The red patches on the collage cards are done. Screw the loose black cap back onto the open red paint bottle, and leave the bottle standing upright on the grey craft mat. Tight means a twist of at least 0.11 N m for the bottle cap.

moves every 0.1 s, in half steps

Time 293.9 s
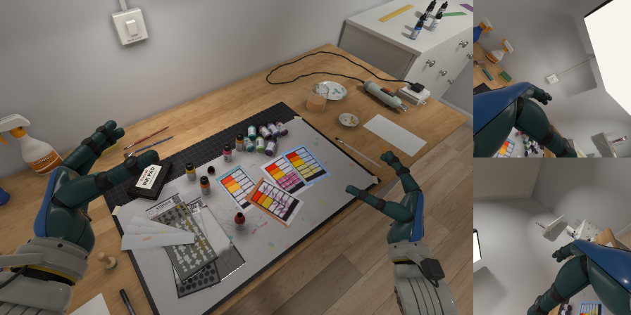C552 R569604322437483576578491562096t515488623i521606624m504606625e598669211 L467562304565483574569471433096t515512623i521394624m504394625e424639237

R501498497 L501498497
R501492497 L501492497
R501478497e499482503 L501480497e500482500
R499460498e499464503 L499462498e500466500
R499446498e500452504 L501446497e501450502
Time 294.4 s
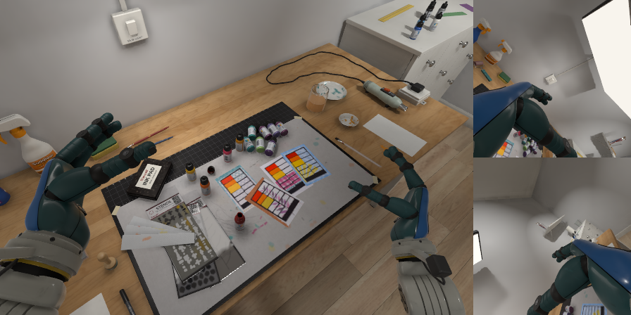C552 R569599322437483576578492562096t515488623i521606624m504606625e598666212 L467557304565483574569471433096t515512623i521394624m504394625e424635237

R499442498e502450508 L500440496e501446506
R501442497e502452508 L501440497e500446507
R501448497e499454503 L499448498e498452501
R501452497e497454499 L499454498e499456498
R499458498e497454495 L500458496e500462493
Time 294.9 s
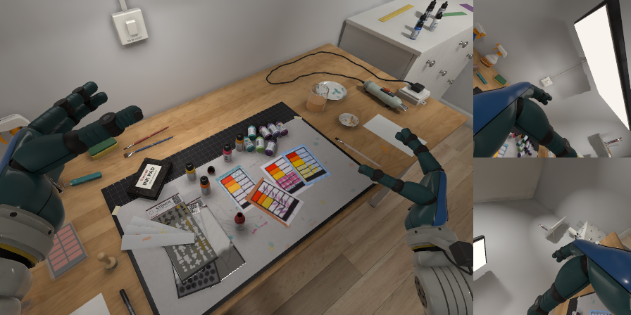C552 R569586322437483576578492562096t515488623i521606624m504606625e599655213 L467545304565483574569471433096t515512623i521394624m504394625e424623238

R499468498e497460490 L501468497e500470488
hold
hold
hold
hold
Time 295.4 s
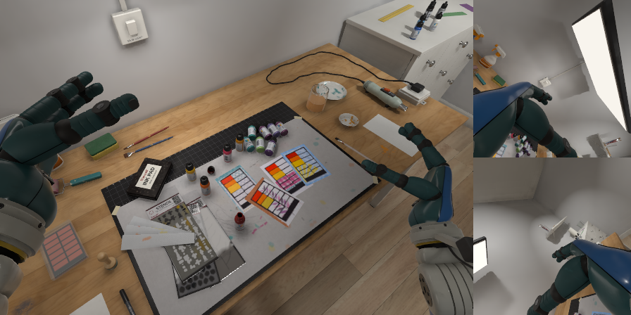C552 R569584322437483576578492562096t515488623i521606624m504606625e598650211 L467542304565483574569471433096t515512623i521394624m504394625e424619237

R501496497
L500496496
B501497503
B502491509
B504483517
B506476525
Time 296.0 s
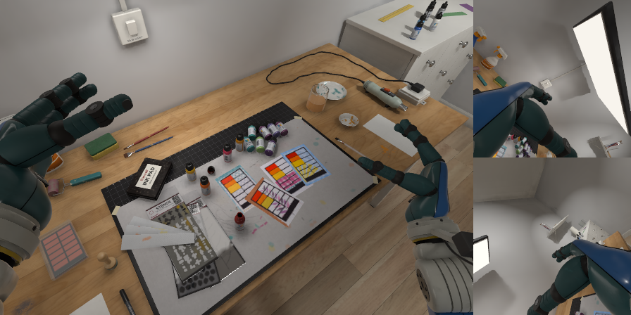C552 R567584325435483574576491564096t515488623i521606624m504606625e601650215 L466542304563483576570471435096t515512623i521394624m504394625e426619236

B508469532
B510462539
B512456545
B514449552
B515445557
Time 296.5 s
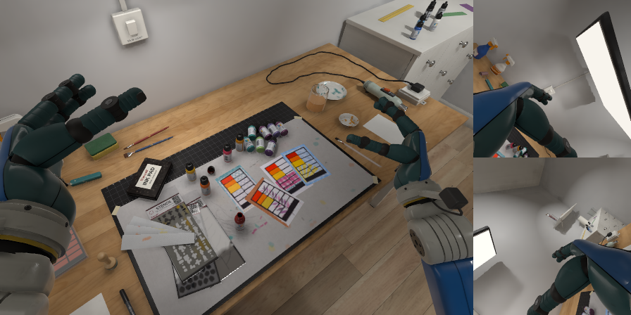C552 R564584340425483564566491575096t515488623i521606624m504606625e613650237 L467542305551483585579471447096t515512623i521394624m504394625e437619231

B517441562
B519436567
B519434568
B520433570
B521432572
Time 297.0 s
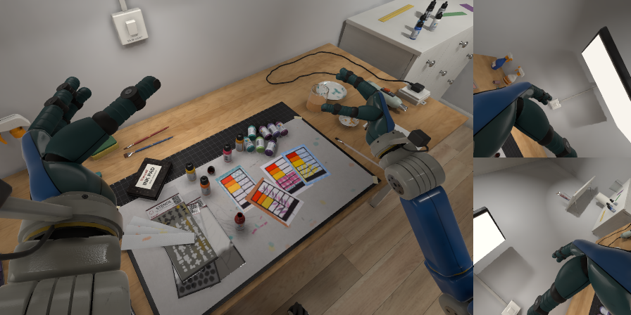C552 R553584364412483544545492589096t515488623i521606624m504606625e626650275 L468542306529483594590471468096t515512623i521394624m504394625e457619227

B521430574
B521429574
B520432571
B520433569
B519437566
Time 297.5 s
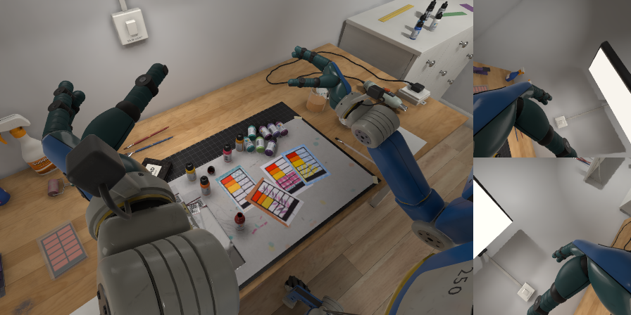C552 R537584385404483521523492597096t515488623i521606624m504606625e628650320 L468542307505484599595471490096t515512623i521394624m504394625e478619228

B518439563
B516443559
B514449553
B512455547
B511460541
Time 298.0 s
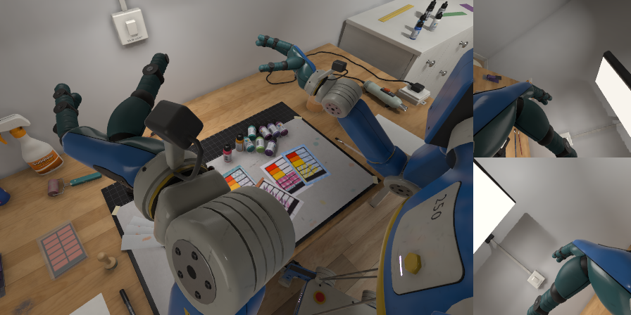C552 R518584399402483500501492600096t515488623i521606624m504606625e622650354 L468542309483484597595471511096t515512623i521394624m504394625e494619233

B509466535
B507474527
B504482519
B503489512
hold
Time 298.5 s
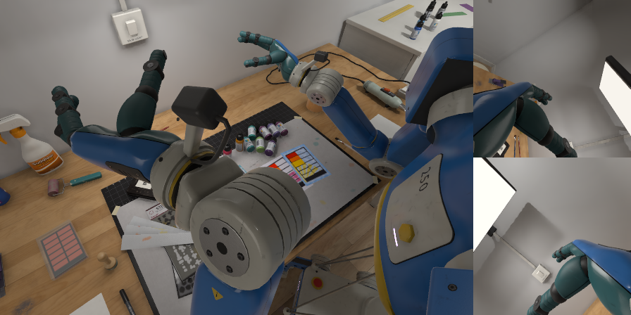C552 R508584405402483489490492599096t515488623i521606624m504606625e616650368 L468542310473484595593471522096t515512623i521394624m504394625e501619236

hold
hold
hold
hold
hold
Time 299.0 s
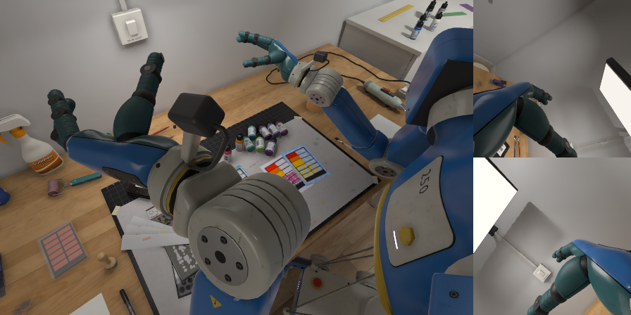C552 R507584404402483489490492599096t515488623i521606624m504606625e616650368 L467542309473483595593471522096t515512623i521394624m504394625e501619236

Rm500497500
Ri498500500m500480498
Ri496500500m500453483
Ri495500500m502444459
Rm502459454
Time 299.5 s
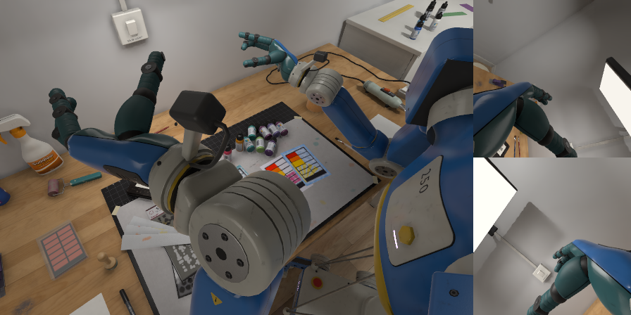C552 R507584404402483489490492599080t515488623i518606624m504561609e617650369 L467542309473483595593471522096t515512623i521394624m504394625e501619236

Ri498500500m502483466
hold
Rm500499495
Rt500502501i499498501 Lt500498501i500502501m500502500
R492500495502496499500t500511501i499489501 L503506501498502501500t500489501i500512501m500512500
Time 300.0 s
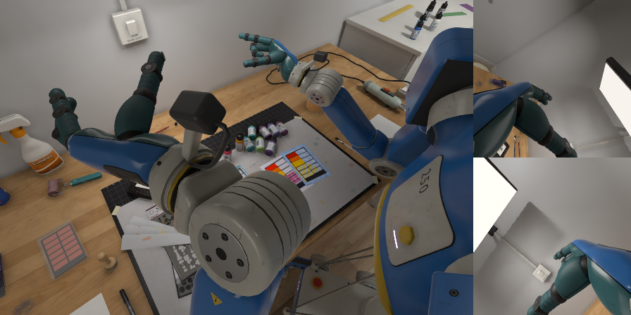C552 R507584404402483489490492599071t515488623i516605624m506543575e617650368 L467542309473483595593471522096t515512623i521395624m504394625e501619236

R481506491504490495500t500512501i500489501 L508520505495506503500
R459514482508482490500t500513501i500486501 L513540513492514507500t500487500i500512500m500512500
R441522474511474484500i500488500 L517560520489520509500t500488500i500511500m500512500
R431530469515468482500i500488500 L519572524485524511500t500487500i500512500m500512500
R431532466515466482500t500502498i500489500 L519578524484524512500t500486500i500512500m500512500e549540448
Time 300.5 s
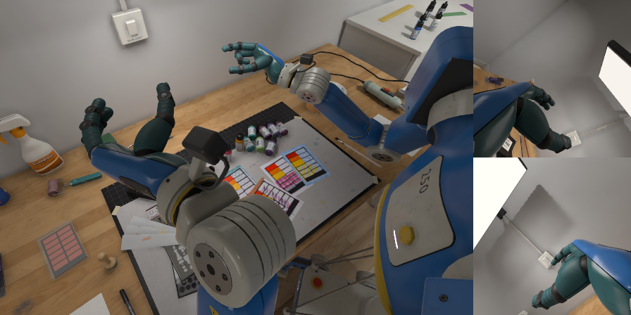C552 R498588400404491475476487596046t515504626i515586626m506543574e616645382 L470552312483488598596476514068t515495624i521412626m504411625e508627230

R437536468514466480500t500507499i500488500 L520580523484524512500t500498500i500502500m500504500e548532444
R440536465514466480500t500510500i500490500 L523580519485524511500t500489499i500505499m500503499e546526445
R443538466516466479500t500511500i500495500 L524580516485524511500t500497500i500504500m500505500
R449540468517466481500t500511500i500497500 L523580515485524511500m500505500
R454540469517466481500t500510500 L521580513485524511500i500501500m500501500
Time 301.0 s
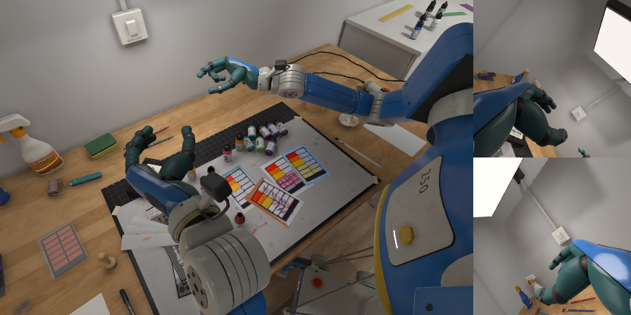C552 R481599390416513446445482581027t515516625i515573626m506543574e612629403 L476574318505502600599488495045t515483624i521423625m504422625e519633218

R458542471514466480500t500503500i500493499 L520580511485524511500t501488498i500508499m500503499
R462544471516466479500i500499500 L522582510485522511500t500498500i500502500m500501500
R466546474516466479500t500505499i500495499 L523582507485522511500t500501500i500499500
R472542477515468482500t500503500i500502500 L522576506487522510500
R480538482513470483500 L520570502486520508500i500498500
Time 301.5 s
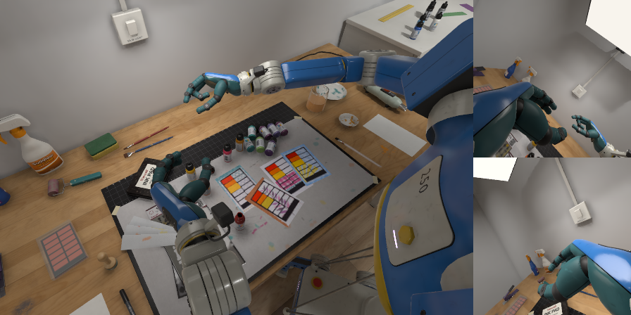C552 R473611382438532429422483560018t515522624i516569625m506543574e602603421 L482595321523515596597495477042t515481624i521425625m504424625e526632206

R483536482511472484500 L519566501488518507500e502474460
R487534487511474484500 L516562500488516507500
R490532492511478487500 L515556498491516508500
R494532494512478486500e427394494 L515556498491516508500
R495538491513474483500e420404482 L517566497489518509500
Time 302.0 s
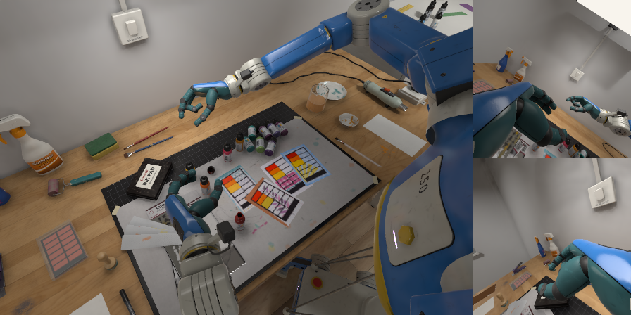C552 R470621379458545421410488541020t515522625i516571625m506543574e587574425 L486611321535526590593498464043t515482624i521424625m504424625e526627198

R496542493515468482500e412416473 L519576496487520510500
R498546497516466479500 L519582493487520510500
R499548498517466478500 L521582492485520511500
R504548502517466478500 L521582492484522509500
R506546506517466481500 L520582491484522509500
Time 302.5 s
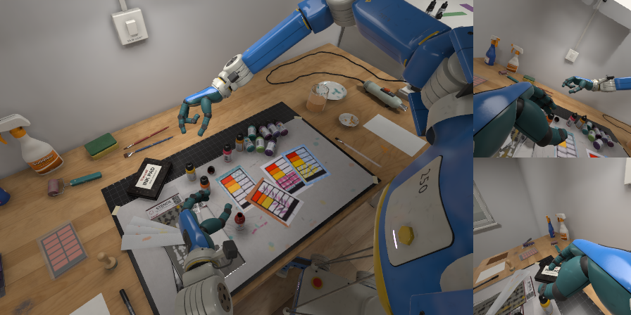C552 R470632379485557420402499518020t515522625i516571625m506543574e567559417 L491629320546537581587501451043t515482624i521424625m504424625e524621193

R507548512517466481500 L517582490487522510500
R508558514517466481500 L518582487487520510500
R508570518517466481500 L517582485485520511500
R511574519515470482500 L515576486487520510500
R510562517511476487500e460562472 L512560488491516508500
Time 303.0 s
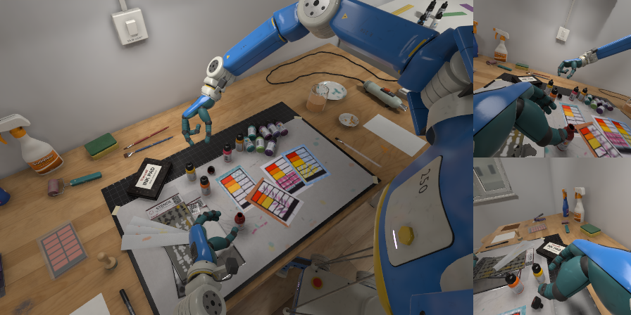C552 R473649383520568430402516487020t515522625i516571625m506543574e551565407 L495652316556551565576501435043t515482624i521424625m504424625e524623195

R509542511508484490500e474552480 L509538492493510504500
R506520506504492495500 L507516496495506503500
L503502498
hold
hold
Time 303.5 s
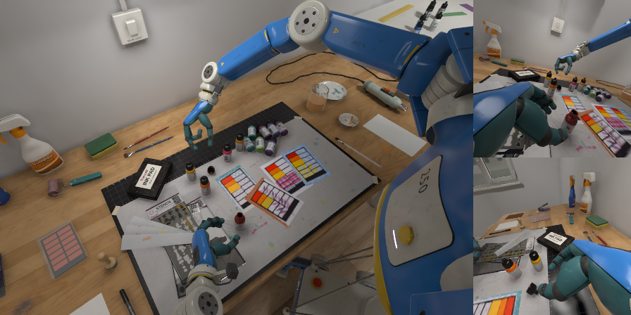C552 R474654385528569434404521481020t515522625i516571625m506543574e548571405 L496658315558554560572500431043t515482624i521424625m504424625e524624196

hold
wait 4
R503496498 L503496498
hold
hold
hold
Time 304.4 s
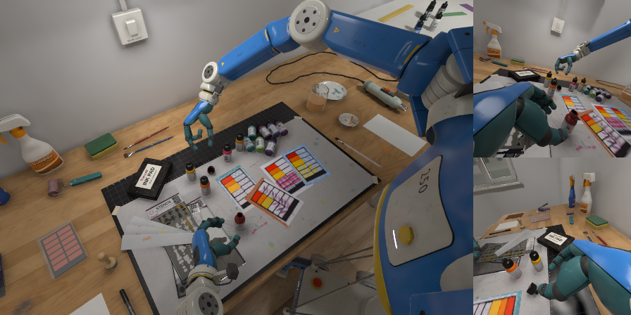C552 R474654385528569434404521481020t515522625i516571625m506543574e549571405 L496658315558555560572500431043t515482624i521424625m504424625e525624196

R508506490 L507502508
R514520480 L512510516
R523540464 L522520529500498500500
R527552454 L527526535
R523546461 L526522529
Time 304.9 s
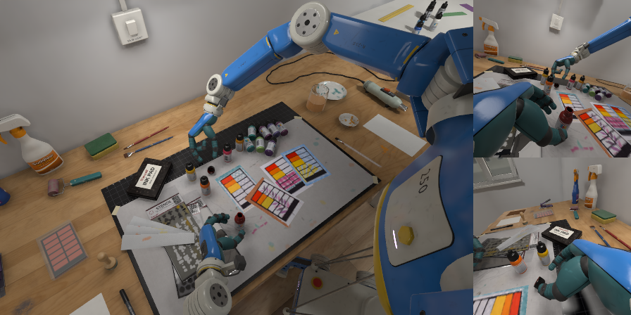C552 R478663378528569434404521481020t515522625i516571625m506543574e550572406 L500662320558554561573500431043t515482624i521424625m504424625e525627199

R516532472 L518516519
R512522477 L515512514
R510522478 L514510512
R509516483 L512506509
R507510489 L509504507
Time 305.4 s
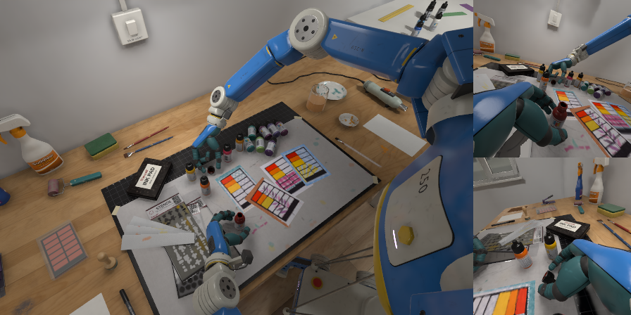C552 R480668373528569434404521481020t515522625i516571625m506543574e550576406 L503665324558555561573500431043t515482624i521424625m504424625e526629202

hold
R503500498
L502498499
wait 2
Rt500506500i500496500 Lt500495500i500504500m500505500
hold
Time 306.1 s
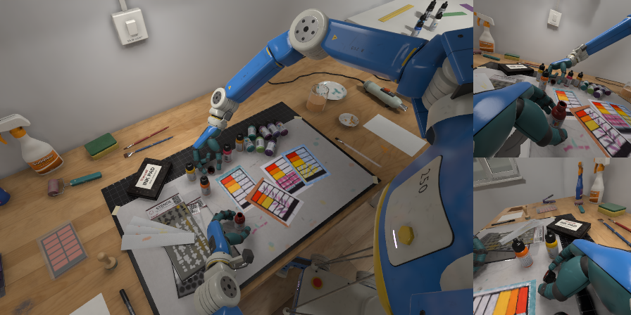C552 R481669373528569434404521481018t515523625i516570625m506543574e550576406 L504666324558555561573500431042t515482624i521425625m504425625e526630202

Li500504500m500505500
Rt500505500i500496500 Lt500496500i500504500m500505500
Rt500505500i500496500 Lt500497500i500504500m500505500
Lt500497500i500504500m500505500
Rt500503499 Lt500496500i500504500m500505500
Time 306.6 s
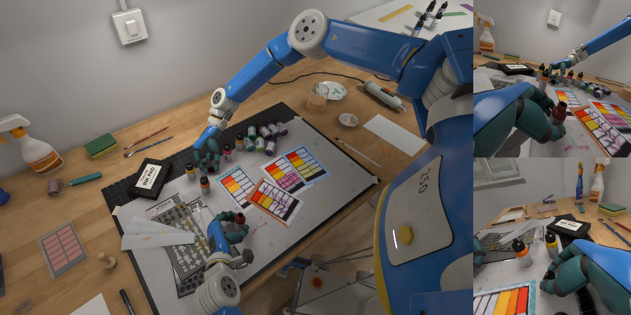C552 R481669373528569434404521481010t516530625i516566626m506543574e550576406 L504666324558555561573500431029t516476624i521431625m504432625e526630202

Rt500508497i501492498m500500498 Li500504500m500505500
Rt501514495i502486495m500500497 Lt499501500i500504500m499500500
Rt501515495i502485495m500500497 Lt500497499i500501499m500501499
Ri501485495m500500497 Lt500490498i500504499m500502499
Rt501515495i501486496m500500497 Lt501484496i500507498m500505498
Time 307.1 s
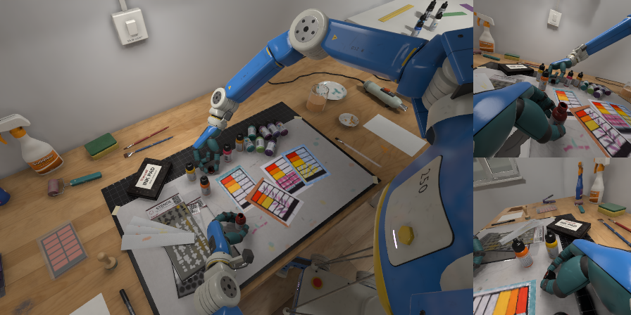C552 R481669373528569434404521481008t515531624i516564625m506543571e550576406 L504666324558555561573500431026t515475624i521434625m504435625e526630202

R502494499m500500497 Lt501484496i500508498m500505498
R500478500502498503500m500500497 Li499510497m500506498
R500456500504496507500
R503428498507494512500m500500497
R507410491508490518500
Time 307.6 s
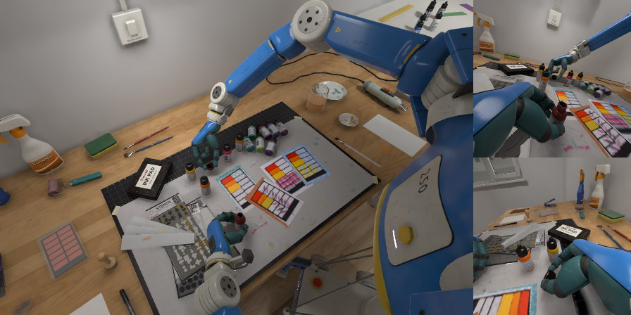C552 R481663373527572436404517479007t515532624i515565625m506543567e552570408 L503666324558554561573500431023t516473624i521434625m504435625e526630202

R510414485512486525500t501514496m500500497
R513432479514482531500
R517448474516482535500
R518454471516482535500m500501499
R520458467516480535500
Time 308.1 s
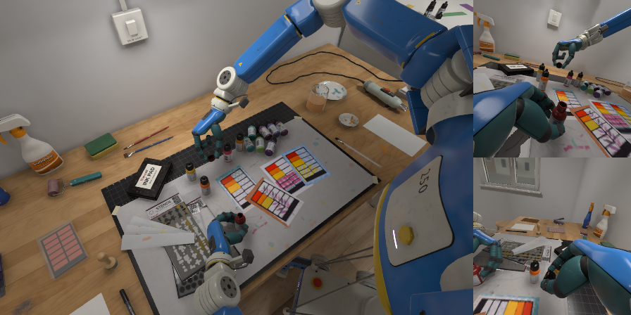C552 R483647368514584448406496467008t515531624i515564625m506544564e561557414 L504666324558554561573500431023t516473624i521434625m504435625e526630202

R522464466516480535500
R521474469515480533500
R519482470516482535500
R519486473516482535500 L503500501
R519490473516482535500
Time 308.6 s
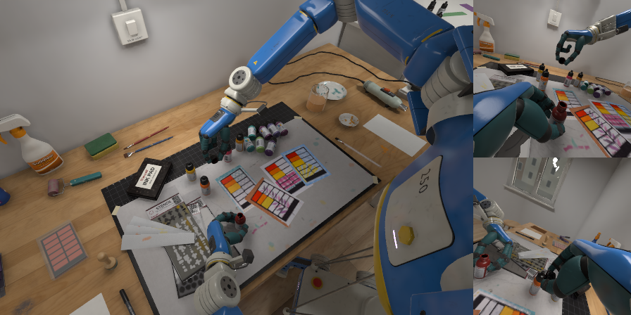C552 R487642362495592461416475451008t515531624i515564625m506544563e570557419 L504666324558554561573500431023t516473624i521434625m504436625e526630202

R519492470516482535500 L502502499
R519496470516482535500
R521498469516482535500
R521498469515482533500
R521498469515482533500
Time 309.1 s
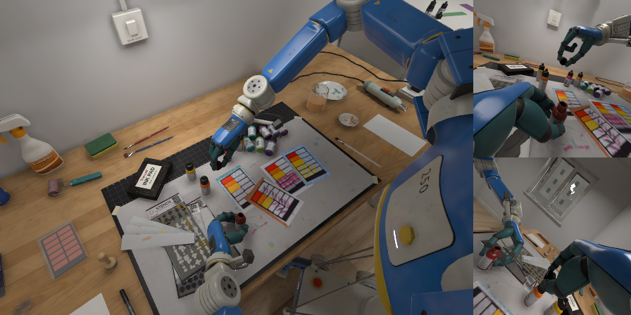C552 R491641355474592472435461435008t515531624i515564625m506544563e578565422 L504666324558555561573500431023t516473624i521435625m504436625e526630202

R519498470516482535500
R519500470516482535500
R519500470518482534500 L502502499500500500500
R519500470518482534500
R520500467516480535500
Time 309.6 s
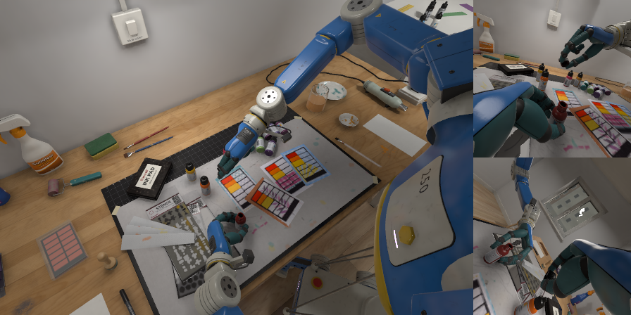C552 R494641348452585479458456421008t515531624i515564625m506544563e584575424 L504666324557554561573500431023t516473624i521435625m504436625e526630202

R521500469516480535500
R519500470516482535500
R519500470516482535500
R519502470516482535500
R521500472516482535500
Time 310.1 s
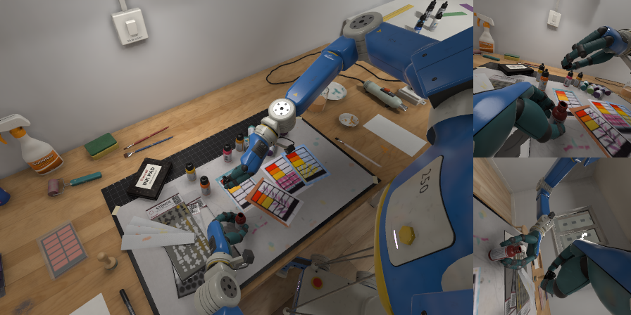C552 R498642341432571480484459410008t515531624i515564625m506544563e590587424 L504666324557554561573501431023t516473624i521435625m504436625e526630202

R518500471516482535500
R518500471516482535500
R519502470516482535500
R519502470518482534500
R519502473518482534500
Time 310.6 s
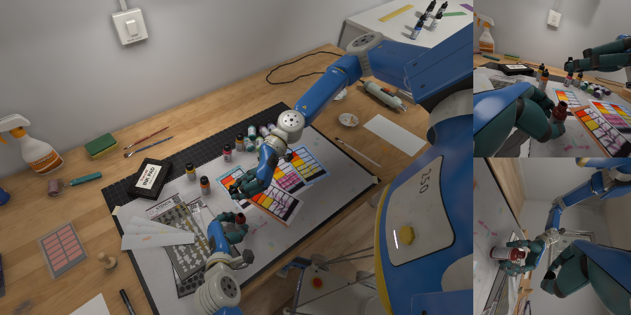C552 R502642334417551477508471405008t515531624i515564625m506544563e596599422 L504666324557554561573501431023t516473624i521435625m504436625e526630202

R517502474516480535500 Lt499485496i500509498
R517504474516480535500
R515506475516482535500
R513514479518484534500
R512540481515484530500
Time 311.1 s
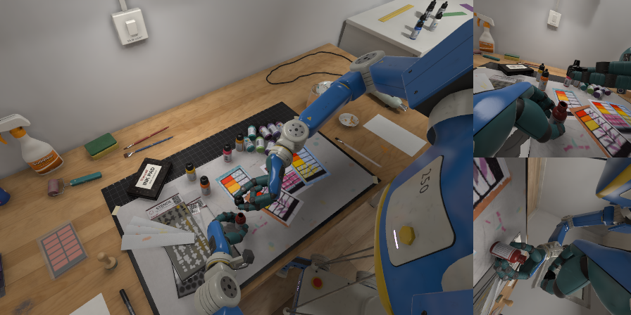C552 R505642328410532470528488405008t515531624i515564625m506544563e602610417 L504666324557554561573500431023t516473624i521435625m504436625e526630202

R510564485513486527500
R507558491507492517500
R502534496
R500512500
hold
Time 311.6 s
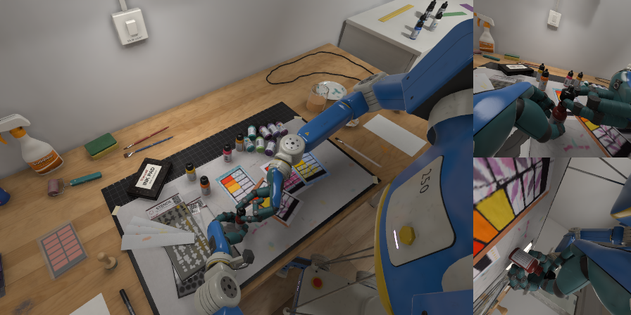C552 R506653326409520465536500407008t515531624i515564625m506544563e606622410 L504666324557554561573500431023t516473624i521435625m504436625e526630202

hold
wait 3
R499502498
R499508498
R499510498
R502510499
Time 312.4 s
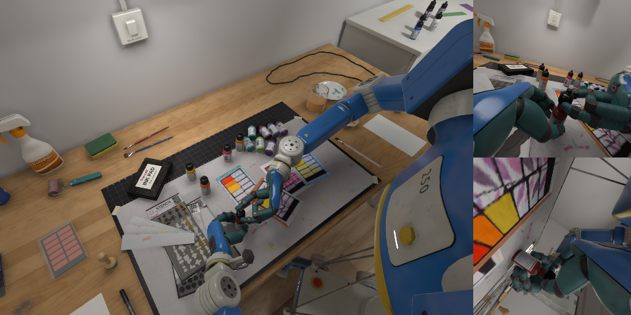C552 R506654326409521465536500407008t515531624i515564625m506544563e606623409 L504666324557554561573500431023t516473624i521435625m504436625e526630202

R502510499
R502512499
R500510500
R500510500
hold
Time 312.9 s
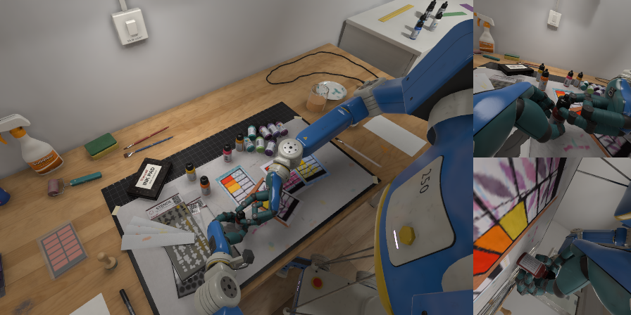C552 R506657326409520465536500407008t515531624i515564625m506544563e607625408 L504666324557554561573500431023t516473624i521435625m504436625e526630202

R502502499
hold
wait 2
R502500499500498500500t500514496i502487496m500501499 Lt500484496i499510497
Rt500506499i501494499 Lt501475492i499516495m501509497
Rt500499500i500501500m500499500 Lt502469488i499519493m501511496
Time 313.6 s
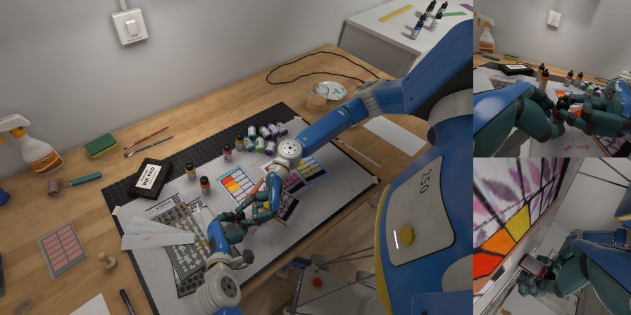C552 R506658326409521464537500407010t514530624i515564625m506545562e607625407 L504666324557554561573500431022t516473624i521435625m504436625e526630202

Rt501498500i500503500m500499501 Lt502468488i499520493
Rt501496500i500505500
Lm500511496
Ri500502500
Rt500497500m500500504
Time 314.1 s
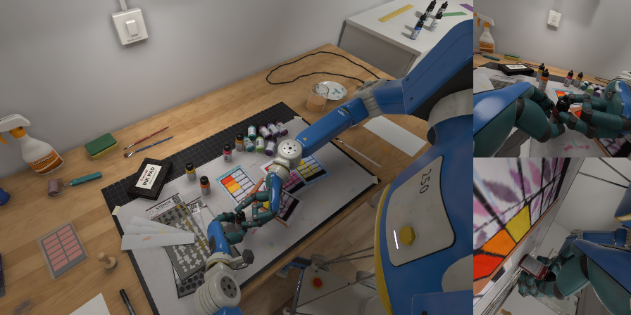C552 R506658326409521464537500407016t515526624i515569625m506544564e607625407 L504666324557554561573500431022t516473624i521435625m504436625e526630202

Ri500501500m500500506
Rm500500506
Rm500500502
R500496500503498498500m500500502
R500496500509494495500m500500502
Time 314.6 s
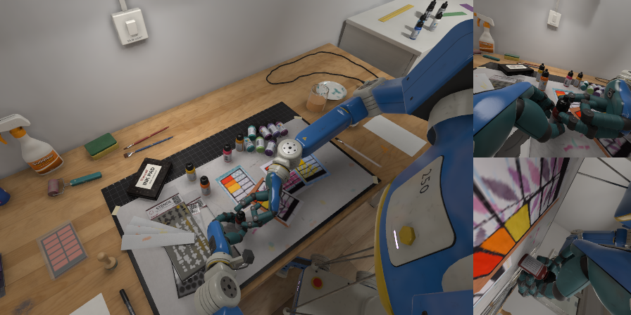C552 R506658326409521464537500407018t515524624i515570625m506544569e607624408 L504666324557554561573501431022t516473624i521435625m504436625e526630202

R498494501516486491500m500501503
R498494501522480487500m500500502
R497492502528474484500m500500502e421424539
R498492501529474483500m500500502e419426529
R498492501529474483500m500500502e419428520
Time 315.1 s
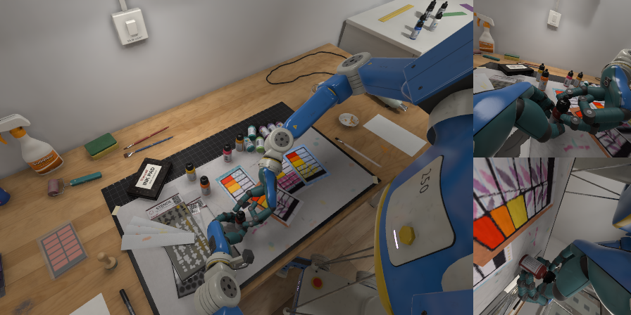C552 R506658325420540455554513417018t515524624i515570625m506544573e591610416 L504666324557554561573500431022t516473624i521435625m504436625e526630202

R498492501529474483500
R497492502529474483500 L502504499
R497494502529474483500
R496494500529474483500
R496492498531472482500
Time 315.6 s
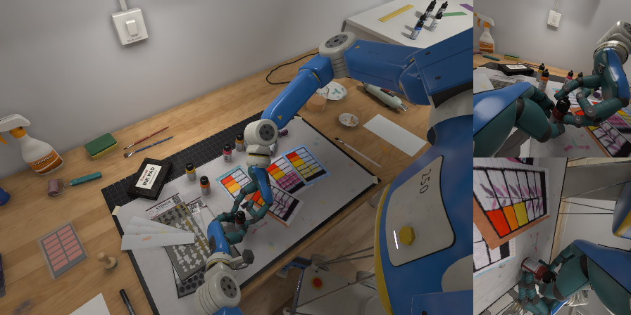C552 R506657326436559451571522433018t515524624i515570625m506544574e574595417 L504666324557554561573501431022t516473624i521435625m504436625e526630202

R496492498531472482500
R496492498529474483500
R496494498529474483500
R496494498529474483500
R496494498529474483500
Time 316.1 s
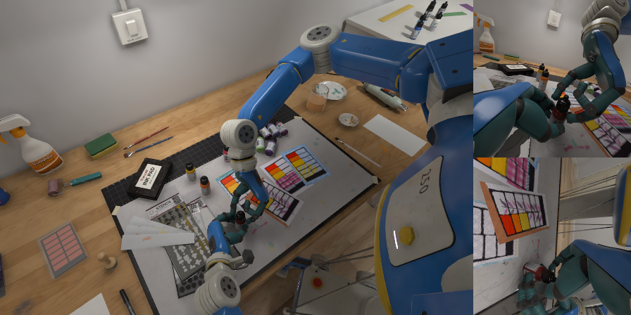C552 R506657325459580457588524460018t515524624i515570625m506544574e557587410 L504666324557554561573501431022t516473624i521435625m504436625e526630202

R496494498529474483500
R496494498529474483500
R496494498529474483500
R497494495529474483500
R497496495529474483500
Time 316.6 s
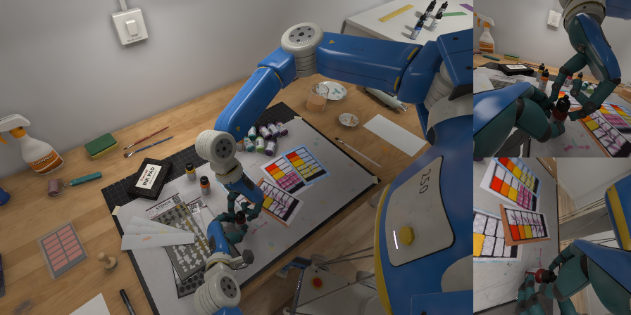C552 R505657325477593470597518483018t515524624i515570625m506544574e543581398 L504666324557554561573501431022t516473624i521435625m504436625e526630202

R497496495530474485500
R498496497530474485500
R498494497530474485500
R498496497529476483500
R498496497524480486500
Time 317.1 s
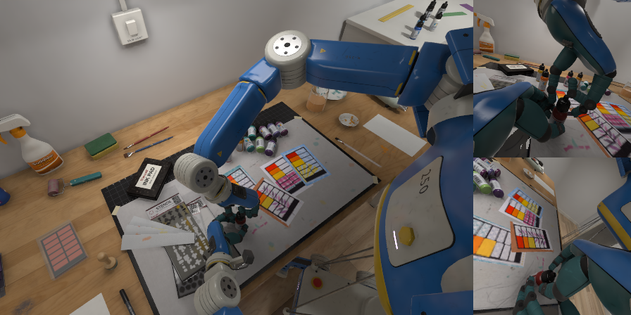C552 R505656325497600493599504509018t515524624i515570625m506544574e531578381 L504666324557554561573501431022t516473624i521435625m504436625e526630202

R498498497519484489500
R500498500510490494500
hold
hold
R503498501501500502500 Lt501469488m501510497
hold
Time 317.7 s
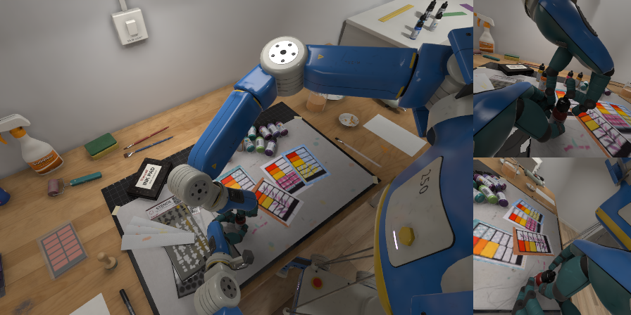C552 R505656325501600500599499515018t515524624i515570625m506544574e528578374 L504666324557554561573501431022t516473624i521435625m504436625e526630202

hold
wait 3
R501500502
R500500504
hold
hold
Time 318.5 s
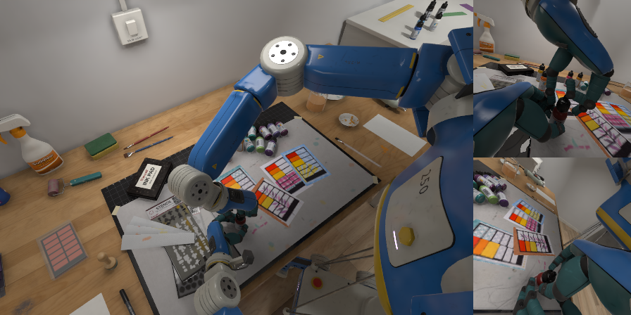C552 R505656325500600500599500515018t515524624i515570625m506544574e528578375 L503666324557554561573501431022t516473624i521435625m504436625e526630202

hold
R502498499t500505500i500496500
R501498497
Rt500505500i500496500
R502496499t500505500i500496500
Ri500496500
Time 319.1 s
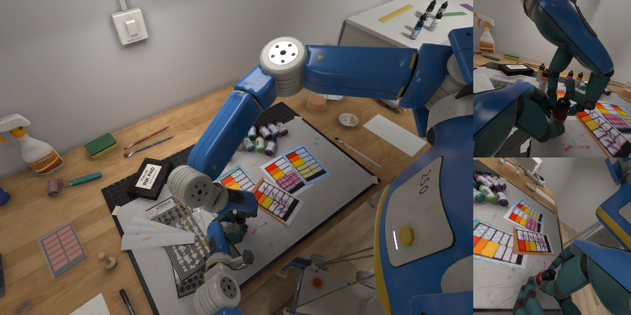C552 R505656325500600500599500515011t515529625i515566625m506544574e528578374 L504666324557554561573501431022t516473624i521435625m504436625e526630202

R503498501500502500500t500499500i500496500
R503498501500516500500t500502499i500499500
R501498502500532500500t501509497i501494498m500500499
R501498502500554500500t502517495i502488496m500500497
R501500502498570501500t502520494i502483494
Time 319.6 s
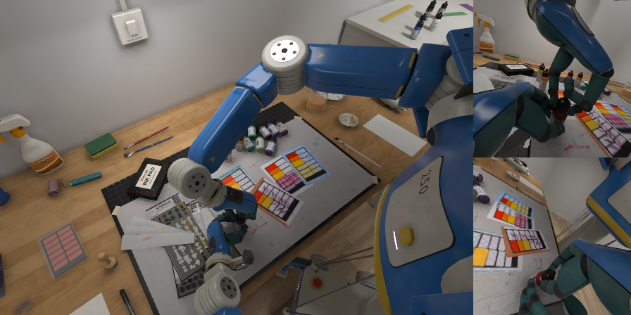C552 R505656325500600500599500490008t515530624i516564625m506544572e530579377 L504666324557554561573501431022t516473624i521435625m504436625e526630202

R501498502498580501500m500500497
R501498502498584501500m500500497
R503498501499584498500i503484495m500500497
R502498503499582498500m500500497
R502498503499582498500m500500497
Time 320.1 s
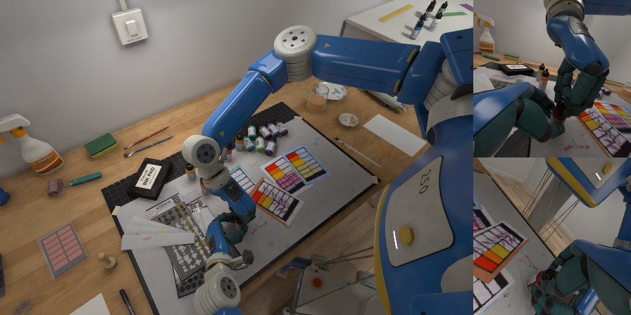C552 R505656325501600500570500429008t514531624i516563625m507544568e538580391 L504666324558554561573501431022t516473624i521435625m504436625e526630202

R503498501498582501500
R503498501498582501500t504518494m500500497
R504498502498582501500
R504498502500582500500
R503498501500582500500m500501498
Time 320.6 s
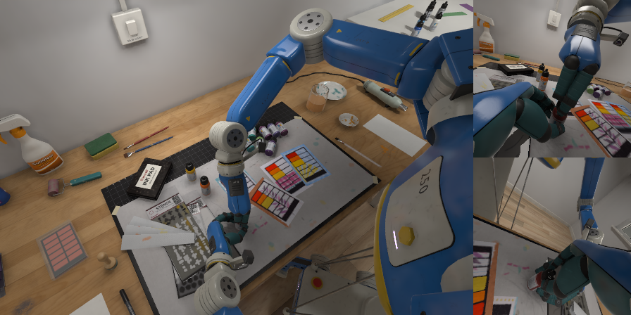C552 R505657325500600500508500400008t514531624i516563625m507544564e548576404 L504666324558554561573501431022t516473624i521435625m504436625e526630202

R503500501501578502500e515438517
R502500499501572502500e487400487
R502500499500560500500e462370451
R507500491497542499500e443362411
R508500490496532498500e429348351
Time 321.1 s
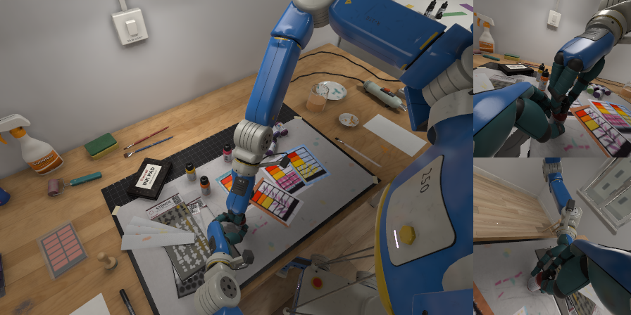C552 R505657324500600499459499409009t514530624i516563625m507545563e544552398 L504666324558554561573500431022t515473624i521436625m505436625e526630202

R506498499499528498500e438370335
R498498508503530501500
R497500506504530502500t507519495
R500498504503542501500e484468417
R502498503503558501500e486476425
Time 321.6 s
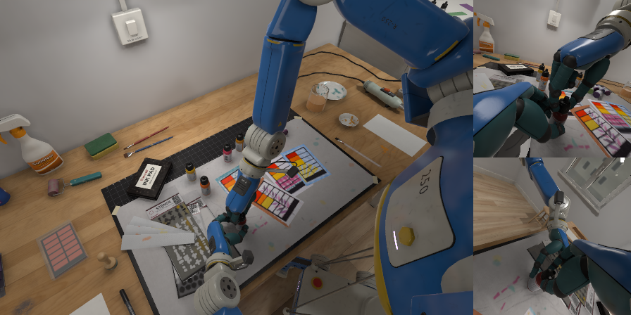C552 R505656325500600498433499425008t515531624i516563625m507545563e535532369 L504666324558554561573500431022t515474624i521436625m505437625e526630202

R501498502503572501500e488486433 Lt502467487i500518493
R501500502503580501500e490494443
R503500501503582501500e491502457
R503498501503582501500e489510474
R503500501502582499500e487520489
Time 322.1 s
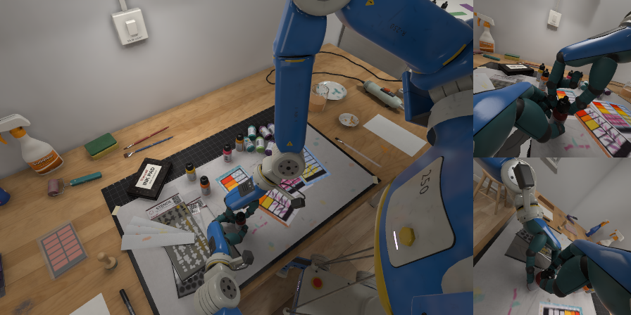C552 R505656325499600499403499476008t517531625i516563625m507545563e532531358 L503666324558554561573500431022t515473624i522436625m505437625e526630202

R503500501502582499500e485532506
R504500500500582500500e484546521
R503500498500580500500e484560535
R502500499500582500500e483570533
R502500499501582497500
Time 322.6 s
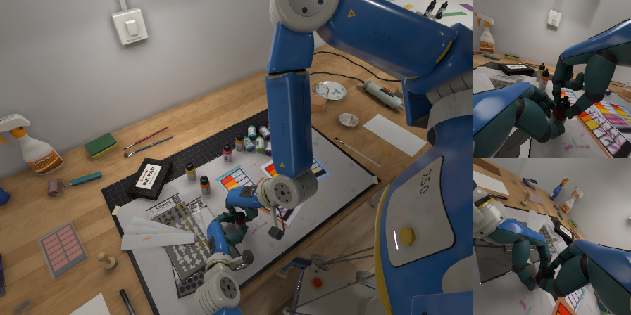C552 R505657325499600500413499550008t517531625i516563625m507545563e529542363 L503666324558554561573500431022t516473624i522436625m505436625e526630202

R502498499502582499500t502518494
R502498496500582500500 Lt503468488m500511496
R501498497500584500500
R502500499500582500500
R502500499500572500500e492530486
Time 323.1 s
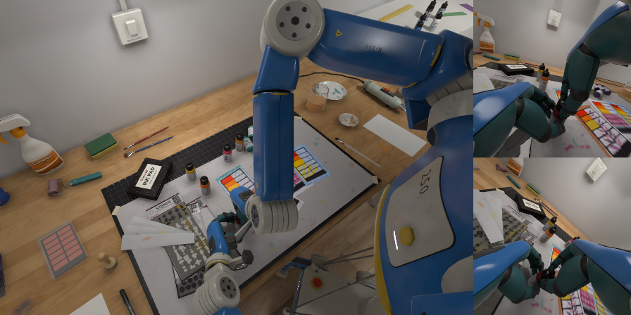C552 R505657325500600501459499591008t517531624i516563625m507545563e525553361 L503666324558554561573500431022t516473624i522435625m504436626e526630202

R502498499500554500500
R500498500500532500500
R501498502500514500500
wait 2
Rt501517495
Rt501508498i501492498
Rt500499500i500501500
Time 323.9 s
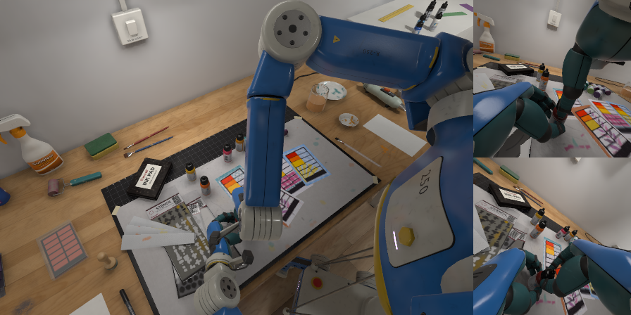C552 R505657325500600501485499599008t516531624i516564625m507545563e525555359 L503666324557554561573500431022t516473624i522435625m504436626e526630202

Rt500498500i500502500
Rt500496500i500504500
Rt500494500i500505500m500499503
Ri500505500m500499506
Rt499497500i499502500
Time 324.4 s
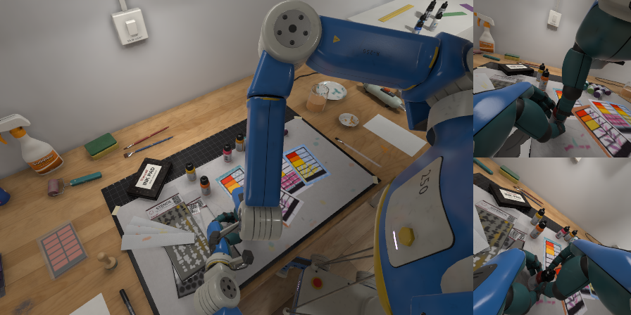C552 R505657325500600501485499599017t516525625i516570625m507544566e525555359 L503666324557554561573500431022t516473624i522435625m504436626e526630202

Rm500500506
R503498501500490500500m500500506
R503498501500476500500
R501498502500456500500
R501498502500436500500
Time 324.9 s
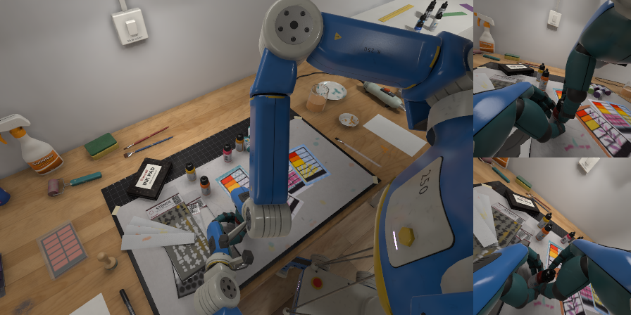C552 R505657325500600501470499596018t515524625i515570625m507544573e525554360 L503666324557554561573500431022t516473624i522435625m504436626e526630202

R501498502500424500500e508466509
R504498502498420501500
R503498501498420501500
R502498503500418500500e515468526
R501498502500420500500e517482545
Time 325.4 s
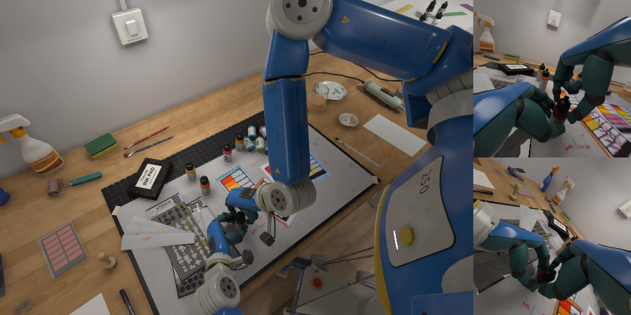C552 R505657325500600501414499551018t515524625i515570625m507544574e528546364 L503666324557554561573500431022t516473624i522435625m504436626e526630202

R501496502500420500500e521492564
R501498502498422501500 L503504501
R502498503498420501500e526482552
R502498503499420498500
R501496502499420498500e528478544
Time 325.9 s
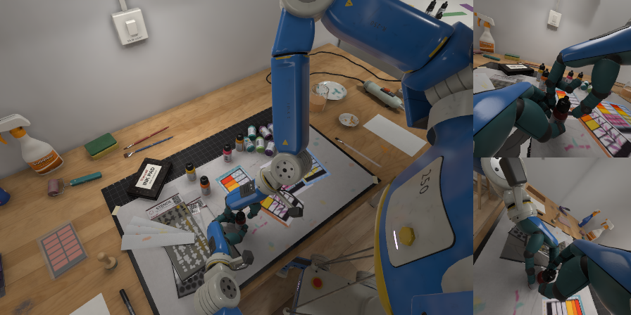C552 R505657325500600501401500485018t515524625i515570625m507544574e533542377 L503666324557554561573501431022t517473624i523435625m504436626e526630202

R498498501498420501500
R498498501498420501500
R499498503498420501500e522500538
R501498502499420498500
R501498502499420498500
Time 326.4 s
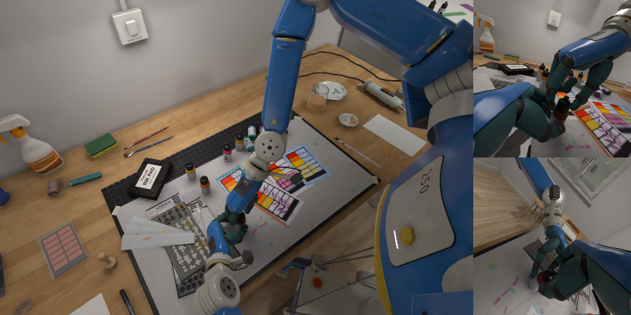C552 R505657325499600500427499431018t515524625i515570625m507544574e539541386 L503666324557554561573500431022t517473624i523435625m504436626e526630202

R500498500499420498500
R501498502500420500500
R501498502500420500500
R501498502500420500500e502550522
R500498500499420498500
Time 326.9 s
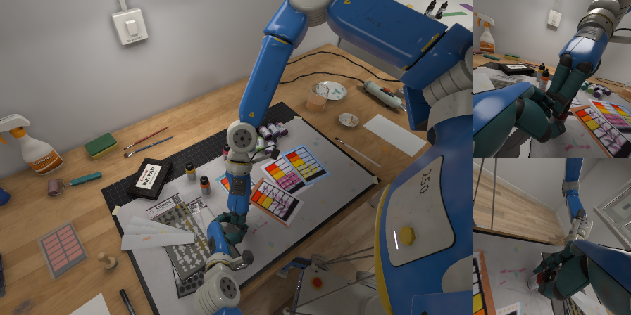C552 R505657325499600500494500400018t515524625i515570625m507544574e541549393 L503666324557554561573501431022t517473624i523435625m504436626e526630202

R502498499499420498500
R502498499499420498500
R502498499500420500500
R502498499500420500500
R503498498502422499500
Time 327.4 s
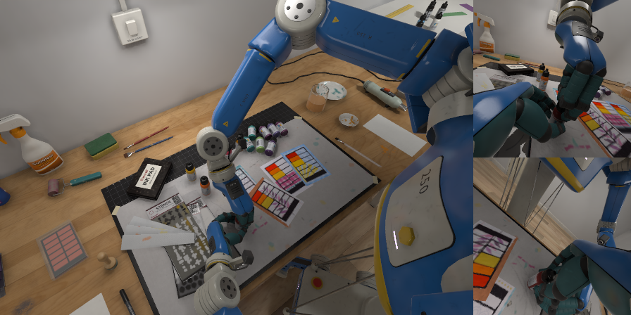C552 R505657325500600499558499418018t515524625i515570625m507544574e536559389 L503666324557554561573501431022t517473624i523435625m504436626e526630202

R502498499502420499500
R502498499502430499500
R502498499500446500500
R503498501500468500500
hold
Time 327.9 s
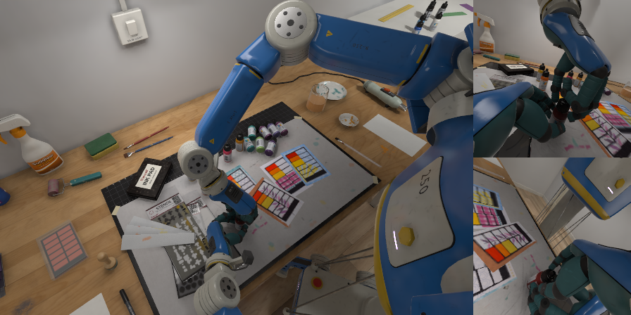C552 R505657325500600499588499453018t515524625i515570625m507544574e530563379 L503666324557554561573501431022t517473624i523435625m504436626e526630202

hold
hold
R501498502
hold
Lt503469488i498520492m500511495
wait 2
R502496499t500506500i500495500
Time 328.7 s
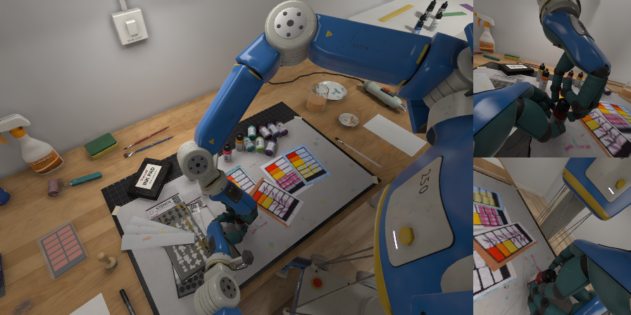C552 R505657325500600500588499453018t515524625i515570625m507544574e530563378 L503666324557554561573501431022t517473624i523436625m504437625e526630202

R501496497
Rt500506500i500495500
Rt500505500i500495500
Rt499500500i500495500
R503498501500502500500i500497500
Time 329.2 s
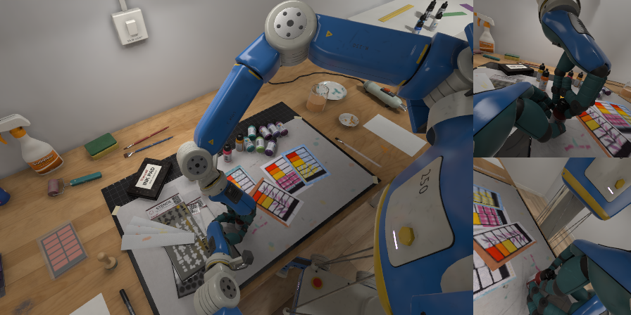C552 R505657324500600500588499453010t515528625i515564626m507544574e529562378 L503666324557554561573501431022t517473624i523436625m504437625e526630202

R503498501500514500500t500511497i501491497m500500499
R501498502500532500500t502522493i503483494m500500497
R502498503500554500500t503529489i504476490
R502498503500570500500m500500497e525486546
R504498502500578500500i504476490m500500497
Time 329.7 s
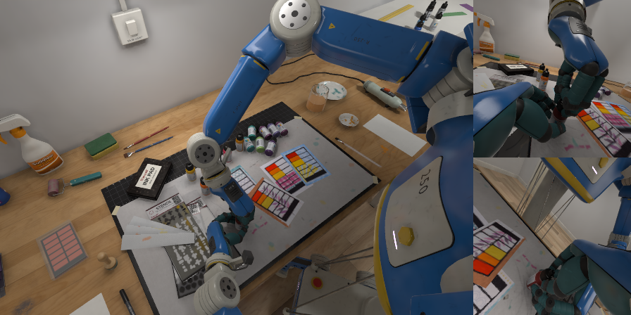C552 R504657324500600500564500423007t513531624i515562625m507544570e533561384 L503666324558554561573501431022t517473624i523436625m504437625e526630202

R504498502500582500500t505526490m500500497
R504498502498582501500m500500497
R504498502498582501500 L503502501
R503498501498582501500t506526490m500500497 Lt501468488
R504498500500582500500
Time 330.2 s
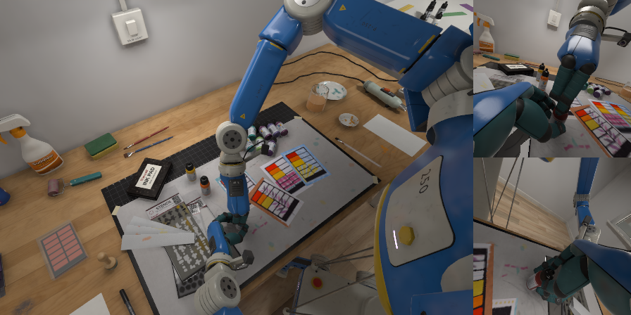C552 R504657325500600500507500400007t513531624i516562625m507544567e540554394 L504666324558554561573500431022t517473624i523436625m504437625e526630202

R504498500500582500500
R505498497500582500500m500500497
R505498497498580501500
R503498498500580500500
R504498500500582500500
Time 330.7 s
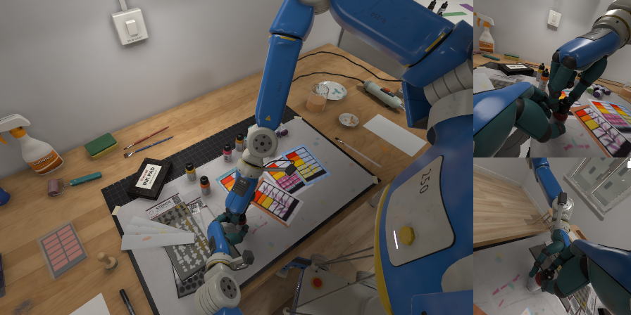C552 R504657325500600500438500422007t513531624i516562625m507544563e540542388 L504666324558554561573500431022t516474624i523436625m504437625e526630202

R503498498500582500500
R503498498500582500500t507526490m500501500
R503500498500582500500e474496448
R503500498500580500500
R503500498501582502500e471508443
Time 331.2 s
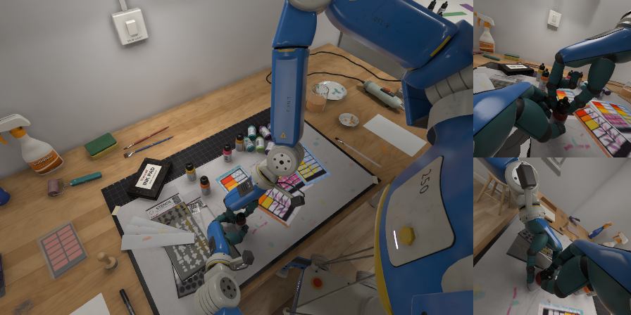C552 R505657325500600499402499479007t514531624i516562625m507545563e535539377 L504666324558554561573500431022t516474624i523436625m504437625e526630202

R503500498502582499500
R503500498502580499500e476530463
R502500496500570500500e481542488
R503500498501560502500t507526490
R503500498500552500500
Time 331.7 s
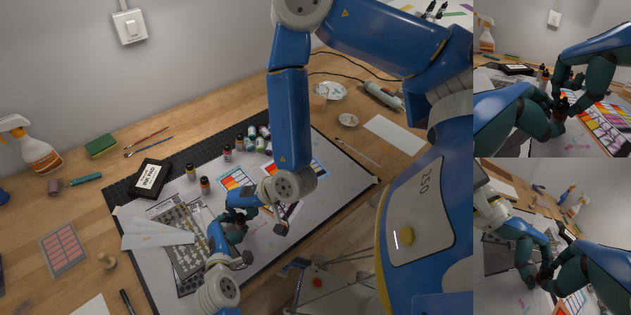C552 R505657325499600500407499537007t514531624i516562625m507545563e530546370 L503666324558554561573500431022t516473624i523436625m504437625e526630202

R502500496500550500500
R501498495500550500500
R500498496500550500500e489520477
R501500497500544500500t510526490
R501500497500538500500
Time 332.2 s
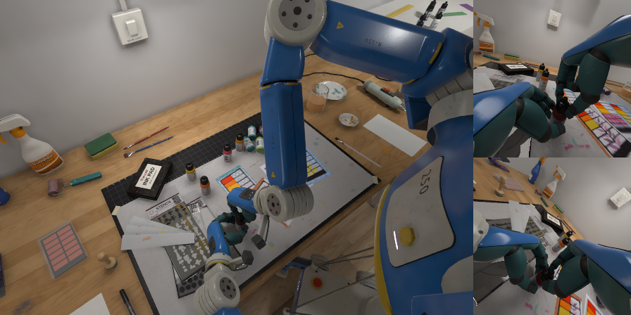C552 R505657325500600501427499568007t511532624i516562625m507545563e527551366 L504666324558554561572500431022t516473624i523436625m504437625e526630202

R501498497500524500500
Rt512526490
hold
hold
Rt513527490 L501498502500500500500
hold
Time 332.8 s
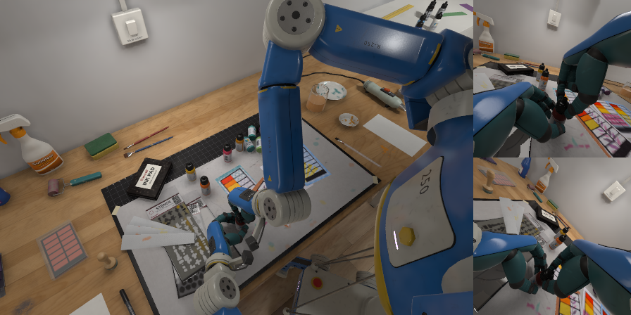C552 R505657325500600501434499575007t512532624i516562625m507545563e526552365 L504666324558554561572500431022t516473624i523436625m504437625e526630202

hold
Rt513527489
L501498502500500500500
Lt504468488
Rt514527489i503477490
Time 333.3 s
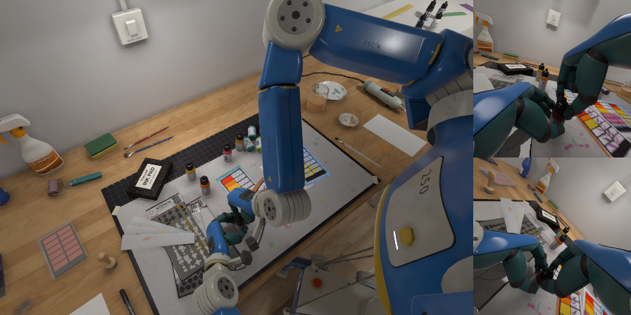C552 R505657324500600501434499575007t513532624i516562625m507545563e526552365 L503666323559554560571500430022t515473624i523436625m504437625e525630202

hold
hold
Rt506514496i502488497 L504500502t503483495i498510497m500506498
Rt498500500i500500501 L504504502501496502500t501500500i500500501m500501500
Rt498498500i500502500 L505506504t500502500i500498500m500498500
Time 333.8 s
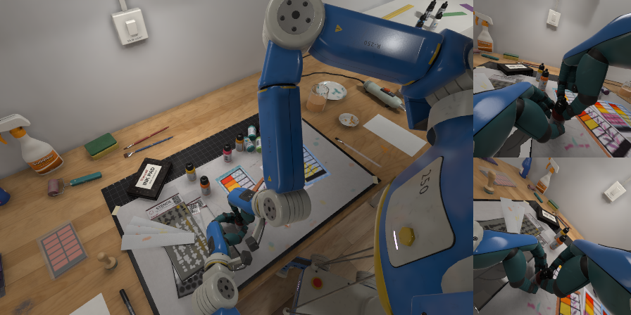C552 R505657324500600501434499575008t514531624i515563626m507545563e526552365 L503666323558554560572500430023t515474624i522435625m504436626e526630202

Rt499496500i500503500 Lt499504500i501496500m500496500
Rt501490499i500509499m500500502 Lt499509499i500490499m500489499
Rt502490500i500510500m500500504 Li499489500m500488500
Rt502494500i500506500m499500506 Lt500505500i499494500m500492500
Ri500501500m499500506 Lt500501500m500498500
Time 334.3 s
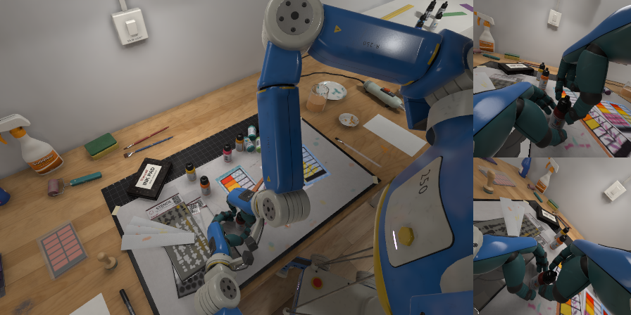C552 R505657324500600501434499575024t514520624i515573625m507545567e526552365 L504667324558554561573500431044t515483624i522424625m504424625e526630202

Rt501501500m499500506 Lt501499501
Rm500499505 Li499500500
Rm500500502
Rm500500502 Lt500499500
R503488501m500500501 L497492495
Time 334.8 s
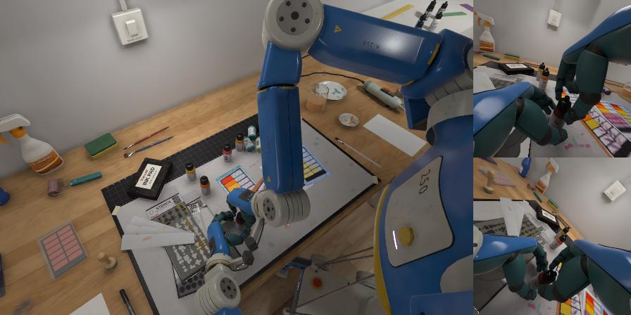C552 R505657324500600501434499575022t515521624i515573625m506544573e526552365 L504667324558554561573500431043t515482625i521425625m504425625e526630202

R503474501 L487482487
R497448499m500499501 L474464471
R489424497 L461446458
R474412492e519440509 L452430449
R454416485e516448500 L451420448
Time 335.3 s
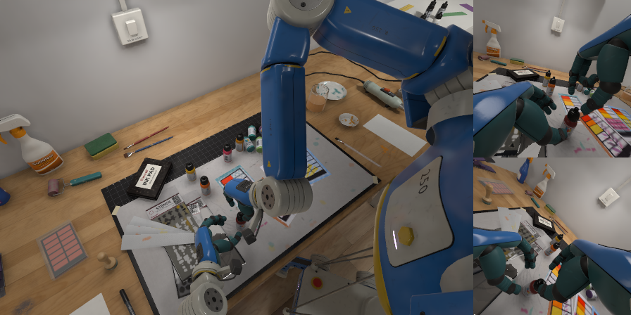C552 R503644324500600501434499575022t515521624i515573625m506543574e529543367 L496658316557554561573500431042t515482624i521425625m504425625e524624197

R446430483e512462493 L458424455
R454448485 L469440467
R472468491 L482464481
R489484497 L493482492
hold
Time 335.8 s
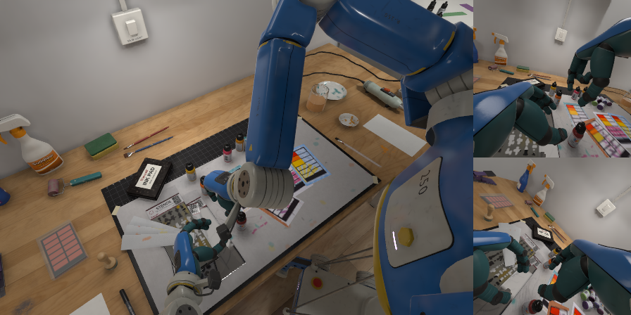C552 R493633320500600501434499575022t515521624i515573625m506543574e531538366 L489646309558554561573500431042t515482624i521425625m504425625e522618192

hold
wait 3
L504498502
hold
hold
hold
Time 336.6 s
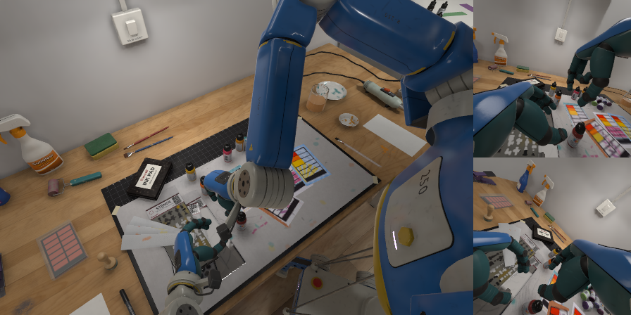C552 R493633320500600501434499575022t515521624i515573625m506543574e531538366 L489646309558554561573500431042t515482624i521425625m504425625e522618192

hold
hold
hold
hold
hold
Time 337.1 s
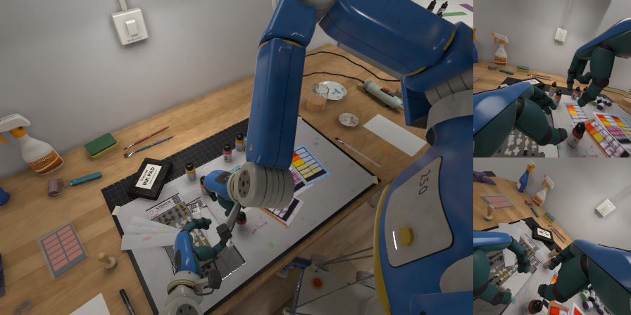C552 R493633320500600501434499575022t515521624i515573625m506543574e531538366 L489646309558554561573500431042t515482624i521425625m504425625e522618192

done
